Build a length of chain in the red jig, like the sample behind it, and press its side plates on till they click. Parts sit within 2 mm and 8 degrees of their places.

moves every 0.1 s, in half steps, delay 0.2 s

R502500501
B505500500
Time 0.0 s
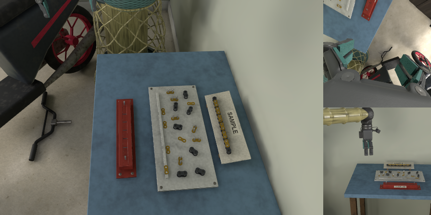C553 R438611418500600501405500470112e342547490

B518500500
B533500500
B541500500
B540500500
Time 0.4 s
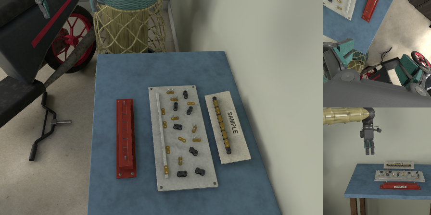C553 R441610412500600500405500470112e344547483

B530500500
B515500500
hold
hold
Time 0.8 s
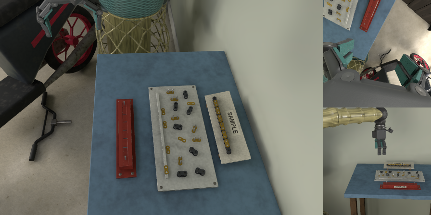C553 R445611398500600501405500470112e348547471

hold
hold
hold
hold
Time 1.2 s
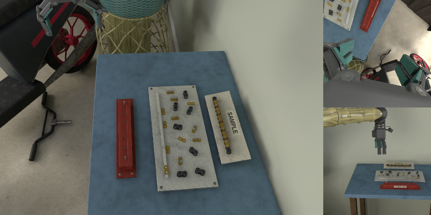C553 R445611399500600501405500470112e348547470

hold
hold
hold
R515514504499510502460
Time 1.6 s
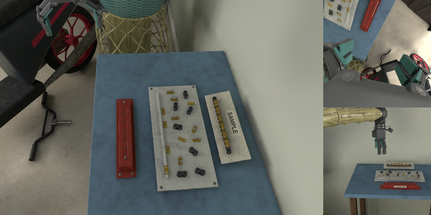C553 R445611399500600501405500470112e348547471

R533530507499524504460
R558550511499540507460
R573564516498550509460e576464477
R579572518495556509460e590464473
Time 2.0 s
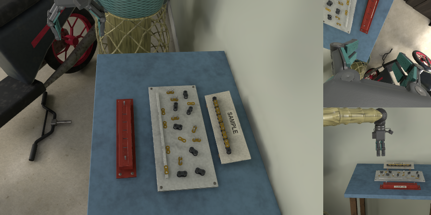C553 R451617400497600501401497487073e355543469

R580576516492560509460e601462474
R583576516492560509470e614462474
R586576518491560508500e621466475
R584576517491560508500e627472480
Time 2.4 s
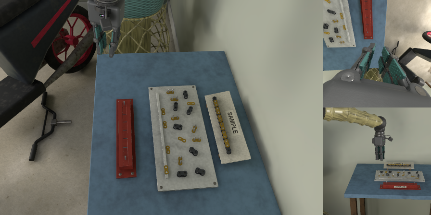C553 R468633404489599499405489530017e377535463

R581576517489560507500e633478482
R581578517486560507500e639484485
R584578520486560507500e644492489
R583578519486558507500e647502494
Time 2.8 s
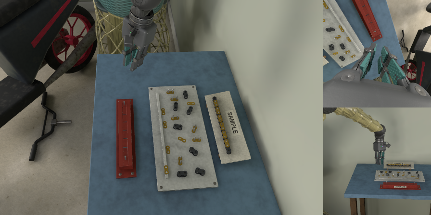C553 R485650407481598498429488569016e406530459

R581576517485558506500e648508500
R580574516484558507500e645516503
R574572517485552506500e636524505
R557558513486540504500e603522507
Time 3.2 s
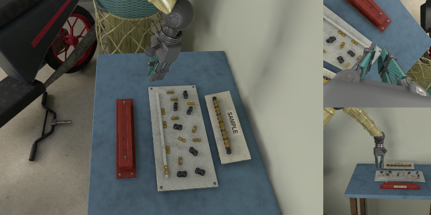C553 R503667411474596497465493594016e439532458

R535540508490526502500e567516506
R515518504496512499500
hold
R500498500
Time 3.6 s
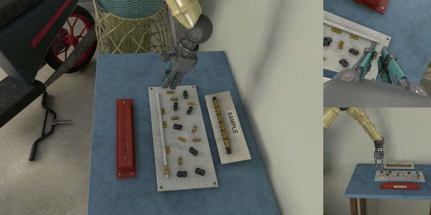C553 R511676413470595497486499599016e455536459

R500498500500500500500
R500502500
R497514500499500502500
R493528502500500503500
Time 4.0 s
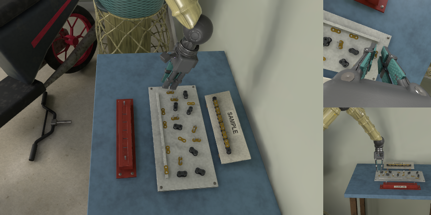C553 R511676413471596496486500599016e455536459

R495536503
R499534502e512518489
R500520500e506512492
Re503504497
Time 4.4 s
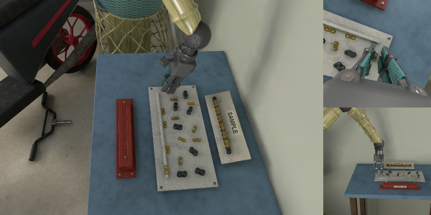C553 R510683413470595497486499599016e458539457

R502500501
R502500501500500500484
hold
hold
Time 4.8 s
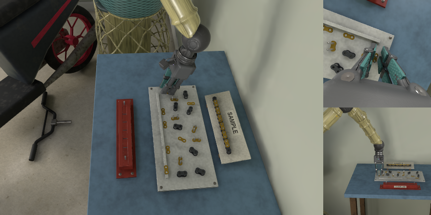C553 R510684413470595497486499599012e459539457

hold
hold
hold
R488484493500488497500
R476468483501472496500e444482496
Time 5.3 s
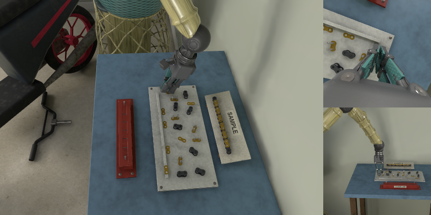C553 R510684413470595497486499599004e459539457

R457450470505452494500
R445444457506438492500
R438442452504428493500e367482489
R436446452502424494500e360492488
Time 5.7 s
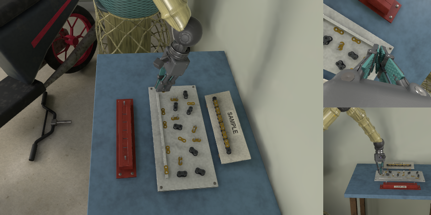C553 R502675407476597491455498589004e441534456

R435452450501422496500e364500492
R435462447497420497500e369508493
R434474448494420501500e374518495
R432488450493422502500e383528495
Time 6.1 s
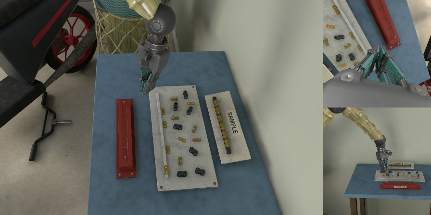C553 R489665396489598481413500550004e411534454

R440520453490428502500e403538485
R449552461489436504500e430544479
R469562475492460504500e468536479
R488554490496482502500
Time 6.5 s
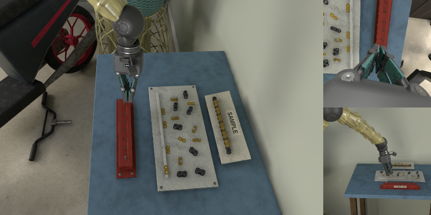C553 R476668386501596472400500499004e390542451

R500528500
hold
hold
R500500500
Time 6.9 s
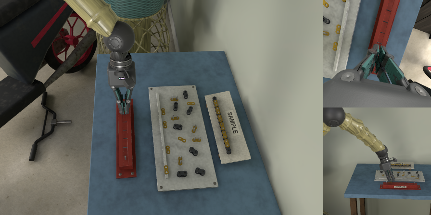C553 R474675385502596471400499491004e390545448

R500502500
R500508503
R499514504
R499512502
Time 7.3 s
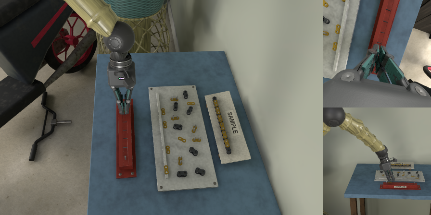C553 R474676385502596471400499491004e390545448

R500506500
R500504500
R502506501
hold
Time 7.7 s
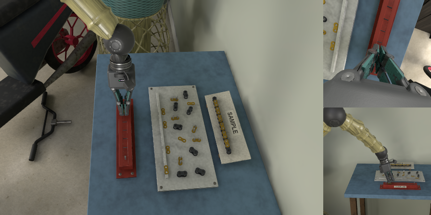C553 R473678385502596471400499491004e391546447

hold
R500500500
hold
R500500500500500500510
hold
R500498500
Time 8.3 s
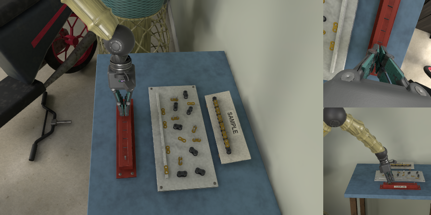C553 R474679385502596471400499491004e391546447

R500496500
R502490501
R503476500500502500500e489496507
R508462499503508500500
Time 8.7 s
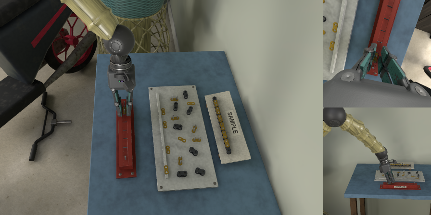C553 R473678385502596471400499491016e391546448

R528460500507532498500
R554470500510556498500e575480497
R572486497508570499500e604486490
R575500500507574501500e614494487
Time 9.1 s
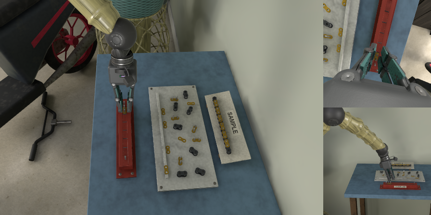C553 R477671385499596474400501507016e398543449

R571508499506576499500e620500489
R571514499502576501500e621506491
R572518500499574504500e622514494
R574520498498574506500e623520498
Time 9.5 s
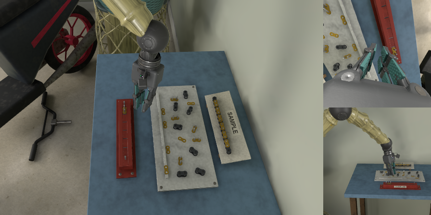C553 R493671385486598483419499559016e423542446

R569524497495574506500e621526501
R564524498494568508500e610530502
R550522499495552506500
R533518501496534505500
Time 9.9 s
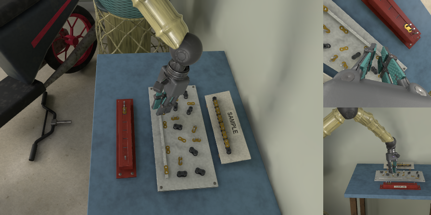C553 R508676384474596491462498592016e448548446

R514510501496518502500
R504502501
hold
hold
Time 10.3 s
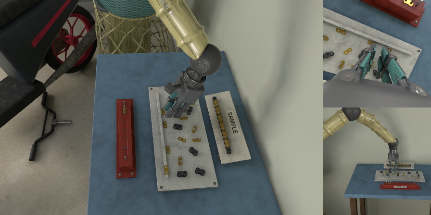C553 R514679384469595495484500599016e456551446

R514494501500502500500
R529488503500504500500
R537496505500504500500
R533508504500504500500e519518495
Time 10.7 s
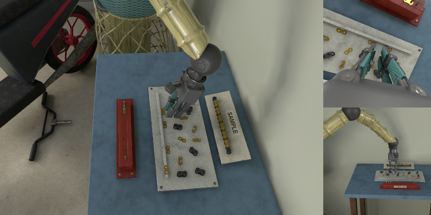C553 R516678384470595495485500599016e458551447

R519510502500504500500
hold
hold
hold
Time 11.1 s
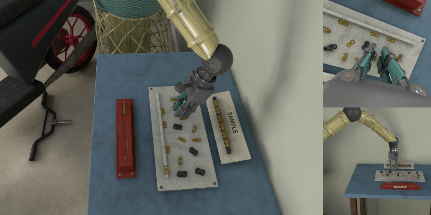C553 R521679385469595496487500599016e461554446

R500520500
R500536500
R502528501
hold
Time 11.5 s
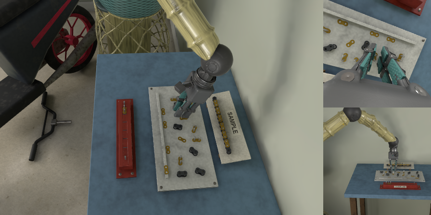C553 R521682385469595496487500599016e462555445

R500498500
R500498500501500498484
hold
R500500500
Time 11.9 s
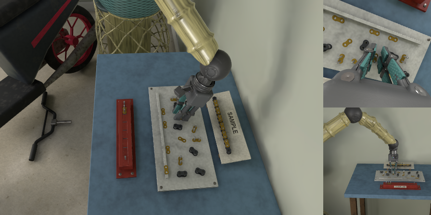C553 R522684385469595496487500599016e463556445

hold
hold
hold
R484492497501484498500
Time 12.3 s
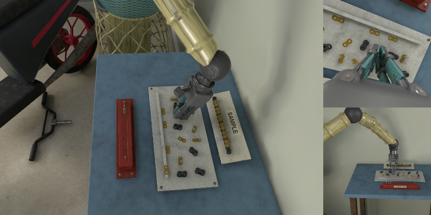C553 R522684385470595497487499599004e462556445

R464484494504464495500e441478493
R435480491505444491500e402470487
R416482486506428489500e376468487
R409482485505418491500e365472491
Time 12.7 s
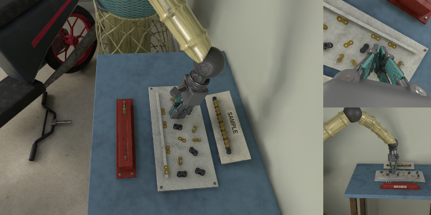C553 R514681383474596492464498593004e451552444

R411482486502414494500e361480492
R411484486500416497500e362488498
R409486485496416499500e361494502
R409490485493416502500e364500508
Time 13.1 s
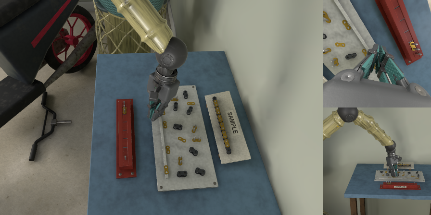C553 R495678380488598482416500554004e422547442

R415492487490420502500e373506513
R432496491492438504500e402508513
R455498494493458505500e434508508
R480500496495478503500e468504505
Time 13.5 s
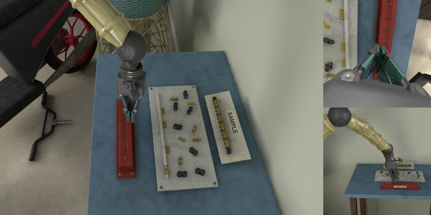C553 R477676378501596473400501501004e395548445

Re490502502
hold
hold
R501504498
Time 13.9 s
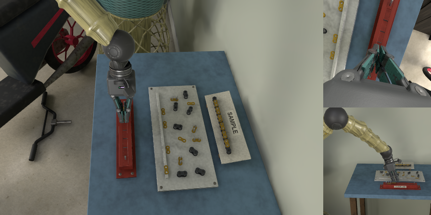C553 R474676377502596471400499491004e391549445

R500510500
R500512500
R500508500
R500504500
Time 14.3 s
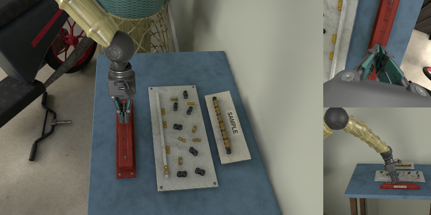C553 R474678377502596471400499491004e392550445

hold
hold
R502500501500500500510
R502498501
hold
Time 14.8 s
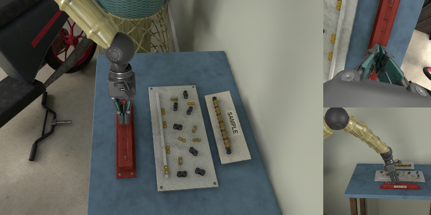C553 R474679377502596471400499491006e392550444

R500492500
R503472500500498500500
R513454497502492501500
R549460491506468502500e496516489
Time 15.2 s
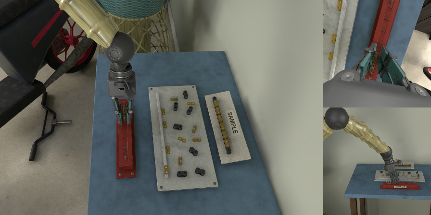C553 R474676377502596471400499490016e391549445

R586478483509444505500e509546464
R603498476509430505500e526564449
R607504474507426504500e535570448
R607506479506426499500e539574449
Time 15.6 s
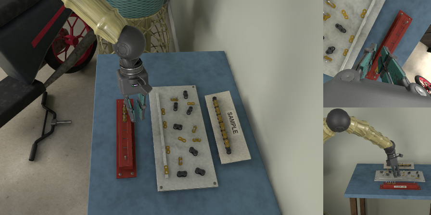C553 R490671374509597478410498456016e394556440

R609510478503426497500e545576451
R607514477501426496500e548580454
R607518477501426493500e554584456
R604518477498428490500e557584462
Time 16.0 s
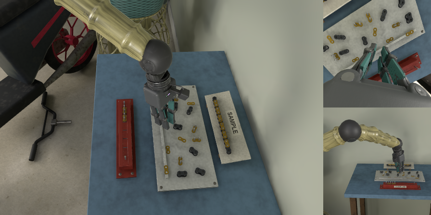C553 R513672369518598490446501416016e404572429

R600520479496432489500e559580469
R581520483495446491500e550566477
R554516488495464493500e534546487
R525508495497482495500
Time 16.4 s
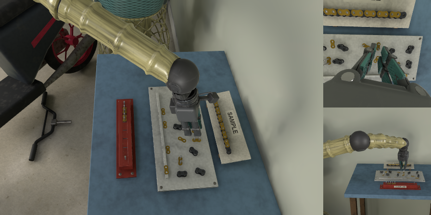C553 R533676364527596500492502400016e416588422

hold
hold
hold
hold
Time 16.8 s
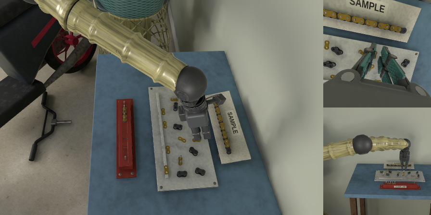C553 R536678363529596501500501400016e418592421

hold
R503510503
R506522502
R506532502
R503532500
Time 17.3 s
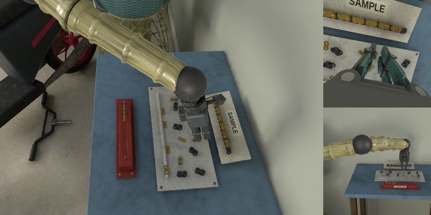C553 R537680364529596501500501400016e419593421

R500520500
R499508502
hold
hold
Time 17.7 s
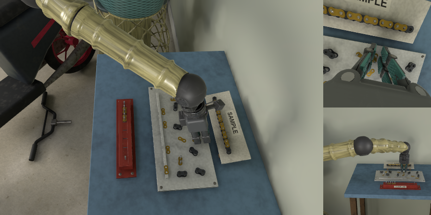C553 R537684364529596501500501400016e420594421

R500498500500500500484
hold
hold
hold
hold
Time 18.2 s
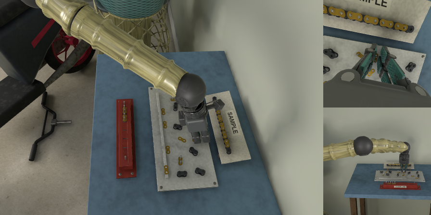C553 R537684364529596501500501400004e420594421

hold
R483494502500512503500
R463486504502526504500
R435478506503542505500e455450514
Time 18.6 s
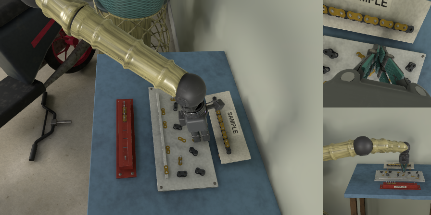C553 R536684364528596500496501400004e419593421

R416476508504556508500e447438521
R403478508504566508500e443428528
R403480511502568507500e449424533
R400482511501570506500e455426536
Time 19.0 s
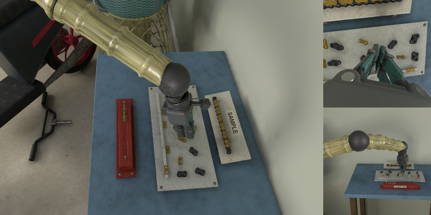C553 R519680365523597491458502409004e408580425

R399482510499570504500e458426538
R399484510497570503500e461430541
R400488509496570502500e469432541
R401492510494568501500e473438542
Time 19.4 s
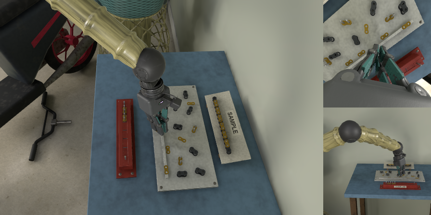C553 R497676367513597481419500442004e398565434

R407494509494564498500e480442540
R430504507494550498500e490460528
R455510504496534499500
R480510502497516500500
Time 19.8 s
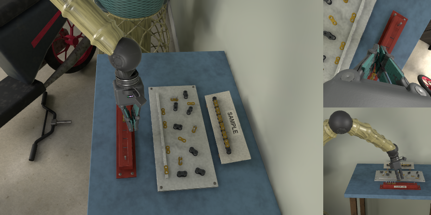C553 R478675369504596473401500483004e392553442

R494502501
hold
R502498501500500500500
hold
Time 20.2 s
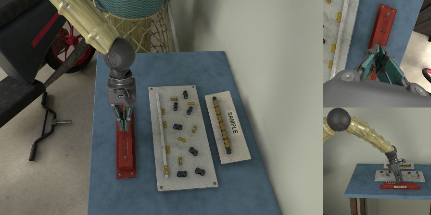C553 R475676370502596471400499491004e393552443

R500504500
R500510500
R500510500
R502508501
R502504501
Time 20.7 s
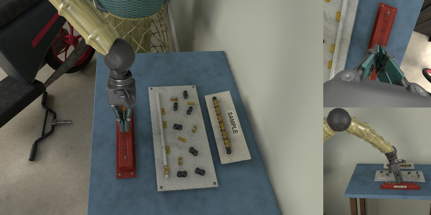C553 R475678369502596471400499491004e394552442

hold
hold
R500500500500500500510
R500498500
R500496500
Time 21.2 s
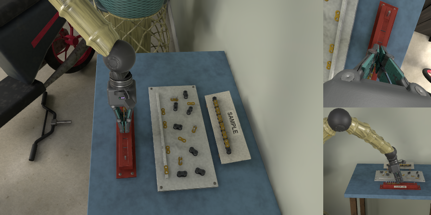C553 R475679369502596471400500491004e394552442

R502490501
R502474501
R512458502500502500500e497486510
R550462502500514500500e540486502
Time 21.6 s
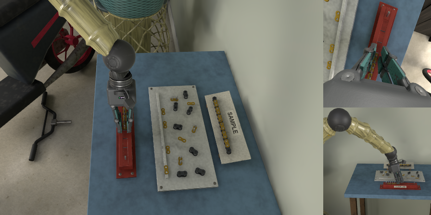C553 R475677369502596471400500491016e393551443

R594480505502524501500e593488491
R623500505502530501500e628494486
R627508506500530500500e635502487
R621514506500530500500e634514488
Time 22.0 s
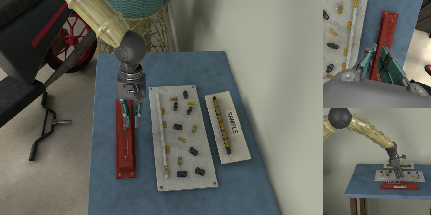C553 R489671370499596472400499503016e410549442

R623518505498532499500e633522492
R621524506498530499500e627528496
R613524507497528500500e617532500
R584518504497522500500
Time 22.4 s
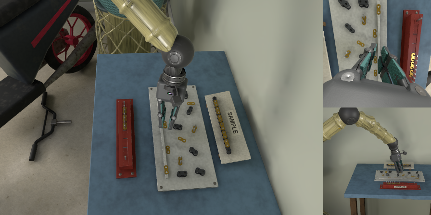C553 R515675371492596473404499526016e438553440

R557516503498514499500
R526508500
R507504501
hold
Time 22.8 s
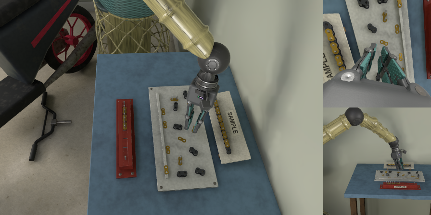C553 R532679371488596473408499540016e452558440

R499498502500500500500
R500502500
R498518499
R498534499
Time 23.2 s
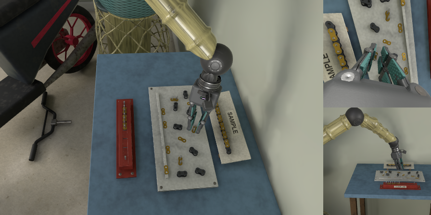C553 R532679372488596473408499540016e453558440

R500528500
R500510500
hold
R500500500500500500484
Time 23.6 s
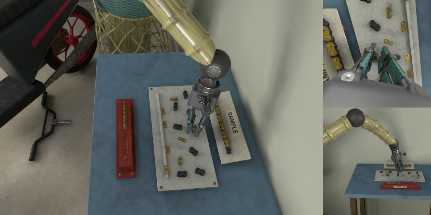C553 R532684371488596473408499540016e454561439

hold
hold
hold
hold
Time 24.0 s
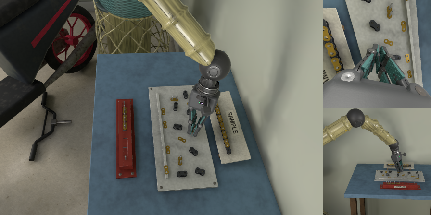C553 R532684371488596473408499540004e454561439

hold
R488484498500498500500
R470470496500492500500e460482498
R436466489500484500500e424476495
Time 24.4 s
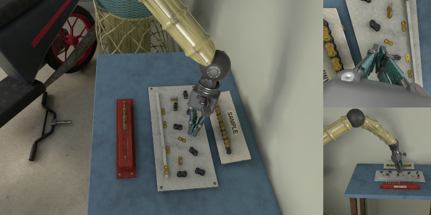C553 R531683371488596473408499539004e453560439

R407474484501476498500e400474493
R390482480503472500500e386476494
R384486480502472501500e380484495
R384490480502472501500e379492499
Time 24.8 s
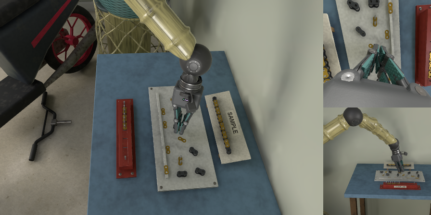C553 R513677368493596472403500524004e433554438

R384492477500470500500e379498502
R388496478500470500500e382504505
R394500481500474500500e390510505
R420502487499480502500e418510505
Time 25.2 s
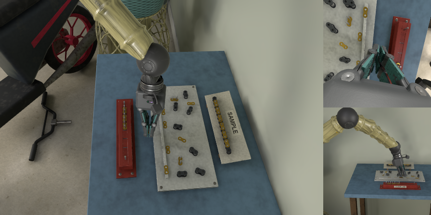C553 R489676364499596471400500502004e407554439

R448504491499486502500
R477504497
hold
hold
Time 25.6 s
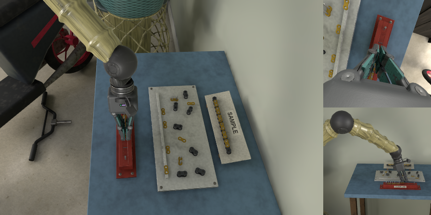C553 R476677361502596471400500491004e395556439

R500498500
hold
hold
R500498500
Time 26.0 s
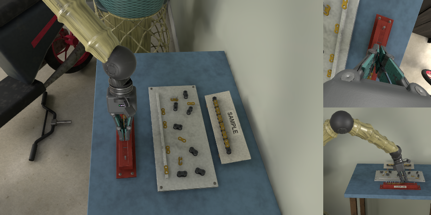C553 R476677361502596471400499491004e395555440

hold
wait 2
R502504501
R502508501
R502508501
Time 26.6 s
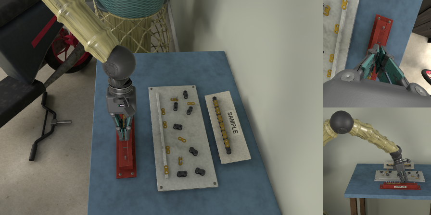C553 R476677361502596471400499491004e395555440

hold
R500504500
R500506500
hold
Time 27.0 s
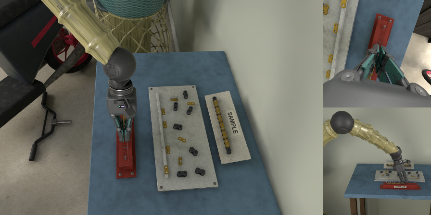C553 R476678361502596471400499491004e395556439

hold
hold
hold
R502500501
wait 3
R502500501500500500510
hold
R502496501
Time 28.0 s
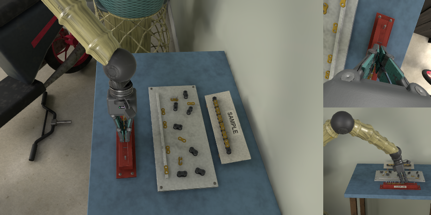C553 R476679361502596471400499491004e396556439

R500490500
R503472500
R514456496
R555464478500504500500e538502492
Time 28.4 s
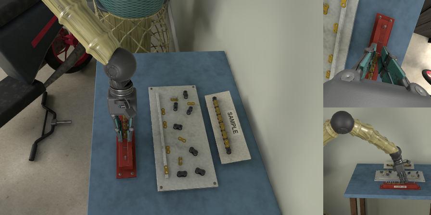C553 R476677361502596471400499491016e395555440

R597484458500508500500e584522473
R620508448502510501500e614536464
R621518447500512500500e622544465
R619522450498512499500e619554468
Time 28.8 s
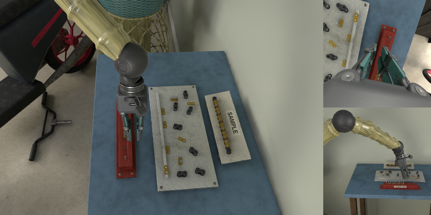C553 R490672355501596471400500495016e410558436

R612526452497510500500e611558475
R589528461497508500500
R558524473
R527510489497502497500
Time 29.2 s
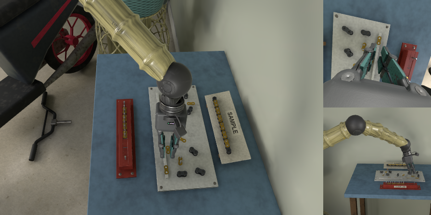C553 R514677344498596472400499503016e434570430

R508502496
hold
hold
R500518500
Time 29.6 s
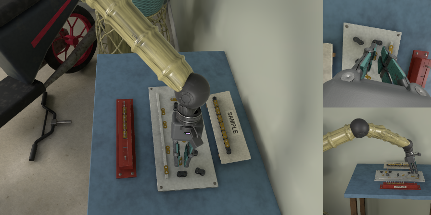C553 R520679342498596471400500505016e437572429

R500534500
R500530500
hold
hold
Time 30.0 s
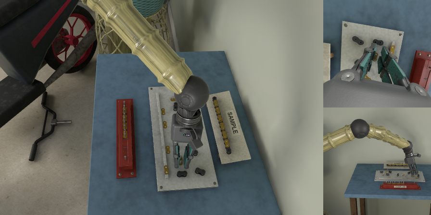C553 R520684342498596471400500505016e439575428

R499498502500500500484
hold
hold
hold
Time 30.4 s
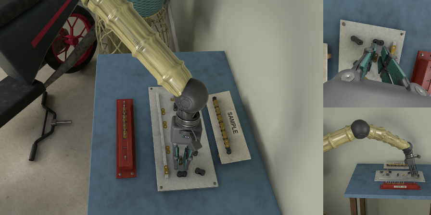C553 R520684342498596471400500505006e438575428

hold
hold
R486490504
R468478510500496500500
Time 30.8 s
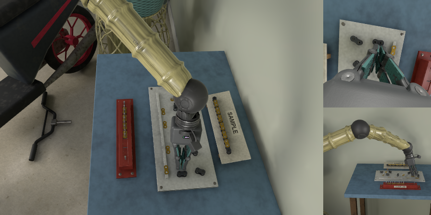C553 R520684342498596471400500505004e438575428

R436472518500494500500e432466507
R409476526502492501500e409460511
R392480528502490501500e394458516
R389482531502490501500e393462521
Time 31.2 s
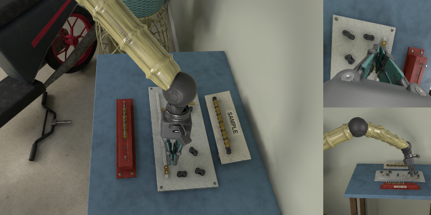C553 R507680345499595470400499501004e426567430

R392486531502490501500
R400490527503490500500
R421496521503492500500
R447500514e449494512
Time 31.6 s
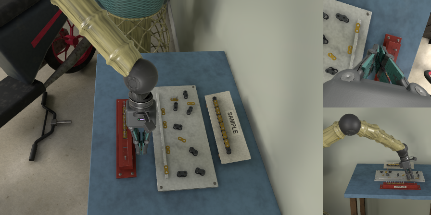C553 R484677352502596471400500493004e404560435

R475502508500498503500e475500505
Re492500501
R502498501500500500500
hold
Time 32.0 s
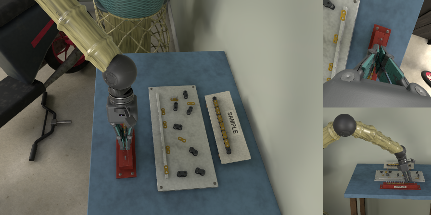C553 R477677354502596471400499491004e397559437

R500500500
R500506500
R500510500
R500510500
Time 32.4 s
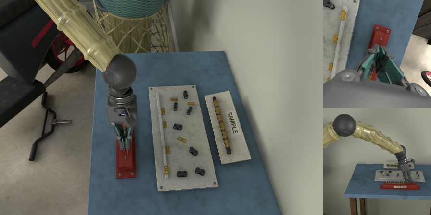C553 R477677354502596471400500491004e396560437

R500508500
hold
hold
hold
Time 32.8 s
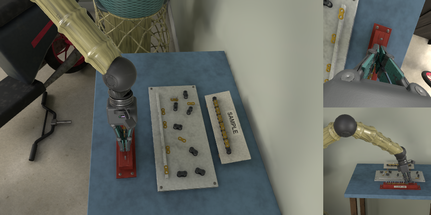C553 R477679353502596471400500491004e397560436

hold
R502500501500500500510
R502498501
hold
R502490501
R503472505500496500500
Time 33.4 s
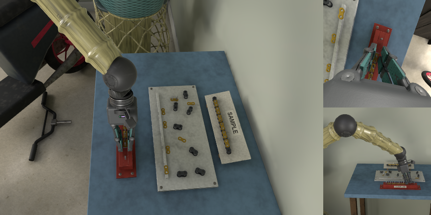C553 R477679354502596471400500491016e397560436

R513454516501488498500
R534456543504464495500e464496512
R558470571505442494500e452514505
R568488584505430491500e451528496
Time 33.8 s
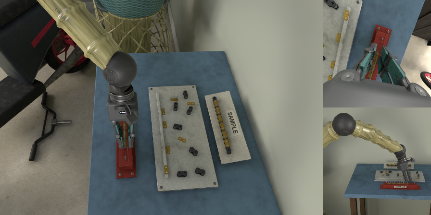C553 R479672356505596472401501484016e393558439

R571500587503428490500e455536492
R573508591497426487500e459548487
R573512591494426485497e464554484
R571516590491428482500e468556482
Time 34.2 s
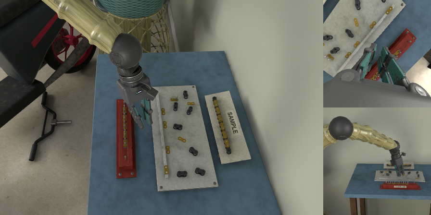C553 R494670374523596482422507438016e384564437

R571520590490428481500e474562478
R573524588487430479500e478568477
R569524583483436476500e485566477
R554522567485450480500e491554482
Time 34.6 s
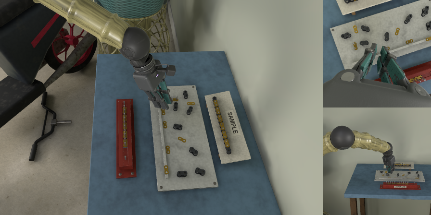C553 R509673393542591492465508407013e379576433

R536518548489466486500
R521512525495482491500
hold
R502500501
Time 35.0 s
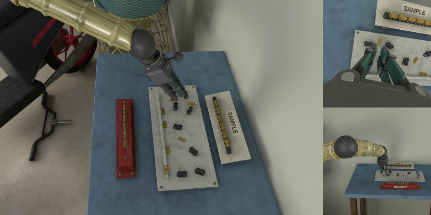C553 R519677405554584499498500400013e379584431

R500498500500500500500
R500502500
R502520501
R502536501
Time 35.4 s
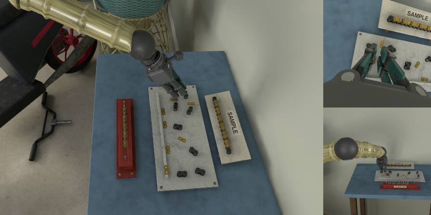C553 R519678406555584500499500400013e378585430

R500528500
R500512500
hold
hold
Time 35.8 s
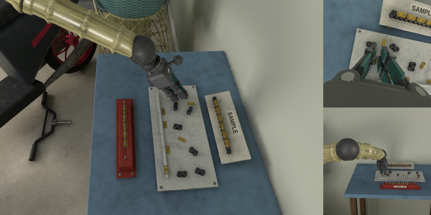C553 R519683406555584500499501400013e380586429

R500500500500500500487
hold
hold
R502498501
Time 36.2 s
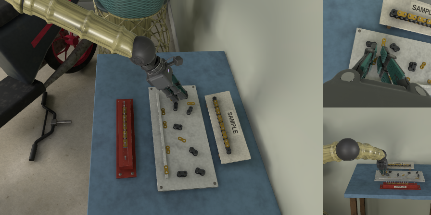C553 R519683406555584500499501400006e380586429

hold
hold
hold
R500478500e492496504
R500452500e488486508
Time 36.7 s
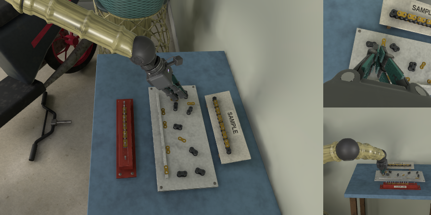C553 R519683406555584500499501400004e380586429

R494420492502506504500e486466517
R487400481503514505500e485450524
R472400462505528509500e487436531
R459416443505540512500e493430533
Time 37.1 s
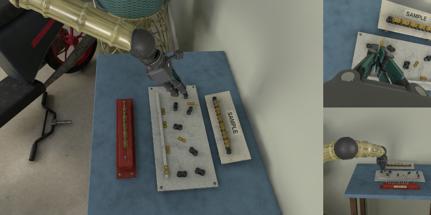C553 R518671404554584499496501400004e377580433

R452438429504550514500e502430533
R448454421504556514500
R445470419503558513500
R442480416500560510500e523442526
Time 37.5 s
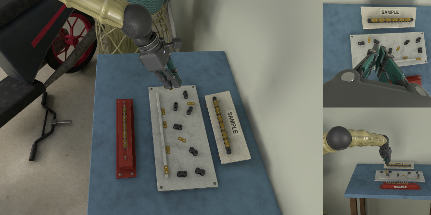C553 R509654392544589487465503406004e376565440

R442492416496562507500e526450522
R442502416493564505500e533456517
R443514415490562502500
R442526416488560498500
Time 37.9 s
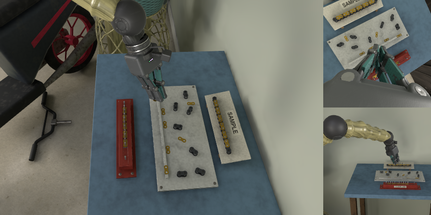C553 R497651374529591470428500431004e381555444

R443540418487560497500e548478498
R447554423487556494500e553492489
R454574434487546494500e554506482
R464588450488536495500e550520474
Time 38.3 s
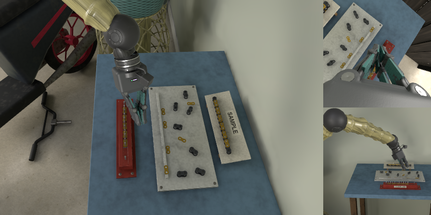C553 R484657356514588454405498468004e390551444

R478578469491522498500e539524475
R490558487496510499500e524522481
R498530499
hold
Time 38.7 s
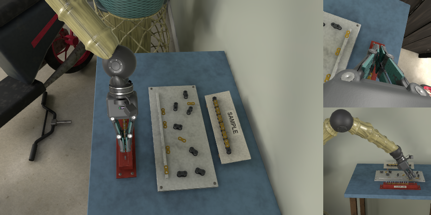C553 R478673347505584446401499490004e398555439

hold
hold
R500506500
R500512500
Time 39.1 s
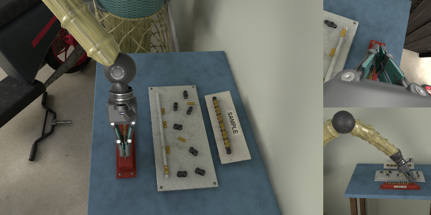C553 R478675347505584446400499490004e398556439

R500512500
R500508500
R500504500
hold
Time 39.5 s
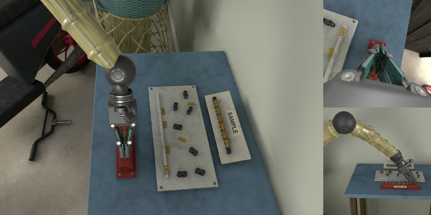C553 R477678346505584446400499490004e399557438

hold
hold
R502498501500500500510
hold
R502496501
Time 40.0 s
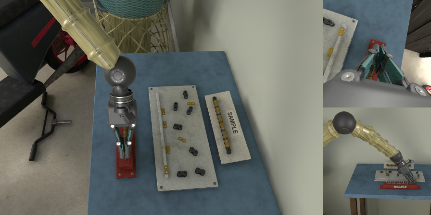C553 R477678346505584446400499490007e399557438

R500492500
R502474501
R506458508500502500500
R537460533505512497500e517478511
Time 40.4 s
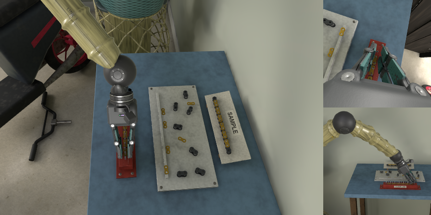C553 R478676346505584446400499490016e399556439

R570476560512522495500e545482506
R590494573517526496500e568484502
R594504577518526497500e579488498
R595510580515528497500e583496496
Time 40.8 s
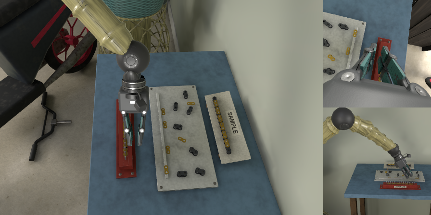C553 R490670357500588452400503504016e407551440

R592516580515528497504e585500497
R592522580515528497500e587506498
R593520576514528499500e588508500
R590524576514528499500e589516498
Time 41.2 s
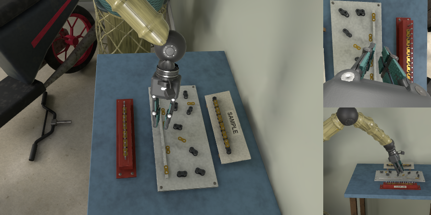C553 R509673374493592462403503525020e425551440

R582528570513526500500e582518500
R561530552510520500500e564520498
R537524533506514499500e542516499
R517514514503506500500e518510497
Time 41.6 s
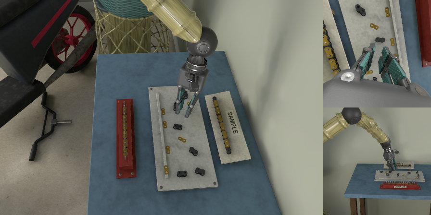C553 R526679388486595472410500543020e442554440

hold
hold
hold
R500514500
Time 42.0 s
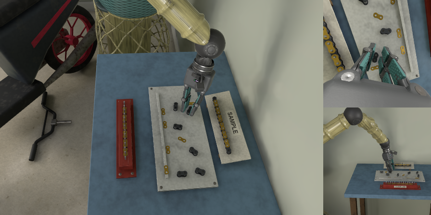C553 R529681390486595474411499545020e445555440

R500526500
R500522500
hold
hold
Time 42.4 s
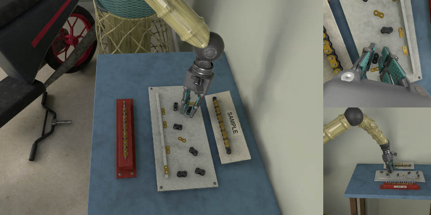C553 R529684390486595474411499545020e446557439

R499500502500500500480
hold
R500500500
hold
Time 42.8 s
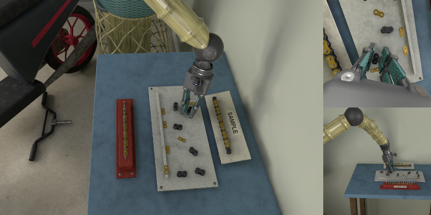C553 R528685390486595474411499545014e446557439

hold
hold
R486486501500496500500
R466472501500490500500e456480503
R436462499501482498500e419472504
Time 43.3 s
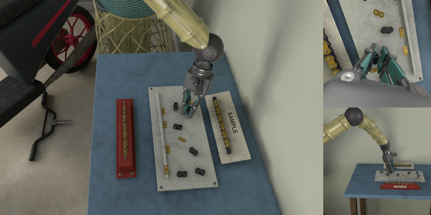C553 R528684390486595474411499545014e445556439

R409462498501476498500e392470505
R393466498503470500500e377472508
R388470498502468501500e372478511
R386474497502468501500e368486516
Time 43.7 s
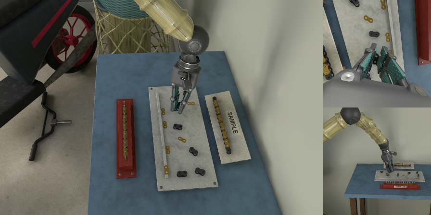C553 R513677390491596472405500531014e424549441

R388480498500468500500e368492519
R388486498500468500500e370500523
R396490498499472502500e380508523
R422502498499478502500
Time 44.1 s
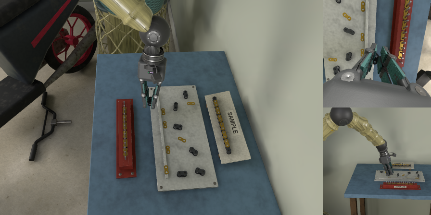C553 R488672390498596471400500507014e395547445

R452508499499486502500
R479508501500494503500
hold
hold
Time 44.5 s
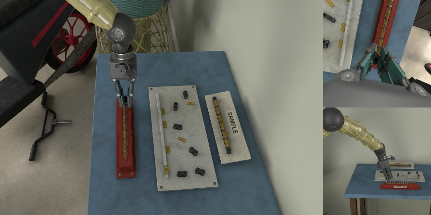C553 R473673389502596471400500492014e382549448

R500500500
hold
hold
R503502500
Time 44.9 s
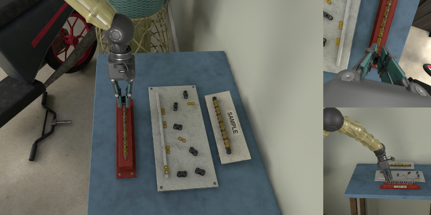C553 R473673389502596471400499492014e382549448

R503506500
R500508500
R500510500
R500516500
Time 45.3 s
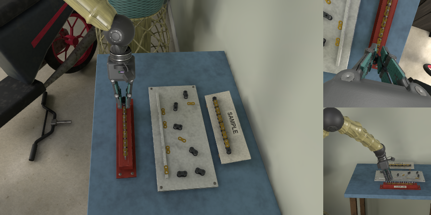C553 R473674389502596471400499492014e382550447

R502520501
R502520501
R500516500e498510493
hold
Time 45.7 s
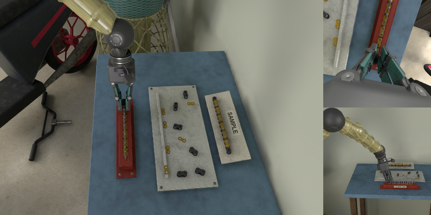C553 R473677389501596471400499492014e384551446

hold
R502500501
hold
hold
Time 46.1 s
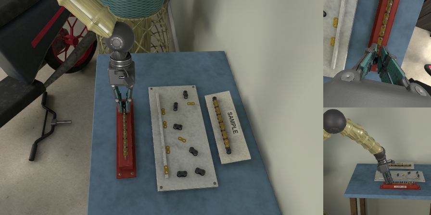C553 R473679389502596471400499492014e383552445

hold
R500498500500500500510
R500494500500500500507
R500474500
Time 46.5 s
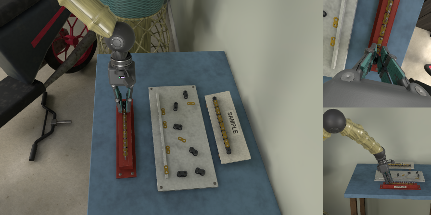C553 R473679389502596471400499492014e384552445

R507456504
R546462517500498500500e525482505
R586484531500496500500e563486489
R613504538500496500500e595490479
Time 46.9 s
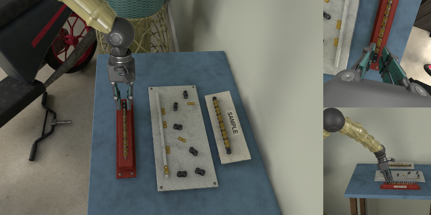C553 R474672390502596471400500492021e385549447

R621516542500496500500e609496478
R622522543500496500500e615502480
R619524541500496500500e612506483
R619524541500494497500e608510488
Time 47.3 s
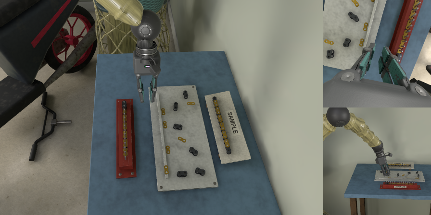C553 R498674398502596471401499489021e407547443

R609524540e600514491
R586520531500496500500e580514493
R558518521e555512493
R526510509
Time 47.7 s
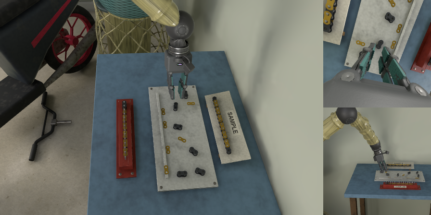C553 R522679406503596471401499486021e429550441

R507504504
hold
hold
R500512500
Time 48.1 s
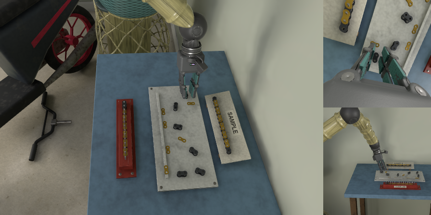C553 R528681408503596471401499485021e432551440

R500524500
R500522500
hold
hold
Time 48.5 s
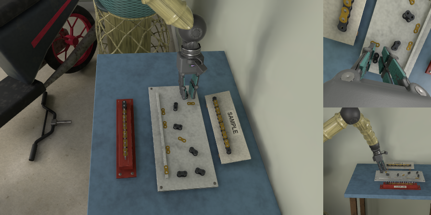C553 R528684408503596471401499485021e434552440

R499498502498500499479
R500500500
hold
hold
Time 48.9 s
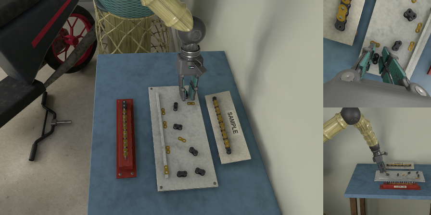C553 R528685408504595471401500485015e434552440

hold
hold
R482490493
R461480481e453494500
R431472467500502500500e423494499
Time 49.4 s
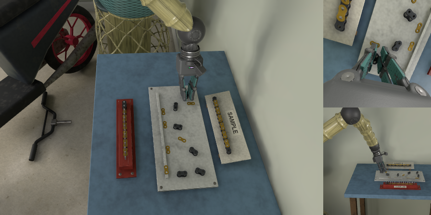C553 R527685408504595471401499485014e433551440

R407470455502504501500e408492502
R398468448500504500500e400490509
R394470447500504500500e397494512
R393474448500504500500e399498513
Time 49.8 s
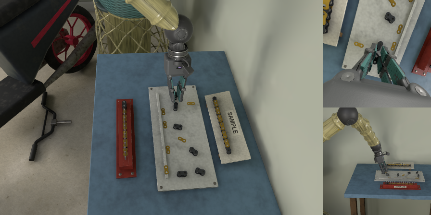C553 R511679400503596471401500487014e414550441

R392476445499504502500e403502514
R397480446500504503500e408506515
R401484450500504503500e418510515
R425494462500504500500
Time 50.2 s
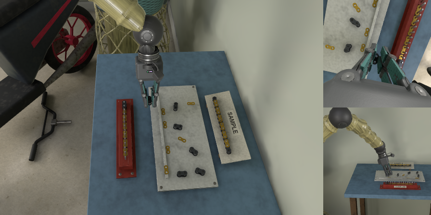C553 R488673389503596471401500489014e392550444

R452506476
R479506488499502502500
hold
hold
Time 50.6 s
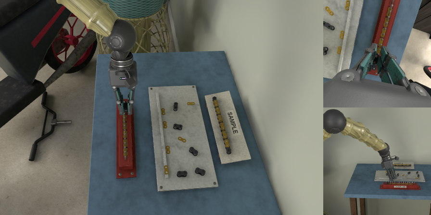C553 R474673381503596471400500492014e383552445

hold
R502504501
R502506501
R502508501
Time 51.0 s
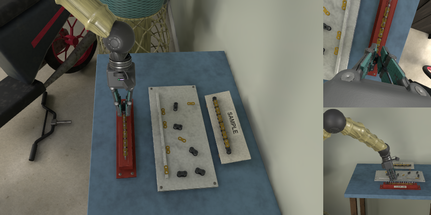C553 R474673381502596471400499492014e384552445

R500510500
R500516500
R502520501
R500520503e499512492
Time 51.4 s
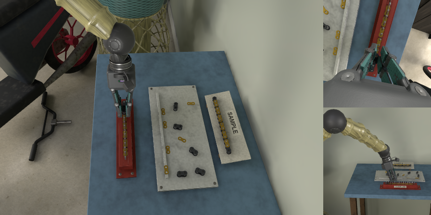C553 R474675381502596470400499492014e384553445

R499514502
R500506500
hold
R502500501
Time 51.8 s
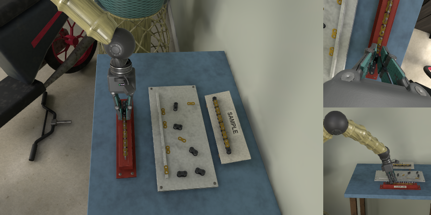C553 R474679381502596471400500492014e385554443

hold
R500500500500500500510
R500500500500500500507
R502494501
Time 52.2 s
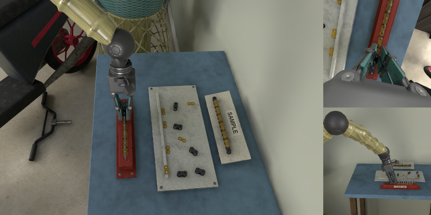C553 R474679381502596470400499492014e385554443

R502472501
R509454502
R547464515500504500500e533480504
R591490528500510500500e583484488
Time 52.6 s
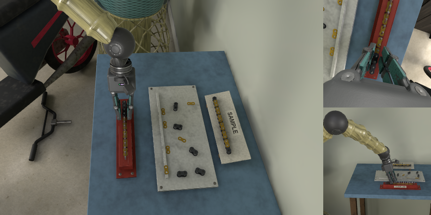C553 R474675381502595470400500492021e384552445

R618512532502514501500e616490479
R626524536502514501500e627498477
R620528536500514500500e626504482
R613530533498514499500e619510487
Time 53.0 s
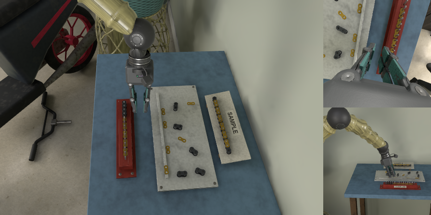C553 R494674387499596471400499500021e406550441

R589526527498510499500e592512492
R560522518500506500500
R526512509
R506504502500500497500
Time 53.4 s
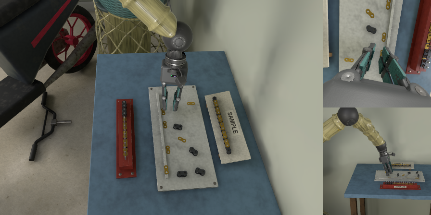C553 R515680393496595471400499509021e427552440

R500498500
hold
hold
hold
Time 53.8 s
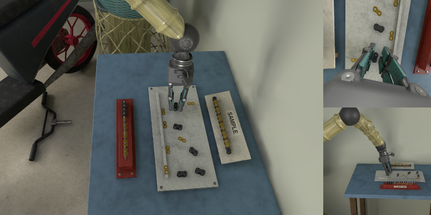C553 R517681394497596471400500509021e428552439

R500514500
R500526500
R500522500
hold
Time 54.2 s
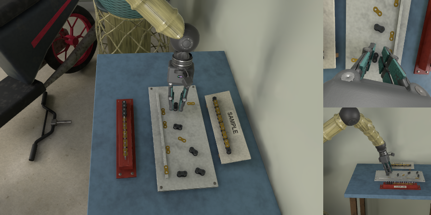C553 R517683394497596471400500509021e429553439

hold
R500498500500500500479
hold
hold
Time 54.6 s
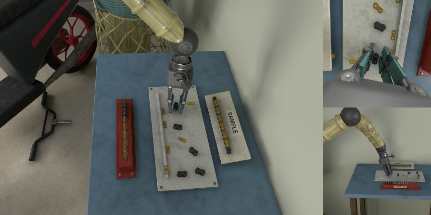C553 R517684394497596471400500509021e429553439

hold
hold
hold
R487484494500498500500
R467468486500496500500e453490503
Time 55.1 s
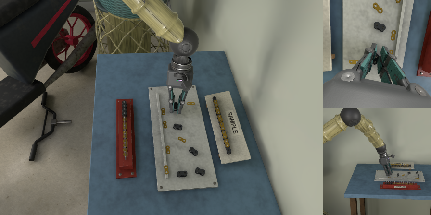C553 R517684394497596471400500509014e429553439

R436458471500492500500e419490504
R409458456500486500500e395494505
R395464448502484501500e383500507
R391468447502484501500e383506510
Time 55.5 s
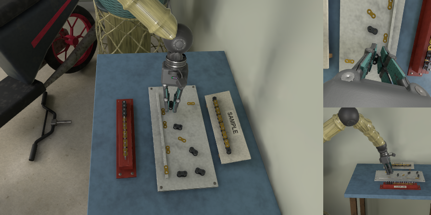C553 R507678389498595470400500504014e414551440

R393476448500484500500e389512512
R398484450500486500500e399516513
R420496463499490502500e427518507
R449508477499494502500
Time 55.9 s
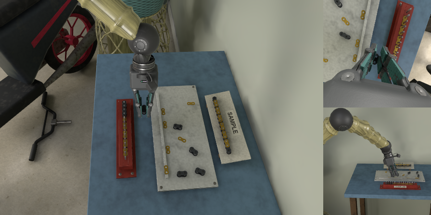C553 R484672378502596471400500492014e389554442

R479510488499496502500
hold
R502498501
hold
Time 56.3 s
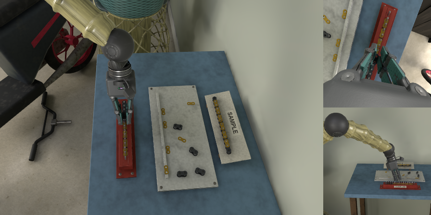C553 R475673373503596471401500487014e383556442

hold
hold
R500502500
R500506500
R502508501
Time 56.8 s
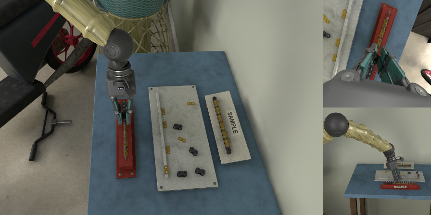C553 R475673373503596471401500487014e383556442

R502510501
R502514501
R502520501
R500520500
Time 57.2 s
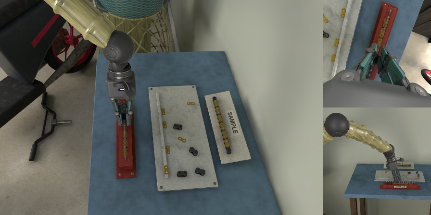C553 R475675373503596471401500487014e384557442

R500514500
R500506500
hold
hold
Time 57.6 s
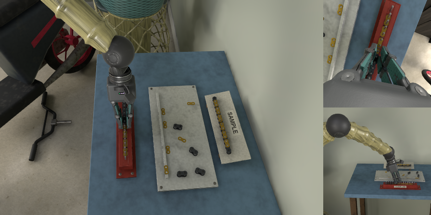C553 R475679373503596471401500487014e385558441

R500500500500500500510
R502494501500500500507
R503474503500498500500e489496507
R512456502502492501500e488494508
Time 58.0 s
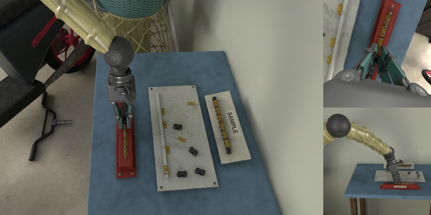C553 R475679373503596471401500487023e385557441

R543464501505468504500e502508494
R578484502507440504500e520530475
R598504503507426504500e528548463
R601514503504422501500e531558459
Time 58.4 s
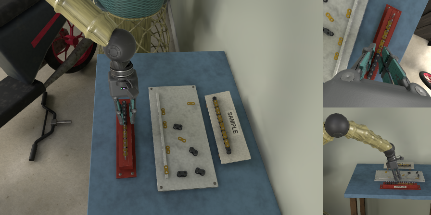C553 R481672374507596474404499471021e386560439

R600520504504422498500e534564458
R600522504501424496500e536568459
R597526505498426493500e537570461
R593528504496428492500e538572464
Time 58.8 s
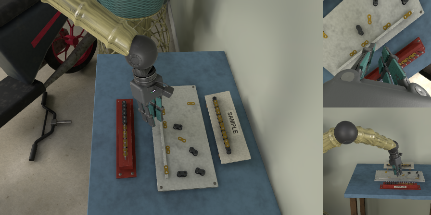C553 R502675374518597485435500424021e394573431

R573524503496444492500e530560473
R550520502497462495500e520544482
R524510502498480496500e509522492
Re501506498
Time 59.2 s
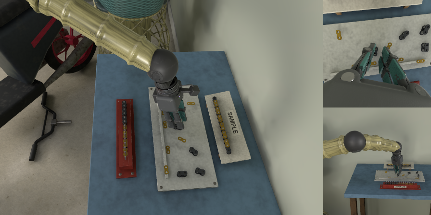C553 R520680375527596494476501403021e401585425

R500500500498500499500
hold
R500502500
R500514500
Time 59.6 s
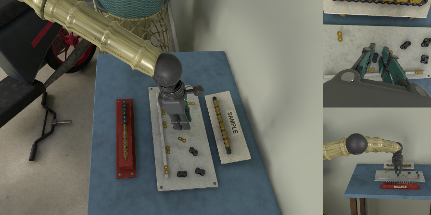C553 R522681375529596495482500402021e401585424

R499526502
R502522501
hold
R500498500
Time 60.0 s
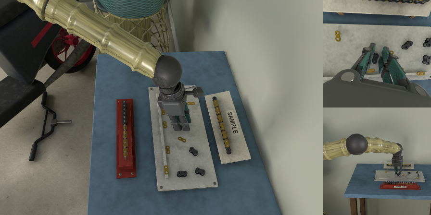C553 R522685375529596495482500402021e402587424

R499498502500500500479
hold
hold
hold
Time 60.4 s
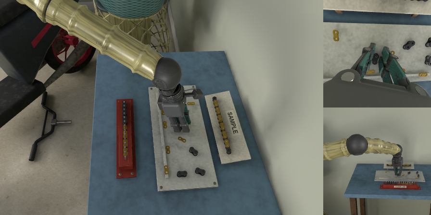C553 R522685375529596495482500402017e402587424

hold
hold
R485490496502512501500
R467480493502528504500e481474510
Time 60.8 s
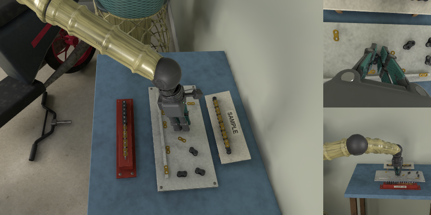C553 R522685375529596495482500402014e402587424

R442470489503546505500
R423468486502560507500
R413466483502568507500e466436532
R410470483502572504500e468440533
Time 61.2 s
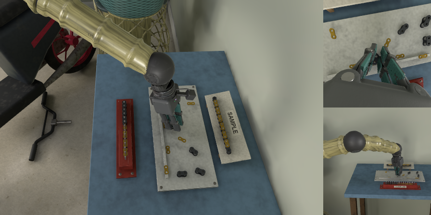C553 R510680372523597488452501412014e397578428

R409474482500572503500e469442534
R410476481497572503500e475444534
R410478481494572501500e478448533
R416484483494568498500e482454532
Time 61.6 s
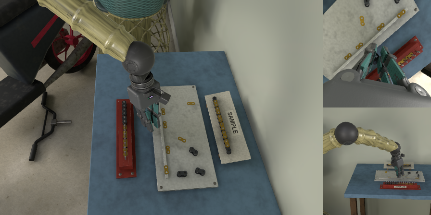C553 R491674368512597479414500449014e389566435

R436496486494552498500e489468522
R458506491496534499500e498482512
R480508496499518502500e502492504
hold
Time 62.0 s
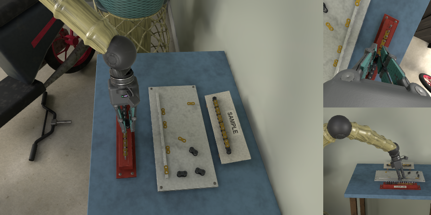C553 R476673366504596471401500486014e386559440

hold
hold
R503502500
R503506500
R500508500
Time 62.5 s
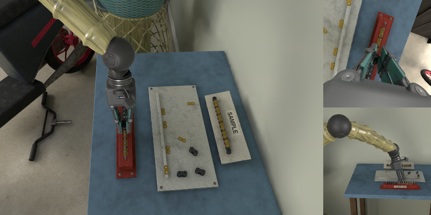C553 R476673365503596471401499489014e387558440

R500508500
R500514500
R502520501
R502520501
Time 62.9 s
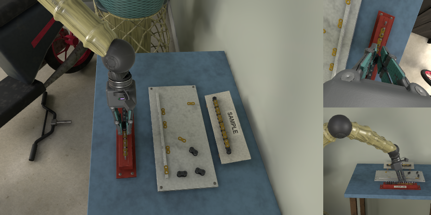C553 R476675365503596471401499489014e387559439

R502514501
hold
R500502500
hold
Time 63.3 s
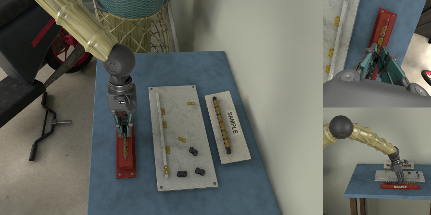C553 R476679365503596471401499488014e388560438

hold
R500498503500500500510
R502494501500500500507
R504476498500496500500
R511458493502490501500e492498504
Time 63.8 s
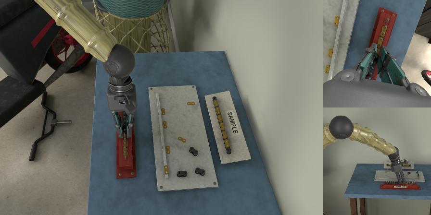C553 R476679365503596471401500488018e388560439

R537458476505466504500e500520487
R565474458508442506500e518546468
R580494447509430505500e535566457
R585506443509426502500e544576453
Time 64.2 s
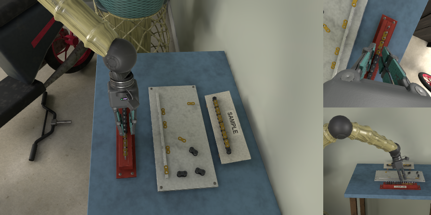C553 R481671362506596474404498471021e389564436

R584512445506424499500e549584452
R584516445503422497500e557584456
R583522446499424494500e563584461
R583524446498426493500e570588465
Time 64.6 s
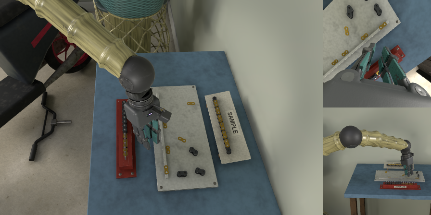C553 R499672350516598487434500425021e400581426

R580526447496428492500e577592470
R575530450495432491500
R559528463495446491500
R540520476495464493500
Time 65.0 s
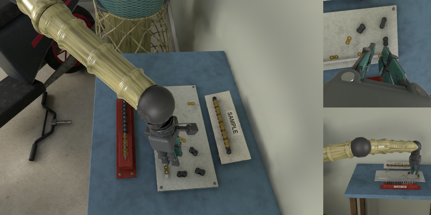C553 R516677338525597498483503402021e417600419

R520508488495482496500
hold
hold
hold
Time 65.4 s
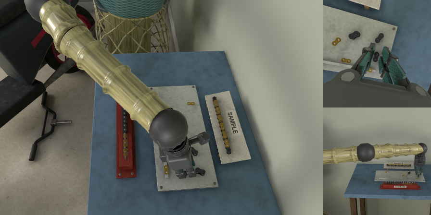C553 R524681334529596502506501400021e424606418

R503512500
R503524500
R503520500
R500506500
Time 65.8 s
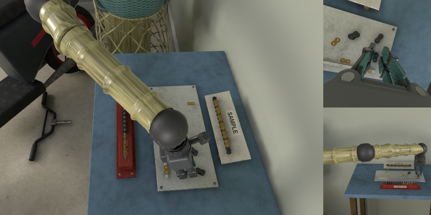C553 R524683334529596502506500400021e425607418

hold
R500500500500500500479
hold
hold
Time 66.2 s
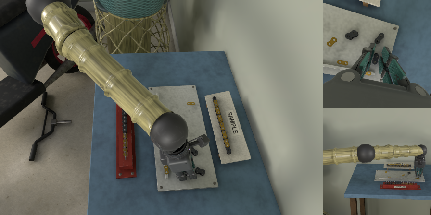C553 R524684334529596502506500400021e425608418

hold
hold
hold
R489486507502510501500
R475474515502524504500e461468504
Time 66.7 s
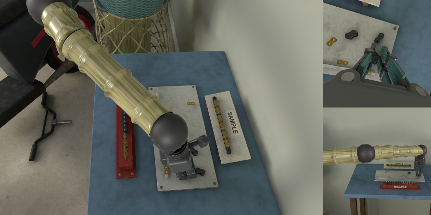C553 R524685333529596502506500400014e425608418

R453462523502542507500
R437464533504558508500
R427468539502568507500
R425474542502570507500e429422527
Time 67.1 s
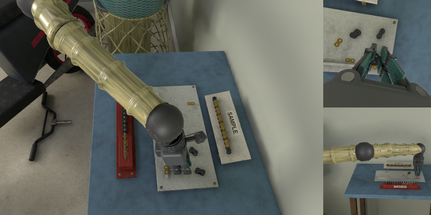C553 R517679337526597496482501402014e413596420

R423476540501572506500e436426531
R423480538500572503500e447424534
R421482539499574502500e451422538
R423484540497572500500e460426540
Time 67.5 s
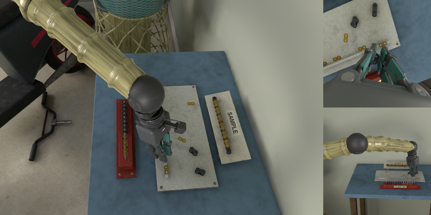C553 R500674346517597485435500424014e399579427

R424490539496572499500e464430541
R428494537494568498500e471438538
R446502528494550498500e484456529
R466508519496532499500e493474518
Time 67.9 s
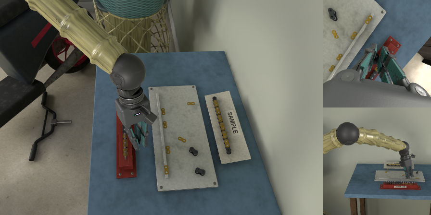C553 R483672354508597475405499468014e390564435

R486508507498516499500
hold
R500500500
hold
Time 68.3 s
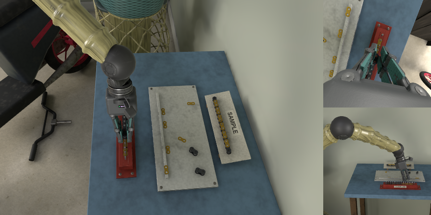C553 R477673357503596471401500488014e389561438

hold
R502502501
R502504501
R502508501
R500510500
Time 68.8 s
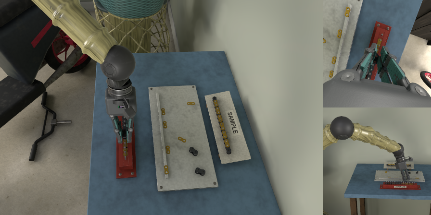C553 R477673357503596471401500488014e389561438

R500516500
R500520500
R502518501
R502514501
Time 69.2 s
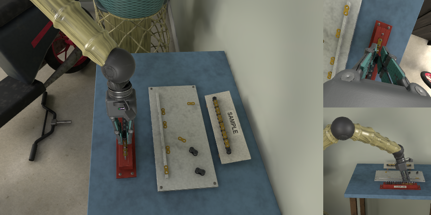C553 R477676357503596471401500488014e390562437

hold
R500502500
hold
hold
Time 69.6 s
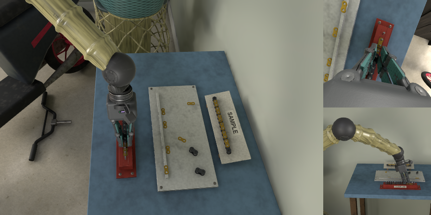C553 R477679357503596471401500488014e391563436

R502500501499502502510
R502494501499502502507
R502474501500500500500e491494505
R507454501500496500500e488490508
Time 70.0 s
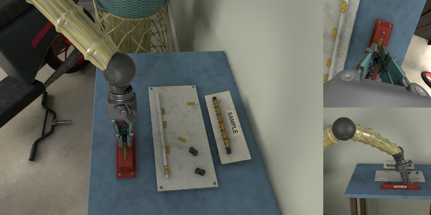C553 R477678357502596471401499489021e392562436

R543462494502484501500e514502496
R589484490502470501500e546520478
R618506485503460500500e563536467
R622516484503456500500e572546463
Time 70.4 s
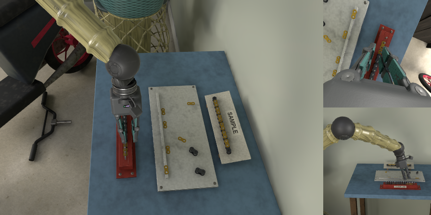C553 R486672356506596472403499477021e395563435

R619520487500456500500e575550466
R624524488498456499500e576556467
R622524486497456497500e574560470
R615524486497458497500e573560474
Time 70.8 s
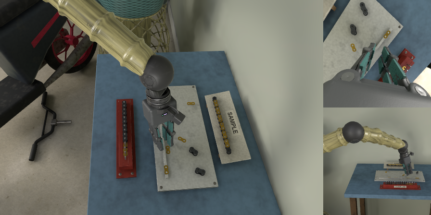C553 R512676353514596477415499447021e411574427

R589522490497468497500
R560520493497478497500
R528510497
R510502500
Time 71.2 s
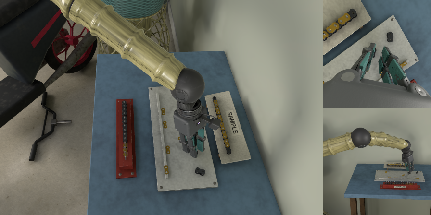C553 R532681351520596480430499428021e424584423

hold
hold
R500514500
R500526500500498500500
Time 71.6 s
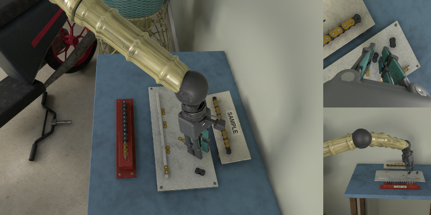C553 R533681351521596480431500428021e425585423

R500520500
R500508500
hold
R499500502500500500479
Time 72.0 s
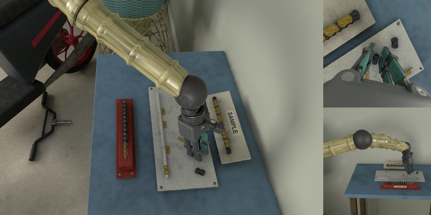C553 R533685351521596480432500427021e426586423

R500500500
hold
hold
hold
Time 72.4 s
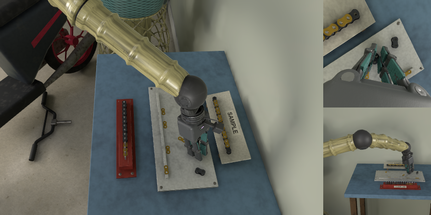C553 R533685351521596480432500427014e425587423

hold
R482490500500508500500
R462480500500516500500e469480506
R430470500502526501500e450466511
R408468499503534503500e439454517
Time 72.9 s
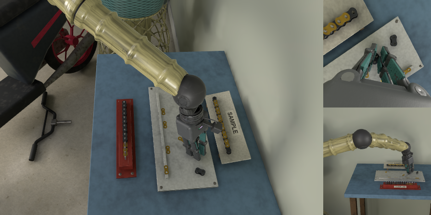C553 R529683351520596479427500431014e422584423

R393466498503540500500e434448521
R390470498502542501500e434452524
R389472497502542501500
R386474497500542503500
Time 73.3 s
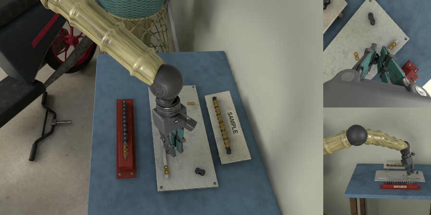C553 R508676350513596475411500454014e408574428

R390478498499542502500e442458530
R398484499499538502500e446470525
R420496499500530500500
R450504498500520500500
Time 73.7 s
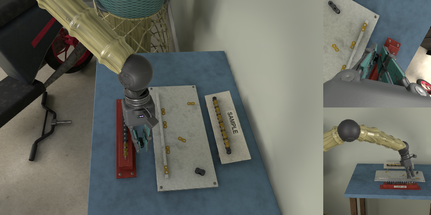C553 R484672350505596471402500482014e396565434

R477506499
hold
hold
hold
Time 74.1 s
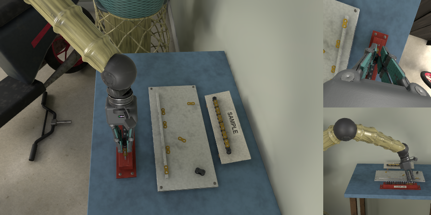C553 R477673350502596471400500491014e393564435

R500502500500504500500
R500504500500506500500
R500502500
R500502500500502500500
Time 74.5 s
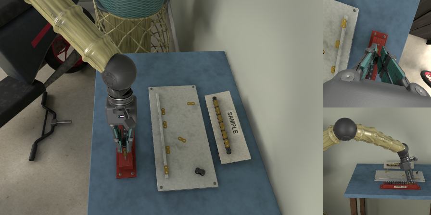C553 R477673350502596471400500493014e393564435

R499504502
R502508501
R502516501
R502522501
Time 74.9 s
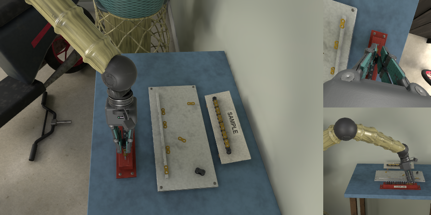C553 R477674350501596471400500494014e394564435

R502530501e502514491
R502536501e502518491
Re504516493
R501532498
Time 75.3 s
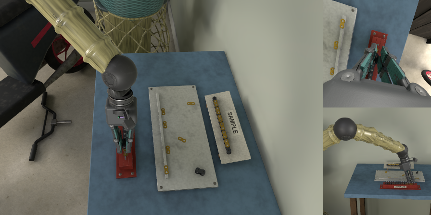C553 R477675350501595470400500494014e394564435

hold
hold
hold
hold
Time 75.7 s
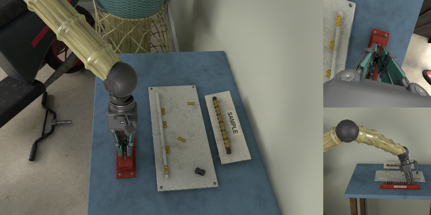C553 R477679350501596471400500494014e395566434

hold
hold
hold
hold
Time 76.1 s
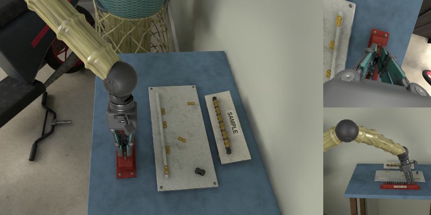C553 R477679350501596471400500494014e394566434

hold
R500498500500500500510
R500494500500500500507
R502476501
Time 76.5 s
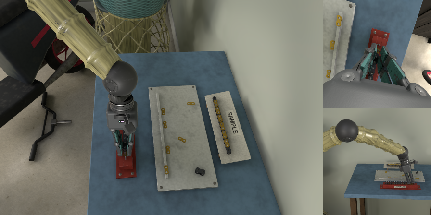C553 R477679350501596471400500494014e394566434

R508460499500496500500
R543460491502476501500e511506493
R582474482505456504500e533532475
R604494474505446504500e552550465
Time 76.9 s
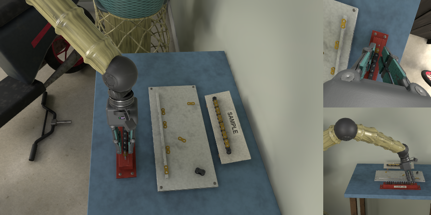C553 R481672349503596472401500487021e395565434

R610506473504442501500e560558464
R610510473503440500500e562566465
R607512474501440498500e566568466
R607518474500442497500e570568472
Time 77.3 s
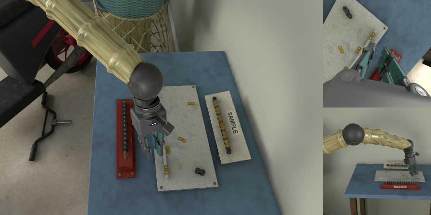C553 R503672343512597479415499447021e407577427

R607522474498442496500e576574474
R607524474497442495500e577580478
R598526475495446493500
R572528481494460495500
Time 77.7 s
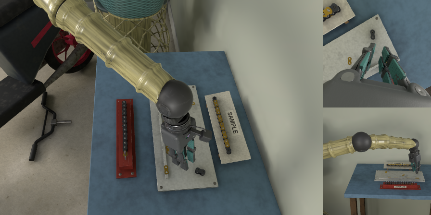C553 R526676337522597487445501416021e424593421

R547526490495476496500
R522514495497488497500
hold
hold
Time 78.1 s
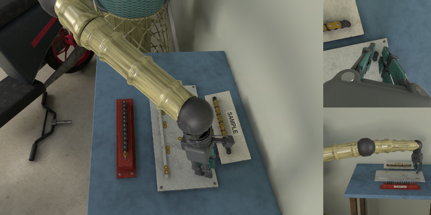C553 R537681335527596490464500407021e434602420

hold
hold
R500514500
R500526500
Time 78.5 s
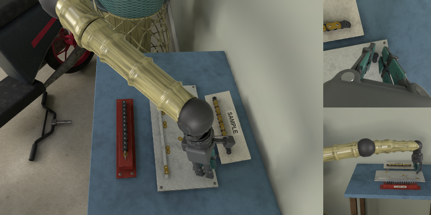C553 R538681335527596490464500407021e434602420

R500522500
hold
hold
R502498501500500500479
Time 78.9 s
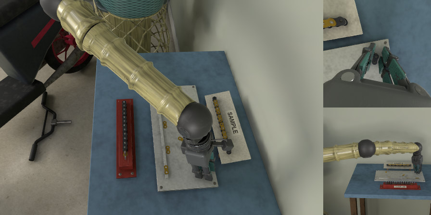C553 R538685335527596490464500407021e434603419

hold
hold
hold
hold
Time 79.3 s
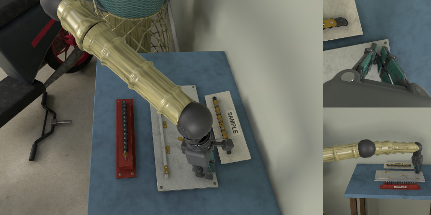C553 R538685335527596490464500407014e434603419

hold
R482486503500510500500
R459470505502522501500
R426458509502538504500e435444506
R402460513503550505500
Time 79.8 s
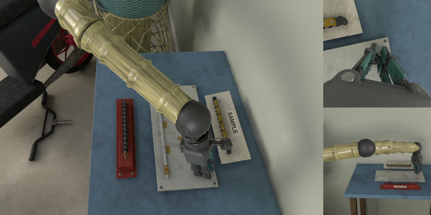C553 R534682335526596488457500410014e430599420

R388466514505558504500
R385472514503562503500e421428523
R382476515500564503500e423432528
R381478513499562502500
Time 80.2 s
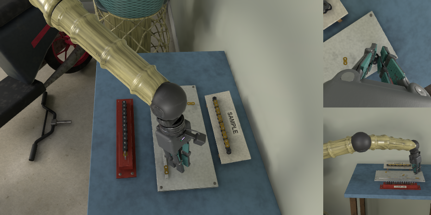C553 R511675338517596480424500435014e413584424

R381484513499562502500
R388490514498560499500e442446533
R413500512496546499500e457464524
R442508507497532500500e475480515
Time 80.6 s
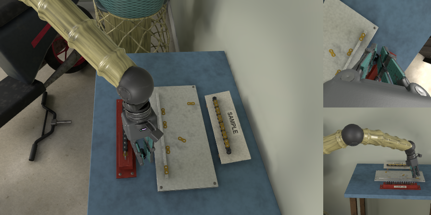C553 R486671341507596473403500474014e398571431

R475508503e493492505
hold
R499500502500502500500
hold
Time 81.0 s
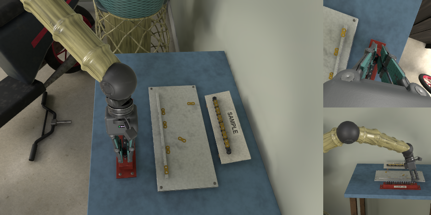C553 R478673342503596471401499488014e395568432

R500500500500500500500
hold
R503502500500498500500
R502502501500496500500
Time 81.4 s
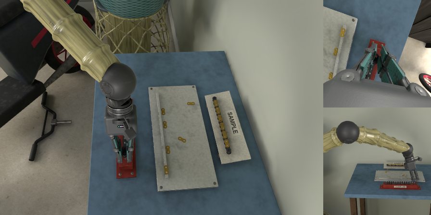C553 R478673342503596471401499489014e395568432

R502502501500496500500
R500502500
R500504500
R500508500
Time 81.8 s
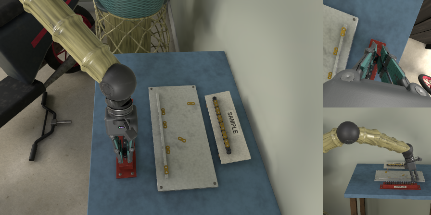C553 R478673342504596471401500487014e395569432

R502516501
R502520501
R502518501
R500514500
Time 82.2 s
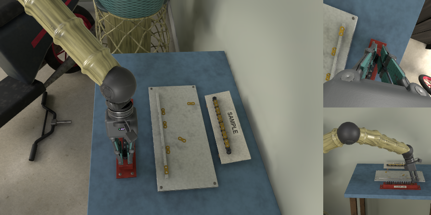C553 R478677342503596471401500487014e395570432

hold
hold
R502500501
hold
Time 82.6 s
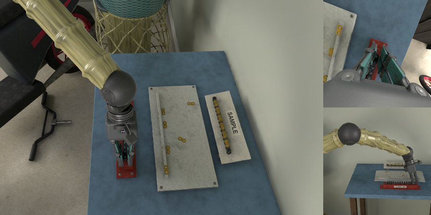C553 R478679342503596471401500487014e396570431

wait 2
R500498500500500500510
R500494500500500500507
R502476501
R506458508501504496500e490486510
R530458533505522484500e486484511
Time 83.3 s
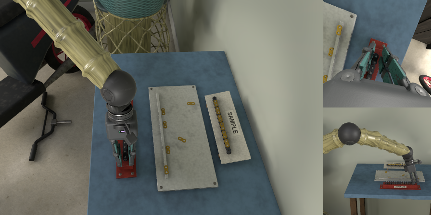C553 R478677342503596471401500487021e396569432

R554474560514542470500e487486510
R567490573519552464500e491488508
R572496577523554462500e492490506
R570502578526556462500e495494503
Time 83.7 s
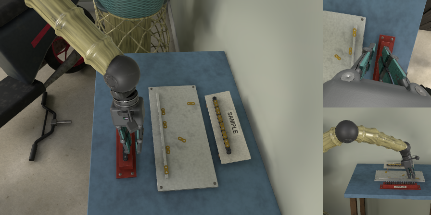C553 R488671352514596476402518513021e393566434

R570506578528556463496e497496503
R573510578531554466500
R573510578532552467500e504502498
R573512578537552468500
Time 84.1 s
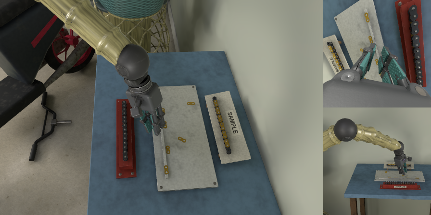C553 R503672369531594486424534555017e394564435

R572514580539552468500
R573516578541550469500e511510493
R573518578544550471500e512516489
R570522578544548474500e514522486
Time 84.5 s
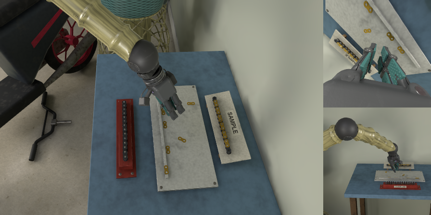C553 R518674385548587495459528587017e396564434

R565522572543542476500e515526484
R551524555534532481500e513528485
R533524535523520488500e507526485
R516514518512510495500
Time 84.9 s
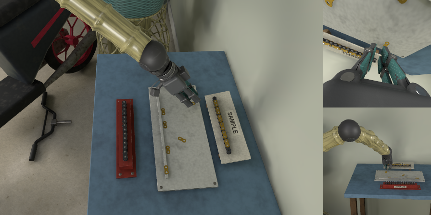C553 R532679399561579502490505599017e400568431

hold
hold
hold
R502512501501500498500
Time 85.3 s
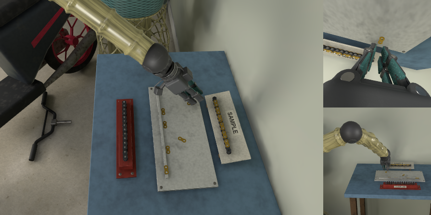C553 R534681402563577504495499600017e401570430

R502522501
R502520501
R502510501
R502506501
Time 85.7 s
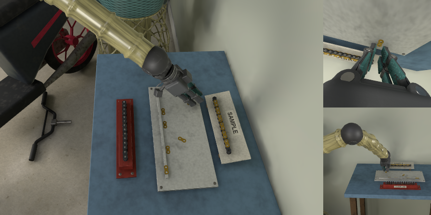C553 R534684402564577504495499600017e402572429

R500504500
R500504500500500500483
hold
hold
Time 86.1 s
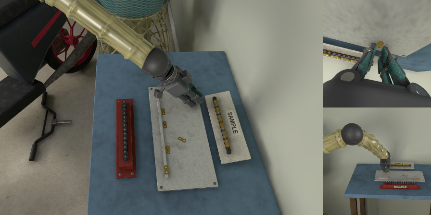C553 R534684402564577504495499600016e402572429

hold
hold
hold
R486496499498490506500
R467486493494476511500
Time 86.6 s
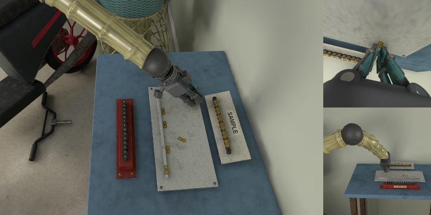C553 R534684402564577504495499600009e402572429

R445476488491460514500e449524499
R427474484490448518500e446528500
R419474483492440519500e453532498
R417474481495436519500e463528498
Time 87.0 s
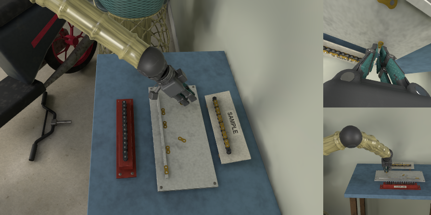C553 R523681400554583515469503595009e393576429

R416476483497434516500e475528495
R413480483503432513500
R414480482506432508500
R417482484509432505500e499526492
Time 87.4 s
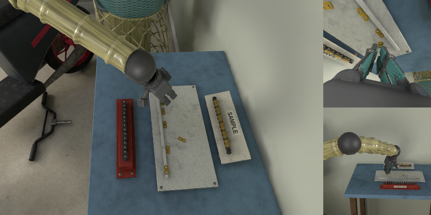C553 R505675396533588534428500569009e386582429

R417484484513432503500e500530490
R417486484516434500500e507530488
R417492484521436496500e507534488
R423496486522440495500
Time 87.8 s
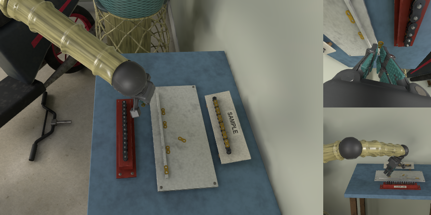C553 R487672392511585552404496527009e385588427

R441502490518454494500
R461506494514470496500
R481506498507484498500
hold
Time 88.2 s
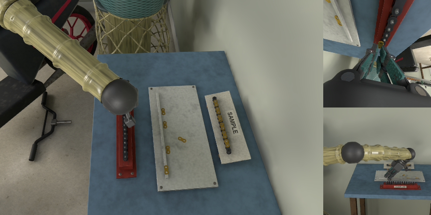C553 R474672390495577564400499494009e386593425

hold
hold
R502504501
R502508501
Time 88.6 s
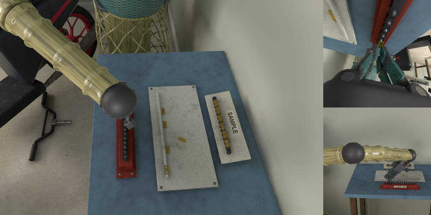C553 R474672390494576565400500491009e387593425

R502510501
R502510501
hold
R500502500
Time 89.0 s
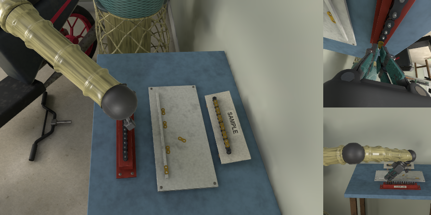C553 R474674390494576565400500491009e387594425

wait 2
R502500501499500502510
R502500501499500502507
R500498500
R500494500501498498500
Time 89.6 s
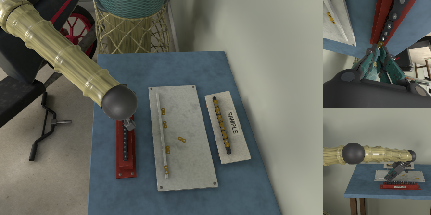C553 R474674390494577564400499491018e388594425

R506480499498492490500e494500501
R514470496494482479500e487502503
R523472488488462461500e486508501
R532482483485444446500e483516502
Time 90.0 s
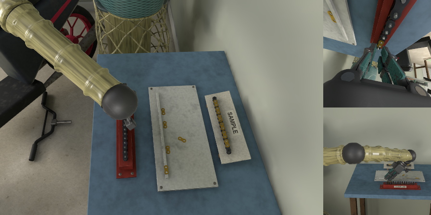C553 R475672390495577563401504487016e386594425

R538490482480434439500e482522500
R538496482477430440500e482524500
R538498482474430443500e482526500
R538500482472428446500e486526499
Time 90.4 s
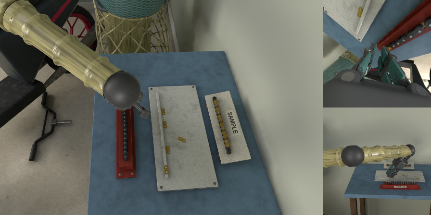C553 R481668386503585552423535446016e383598425

R538502482468426451500e488526498
R538504482467426452500e488528498
R536504481466424457500e487528500
R535506482463424460500e487526500
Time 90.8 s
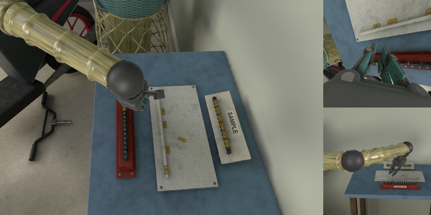C553 R490669382513592537479539410016e380604425

R538508482459422461500e490524500
R538508482457422465500e490528500
R538510482456422469500e489526501
R536510481453422472500e493524499
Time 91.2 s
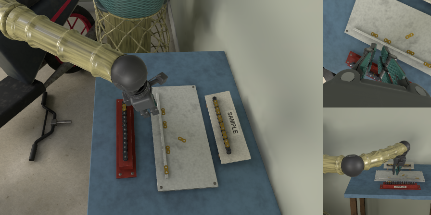C553 R497670378524595522541511410016e379609425

R536510481451422478500e492524501
R535512482448422481500e496526499
R536514481447424483500e496530499
R536514481445426486500e494524501
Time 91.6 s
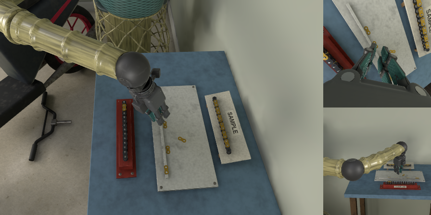C553 R505672373534594506583473450016e378615424

R535516479442424492500e497520500
R536514481440426495500e501522498
R536514481439428496500e501518498
R535518482438430501500e501518498
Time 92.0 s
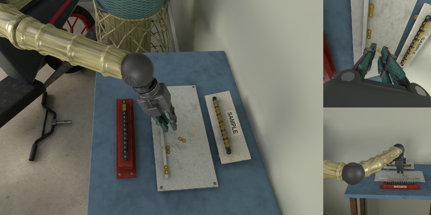C553 R513676369543590490589458516016e378620424

R536518481438432503500e504516498
R535520482438436506500e504518498
R527518486449452505500
R519512490465468505500
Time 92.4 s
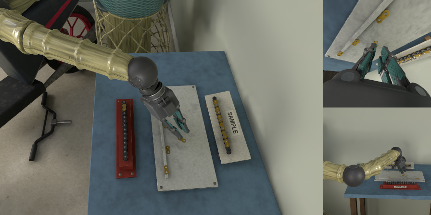C553 R521679365552582476565480573016e379623423

R509508495482484503500
hold
hold
hold
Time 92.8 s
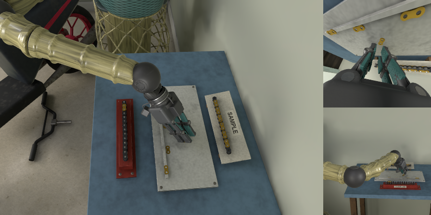C553 R524681363556577469549499587016e380624423

R503506503
R506512505
R505512504
R502506501
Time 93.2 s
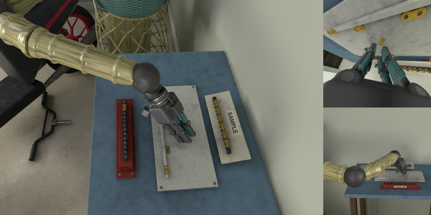C553 R524682363556577469549499587016e380624423

R499504502
R500506503
R502506501
hold
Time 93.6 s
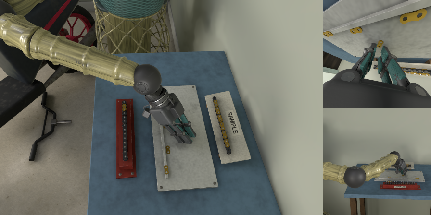C553 R524684364556577469549499587016e380625423

R500504500500500500484
hold
hold
hold
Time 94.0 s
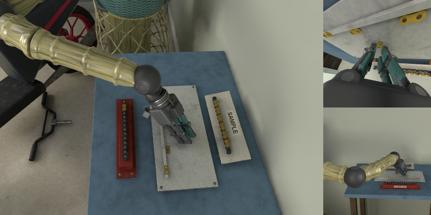C553 R524684363556577469549499587010e380625423

hold
hold
R485494506502510501500e487500503
R464482512505520504500e475490508
R439470520505534507500e460476514
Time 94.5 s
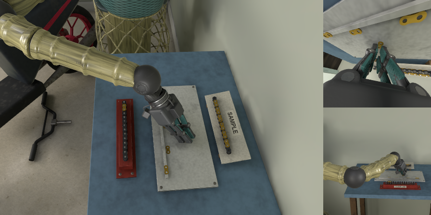C553 R524684364555577469550499587009e379625423

R419462527506546508500e451462519
R408464530505552507500e448464522
R402468531503556505500e447474524
R402472531500558503500e450480523
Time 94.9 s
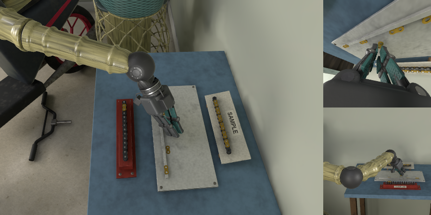C553 R510678368542581458572498570009e369619427

R402474531497558503500e453482523
R405480531494556501500e455490523
R410486527491552498500e458494523
R429496520491542498500e472500516
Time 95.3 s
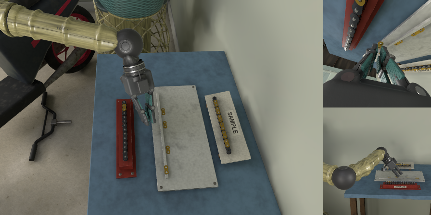C553 R489672375521580444594500535009e358616433

R455506514493528499500e482506509
R478506508497514500500
hold
R500500500
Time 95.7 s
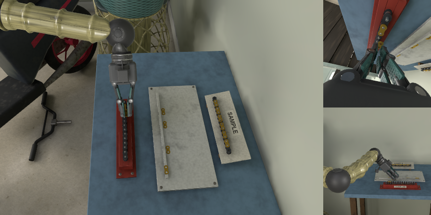C553 R476672379507577436600499509009e353616435

hold
hold
hold
R500502500
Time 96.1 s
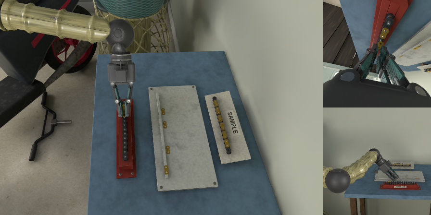C553 R475672379506577436600499509009e353616435

R501506498
R501506498
R500504500
R500506500
R502510501
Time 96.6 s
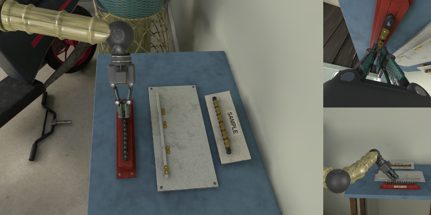C553 R475673378506577436600499509009e353616435

hold
hold
hold
R500500500502500501510
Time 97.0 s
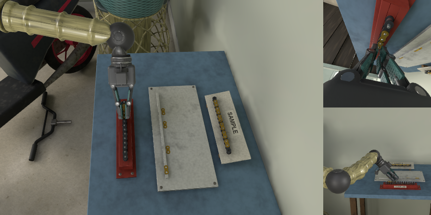C553 R475675378506577436600499509009e354617435

R500498500502500501507
R502496501
R503494500
R508484491
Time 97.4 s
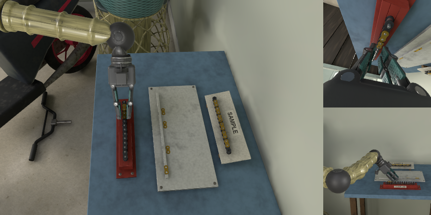C553 R475675378506577437600500509016e354616435

R519476477e519494490
R541484450e539498478
R560498427e563500467
R571506413500498500500e580500462
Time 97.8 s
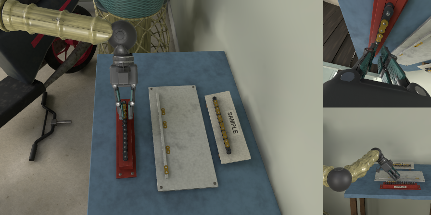C553 R479671373506577437600500509016e358616433

R575510409e584506463
R573514410e585512466
R572520412e588516469
R571522413497498500500e587514473
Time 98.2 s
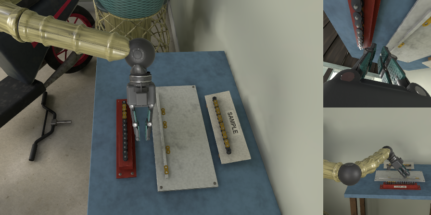C553 R495673354506578438600500509016e376617425

R566522420e583516478
R551520441e564514485
R532516461e540510492
R515506481e522508495
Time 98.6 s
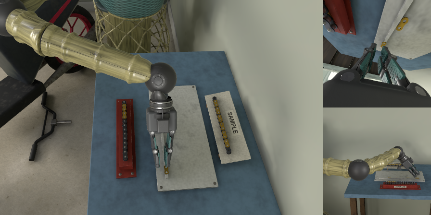C553 R508678337506578437599501510016e394620420

R505500494
hold
R500500500
R500502500
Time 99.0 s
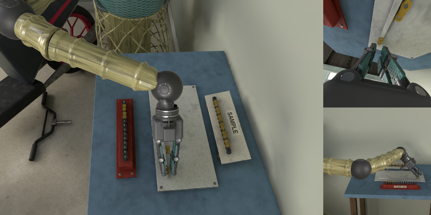C553 R510679335506577437599500510016e397621419

R500508500
R500514500
R500514500
R500510500
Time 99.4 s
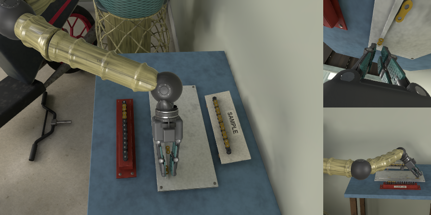C553 R510681335506577437599500510016e397621419

R500506500
hold
hold
R500500503500500500484
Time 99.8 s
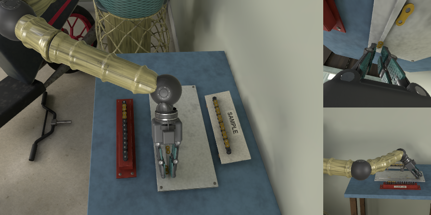C553 R510683334506577437599500510016e397622419

hold
R500500500
hold
hold
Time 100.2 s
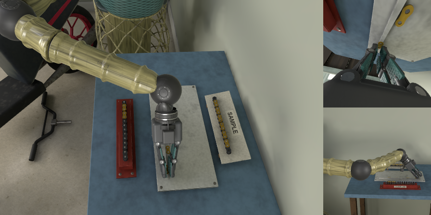C553 R510683334506577437599500510009e397622419

hold
R496476505
R486454517e478480505
R458444548e436478515
R428454578e409478523
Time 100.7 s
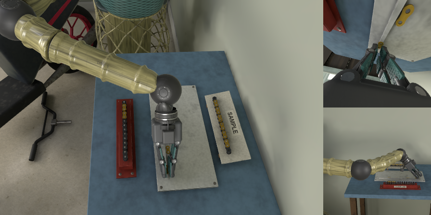C553 R509680335506577436599500510009e394619420

R408462593500502500500e387476534
R406474599e391486538
R409482599e392488543
R411496596e398498546
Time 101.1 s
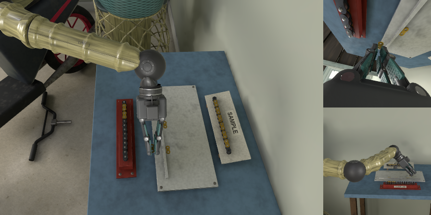C553 R493670352507576436600500510009e373615426

R432514571502502501500e431508534
R459528541
R483524517
R498508506
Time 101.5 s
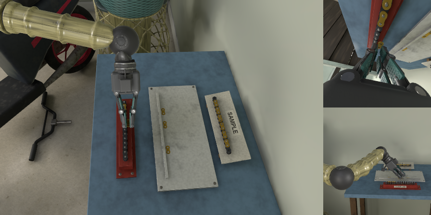C553 R477671369506577436600500509009e356616434

hold
hold
R500504500
R500506500
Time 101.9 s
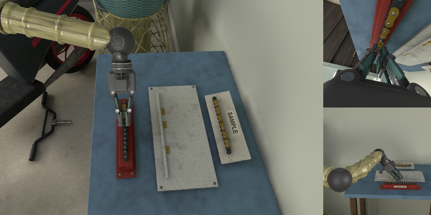C553 R476673370505577436600500509009e356616434

R500508500
R502510501
R502508501
hold
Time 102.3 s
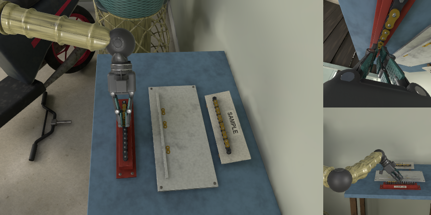C553 R476674370505577436600500509009e356617434

hold
R500500500501500498510
R500500500501500498507
R500496500500500500500
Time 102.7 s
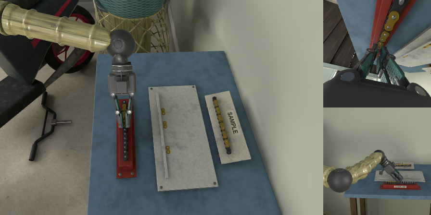C553 R476675370506577436600500509010e356617434

R503492503
R511480506
R523472513e520492491
R553478530e541494479
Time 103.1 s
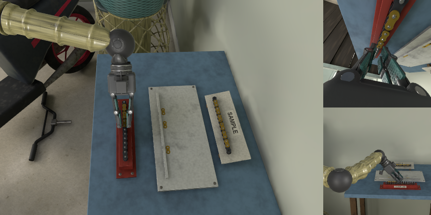C553 R476674371506577437600500509017e356616434

R581496546e562496468
R595514555e583502462
R597528556500498500500e587512463
R593534553e589512467
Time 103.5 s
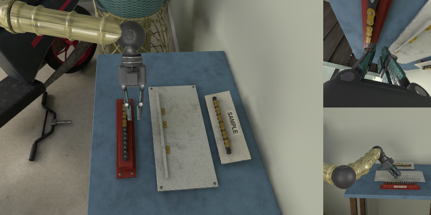C553 R489671378506577437600500509017e369615428

R584540548e585516472
R563532536e563516479
R539524525e540512489
R518514512e519508495
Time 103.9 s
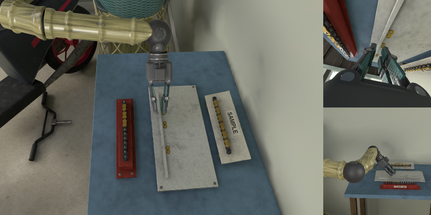C553 R507679388506577437600500510017e385618422

Re504506498
hold
hold
hold
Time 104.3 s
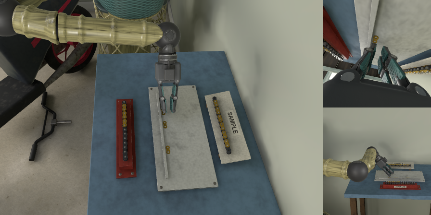C553 R511681390506577437600500510017e388619421

R500500500
R499500502
R499504502
R500510500
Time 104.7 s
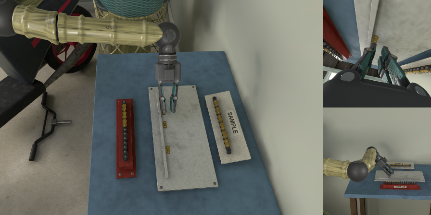C553 R511681391506577437600500510017e388619421

R500514500
R500512500
R502510501
R504506501
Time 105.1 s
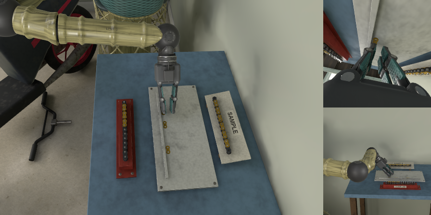C553 R511683391506577437600500510017e388620421

R512506502
R514506501
R517506501e515512494
R518506500
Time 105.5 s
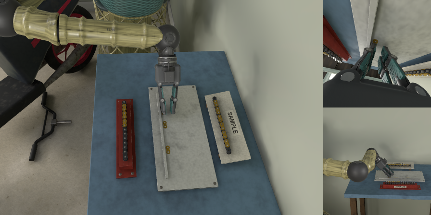C553 R512684391506577437600500510017e390620420

R518506500
R514502501
R507496501
R494490498
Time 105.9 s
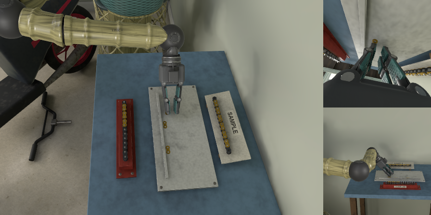C553 R515684391506577437600500510017e393621420

R475486495
R474490497e474498507
R486496499e486504504
hold
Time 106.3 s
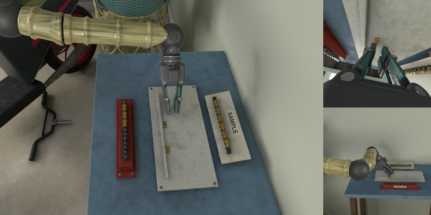C553 R512682391506577437600500510017e389619421

hold
R502500501
R502504501
R503510500
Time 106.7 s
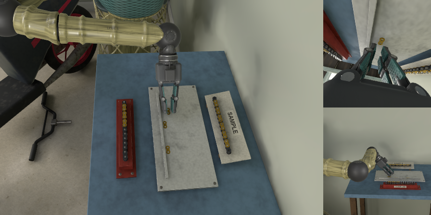C553 R512682391506577437600500510017e389620421

R504512501
R502510501
R500508500
R500504500
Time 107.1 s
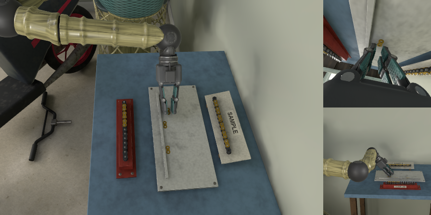C553 R512684391506577437600500510017e389620421

hold
R500504500500500500484
hold
hold
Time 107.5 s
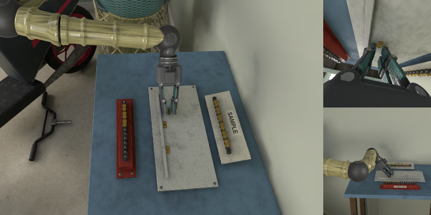C553 R512684391506577437600500510017e389620421

R502502501
hold
hold
R492482494e487496503
R480462484e471484507
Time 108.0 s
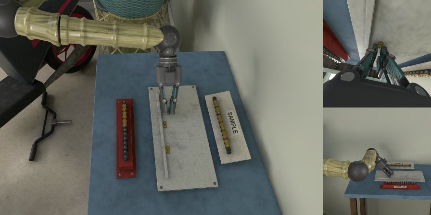C553 R512684391506577437600500510009e389620421

R454448462e449478515
R429450445e427480523
R412456428e413480530
R406470426e419486532
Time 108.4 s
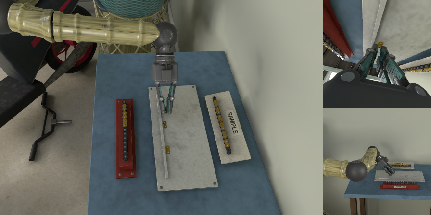C553 R505676385506577437600500510009e379617424

R406482426e424496533
R411492429e429500533
R431506446e448504525
R457512465e470510514
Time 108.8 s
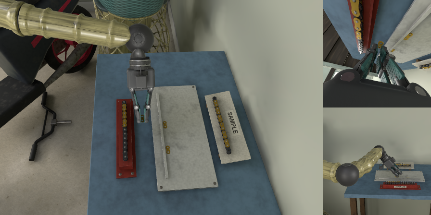C553 R485671369507577437600500510009e362615431

R481510485
hold
hold
R502500501
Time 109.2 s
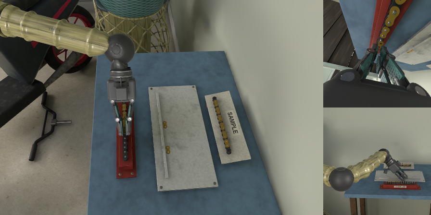C553 R477673362507577437600499510009e358616433

hold
R502502501
R502504501
R502508501
R500510500
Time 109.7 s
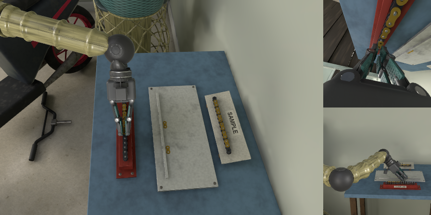C553 R477673362507577437600500510009e358616433

R500508500
hold
hold
R502500501502500501510
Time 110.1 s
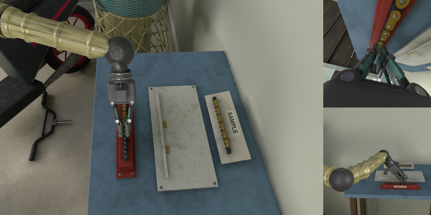C553 R477675362507577437600500510009e358617433

R502498501502500501507
hold
R502494501
R506482502
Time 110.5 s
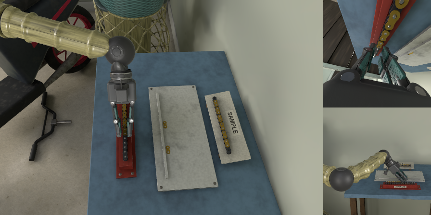C553 R477675362506578437600500510016e358617433

R518472507
R550484521e535496482
R581502533e564504469
R601516541e582504463
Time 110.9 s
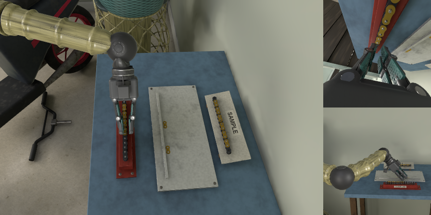C553 R481671364506578437599500510016e362615431

R604520541e586506464
R598528541e585512469
R589534537e581514473
R565532525e562514481
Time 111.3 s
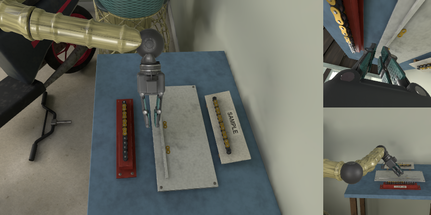C553 R503676373506578437600500510016e380616423

R539524516e537514489
R516516508
hold
hold
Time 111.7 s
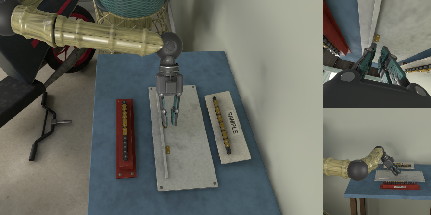C553 R512681377506578437600500510016e390619421

hold
R499508502
R499518502
R500518500
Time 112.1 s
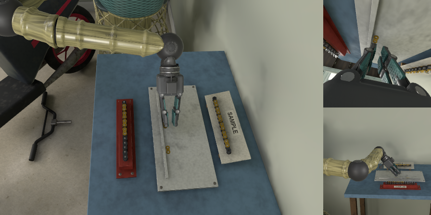C553 R512682377506578437600500510016e390619421

R503510500
R507504501
R512504502
R514504501
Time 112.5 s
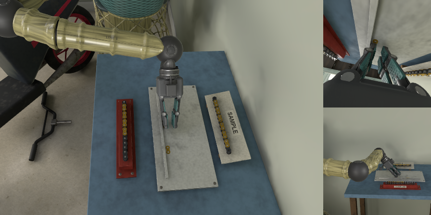C553 R513684377506578437600500510016e390620420

R517504501e513508497
R520504501e511510496
R517502501
R511498499
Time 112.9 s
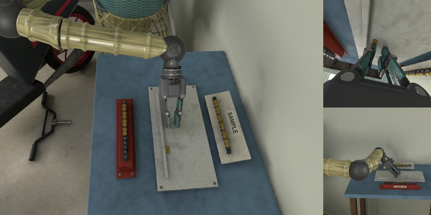C553 R515684377506578437600501510016e393621420

R502492501
R486486499
R474488497
R480492496e475500505
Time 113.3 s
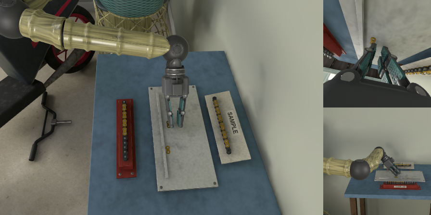C553 R516683377506578437600500510016e393619420

R491496498
hold
hold
R497506503
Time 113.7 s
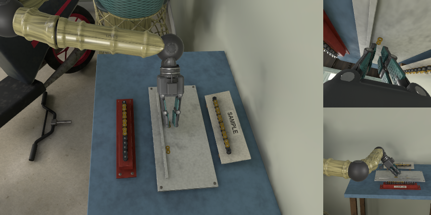C553 R513682377506578437599500510016e390619420

R494512501
R496510499
hold
R500502503
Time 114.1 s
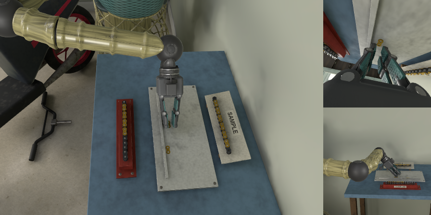C553 R512683377506578437600500510016e390620421

R502506501
R500506500
R500504500
R500502500498500499492
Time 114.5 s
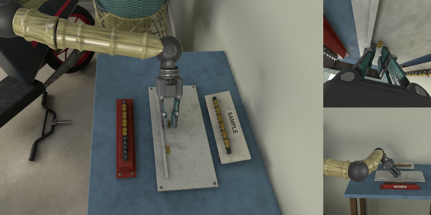C553 R512684377506578437600500510016e390620421

R500502500500500500492
R500502500500500500488
hold
hold
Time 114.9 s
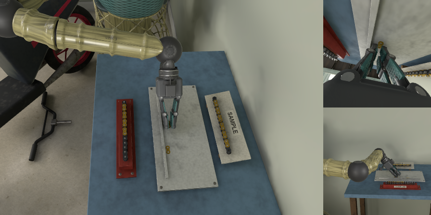C553 R512684377506577437600500510009e389620421

hold
R494482495e493496502
R483464489e481490505
R456450472e453478513
R430448456e434472521
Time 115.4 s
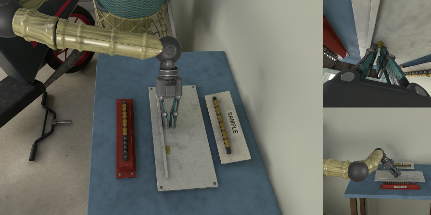C553 R511682376506577437600500510009e387619421

R411458445e422484526
R407466440e426488527
R407482440500502500500e428496529
R412492443e436502528
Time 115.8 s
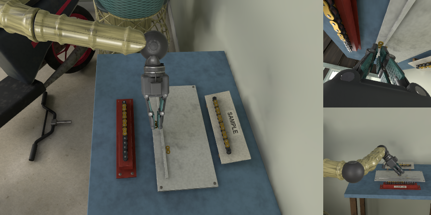C553 R495672366506577437600500510009e372615426

R432504457e451506522
R458514473e471510513
R483510489
R497504497
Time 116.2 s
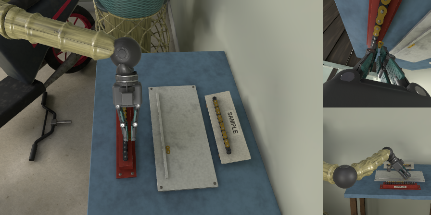C553 R479672355506577437600499509009e362616431

hold
hold
R502502501
R502506501
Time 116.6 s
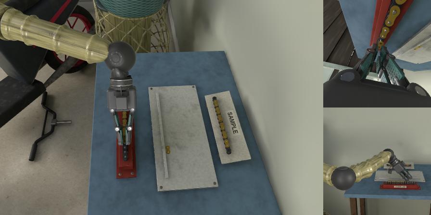C553 R478673354506577437600500509009e361617431

R502510501
R500510500
R500506500
hold
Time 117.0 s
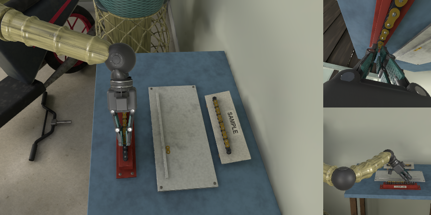C553 R478675354506577437600500509009e361617431

hold
R502500501500500500510
R502498501500500500507
R500498500
R503492500
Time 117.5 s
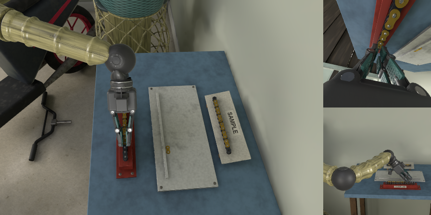C553 R478675355506577437600500509020e361617431

R516476500
R536464501
R578480499e568494470
R616510497e598508459
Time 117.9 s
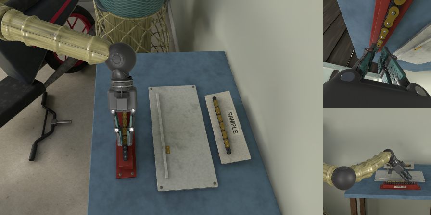C553 R480671354506577437600499509016e364614430

R632538494499498502500e615518457
R625548496e612520465
R595546500e590524475
R562534499e561520485
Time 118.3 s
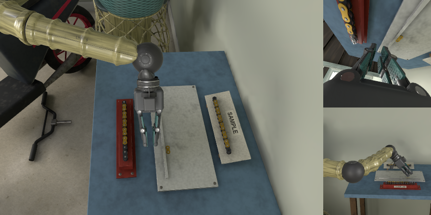C553 R503675353506577437600500510016e387617421

R530520498
R510506500
hold
hold
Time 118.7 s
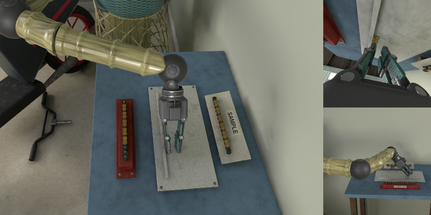C553 R515681353506577437600500510016e395620419

R500510500
R500518500
R500516500
R502510501
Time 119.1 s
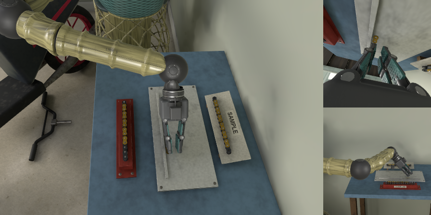C553 R515683353506577437599500510016e396621419

R506504502
R513504503
R517504501
R517504501e512508495
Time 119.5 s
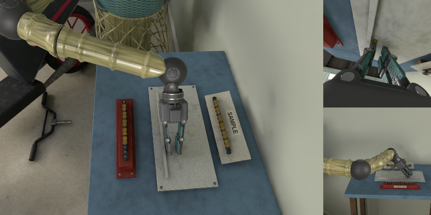C553 R515684353506577436599500510016e397621419

R517504501e513512497
R516502503
R512496502
R503490500
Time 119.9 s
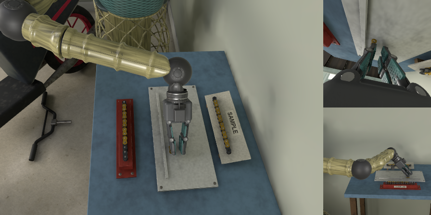C553 R519684354506577437600501510016e400621418

R485486496
R471488497
R478492498
R491498498
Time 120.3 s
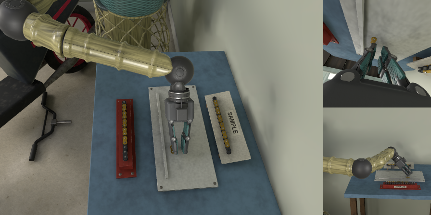C553 R517682353506577436600500510016e397620419

hold
hold
R499506502
R496514502
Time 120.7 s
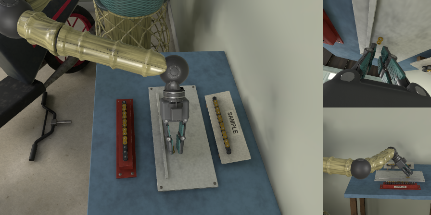C553 R516682353506577437599500510016e396619419

R497514500
R500510500
R502506501
hold
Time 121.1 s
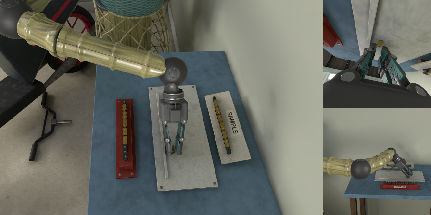C553 R515684353506577436599500510016e396620419

R500502500501500498492
R500502500501500498492
R502502501500500500487
hold
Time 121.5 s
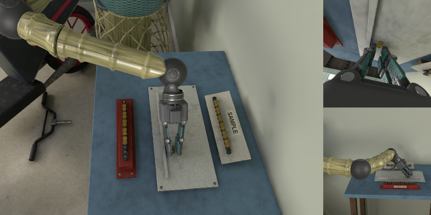C553 R515684353507577437600500510010e396620419

R502502501
hold
hold
R499484502e500496500
R490464500e487486503
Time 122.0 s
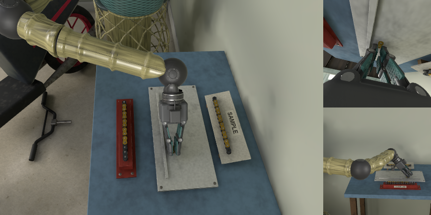C553 R515684353507577437599500510009e396620419

R459450493e462478508
R426448486e429476517
R402460484e410482525
R393470482e406486529
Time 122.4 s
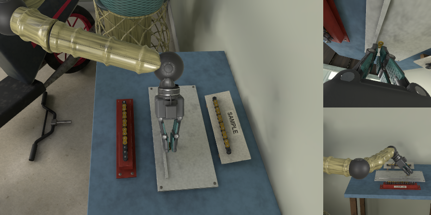C553 R507676352506577436599500510009e388616421

R396480482e409492532
R403488483e421496531
R428502487e441504524
R454512490e463504516
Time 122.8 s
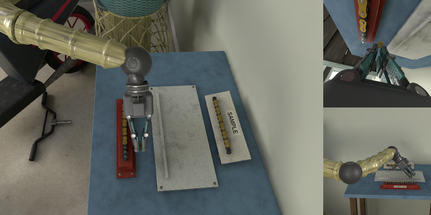C553 R485671348507577437599499510009e369615428

R480512496e488506505
hold
hold
hold
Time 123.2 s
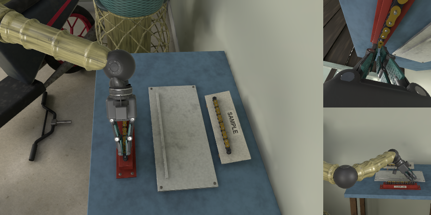C553 R478673346507577437599500510009e364616430

R502502501
R502504501
R502508501
R502510501
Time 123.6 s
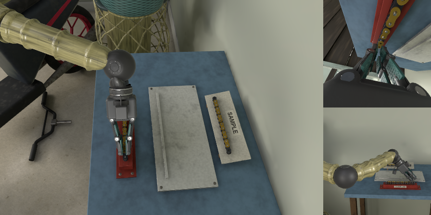C553 R478673347507577437600500510009e364616430

R500508500
hold
hold
R500500500500500500510
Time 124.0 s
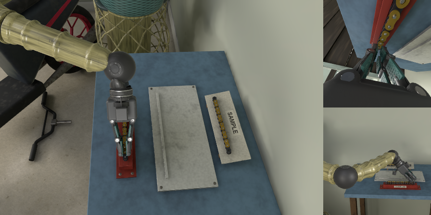C553 R478675347507577437599500510009e364616430

R500500500500500500507
R502498501
R502494501
R504490501
R506488502502500501500
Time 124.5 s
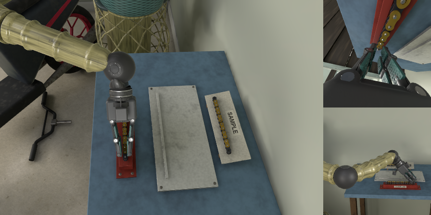C553 R478675347507577437599499510016e364616430

hold
hold
R500500500
R500500500500500500484
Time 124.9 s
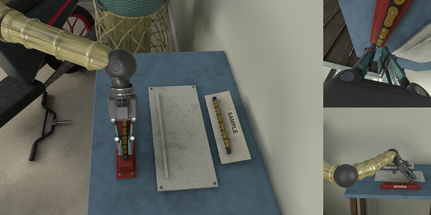C553 R479673347506578437599500510016e365615429

hold
hold
hold
R500502500
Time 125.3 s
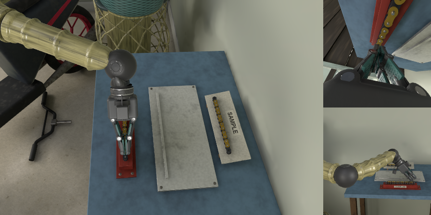C553 R479673347506578437599500510000e365615429

R500506500
R502512501
R503518500e497514500
R501524498
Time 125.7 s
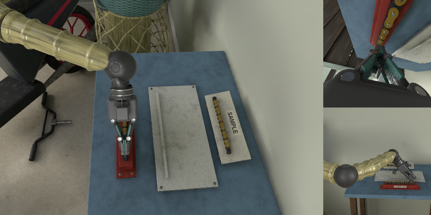C553 R479675347506578437599500510000e365615429

R501536496
R499544494
hold
hold
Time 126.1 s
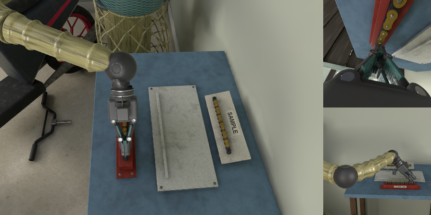C553 R479675347507577436600500510000e365616429

R500508497e500504500
R501480506e495490503
R498476534e482488509
R497480560e478494511
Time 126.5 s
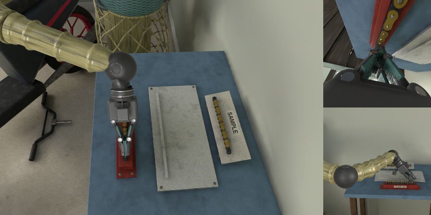C553 R479675347506578437599500510000e365616429

R497500544
R500516510
R501524493
R501524496
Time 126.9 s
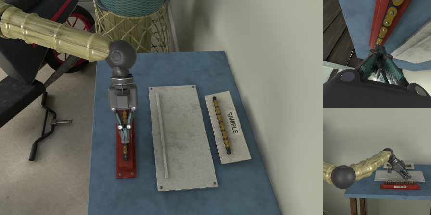C553 R478673355506578437599500510000e362616431

R500530500
R500542497
R501542496
Re501520498
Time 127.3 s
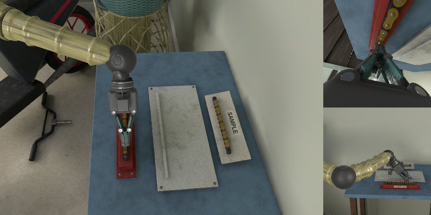C553 R478675354507577436599500510000e362616431

hold
hold
R498508499
R498480506e495486503
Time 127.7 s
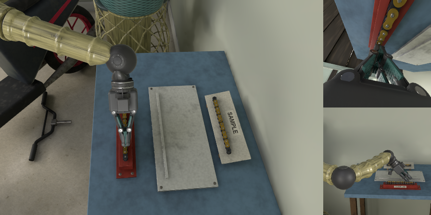C553 R479675354507577436599500510000e362617431

R496474536e482488509
R493482562e474496513
R496502546
R501514511
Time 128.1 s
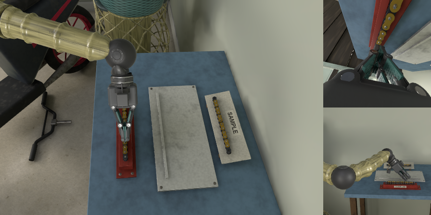C553 R478672361507578437599500510000e359615432

R502524494
R501526496
R500528500
R500542497
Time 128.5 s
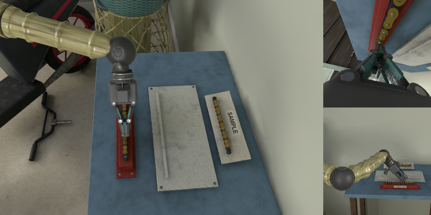C553 R478675362507577437599500510000e359616432

R500542497e501520498
R498542496
hold
hold
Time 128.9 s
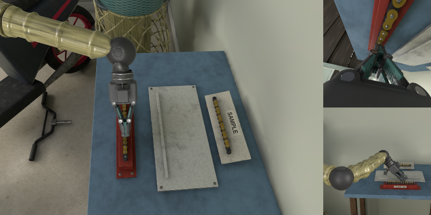C553 R478675362507577436599500510000e359617432

R498508499
R498478506e495486503
R495474535e482490509
R493482562e481496510
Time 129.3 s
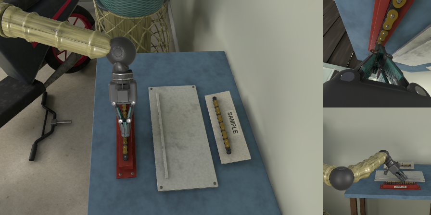C553 R478674362506578437599500510000e359615432

R496502546
R501514511
R502524494
R501526496
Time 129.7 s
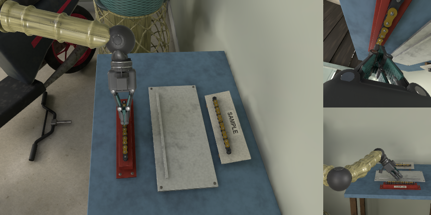C553 R477673371506578437599500510000e356615434

R501528498
R501540496
R501542496
hold
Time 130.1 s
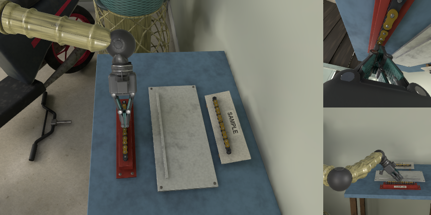C553 R477675370507577436600500510000e356616434

hold
R498508499e496506502
R499478507e495496503
R496474536e489494507
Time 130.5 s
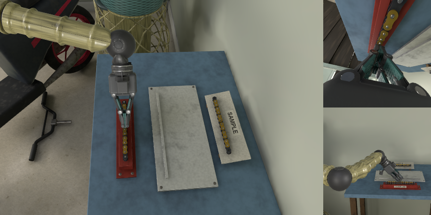C553 R477675370506577437599500510000e356616434

R495482560
R496504546
R501514511
R501524496
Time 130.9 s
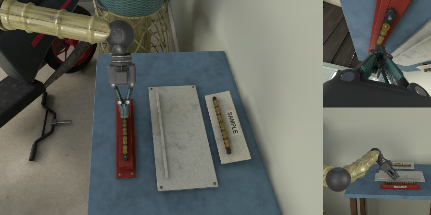C553 R476672379506577437599500510000e354615435

R501526496
R501528498
R501540496e505522497
R501542496
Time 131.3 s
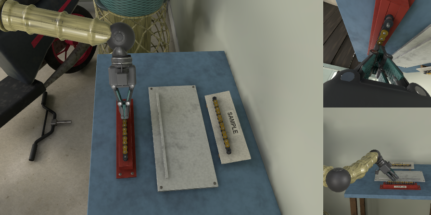C553 R476675378506577437599500510000e354615435

hold
hold
R498508499
R499478507
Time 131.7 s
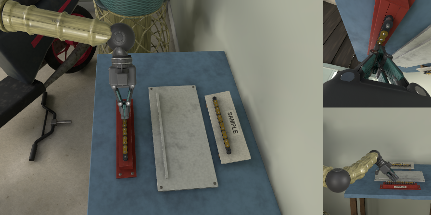C553 R476675378506577436599500510000e354616435

R496474536e489490507
R496482561e482498509
R496502546
R501514511
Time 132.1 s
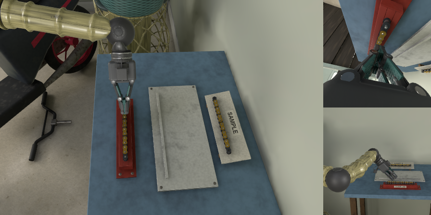C553 R475672385507578437599500510000e352615436

R501522496
R501526496
R501530498
R501540496e505522497
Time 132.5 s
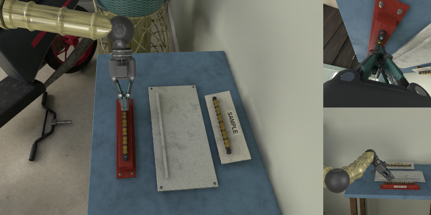C553 R475675386506577437600500510000e353615436

R499542494
hold
hold
R498516499
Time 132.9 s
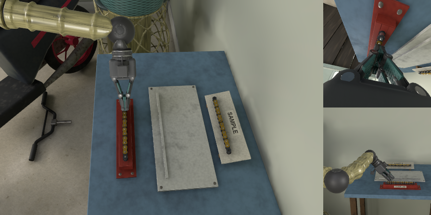C553 R475675386507577436600500510000e353616436

R499494502
R499484502
R500476503500500500540e496494502
R502470501499500502540e500494500
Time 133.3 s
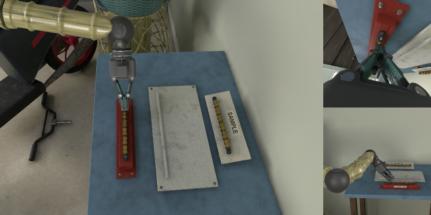C553 R475674386506578438599500510000e352615436

R501466498502500501540
R501446496513500500540
R501424498524500502540e504460501
R501404498533500504540e515454497
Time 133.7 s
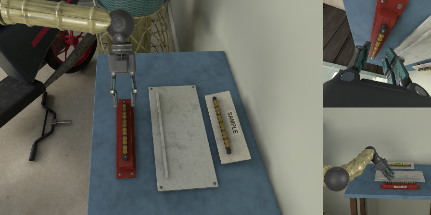C553 R475666386506580440599500510055e352611436

R503400497535500505533e524454493
R504416498526500503500
R503442500513500500500
R500472500504500501500
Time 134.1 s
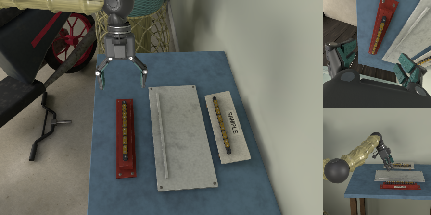C553 R475646385504591459599500510112e356602436

R500492500
hold
hold
hold
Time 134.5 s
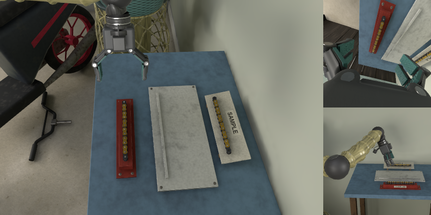C553 R475643385503592461599501510112e356600436

hold
hold
hold
hold
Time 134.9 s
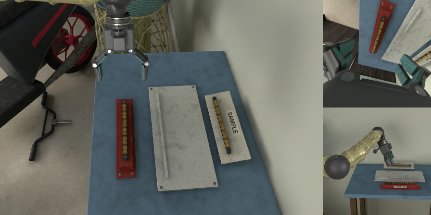C553 R475643385503592461599501510112e356600436

hold
hold
hold
hold
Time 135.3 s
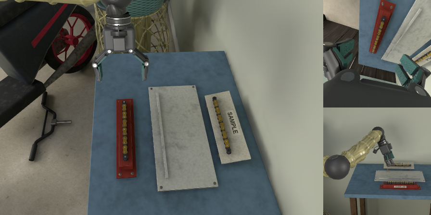C553 R475643385503592461599501510112e356600436

done
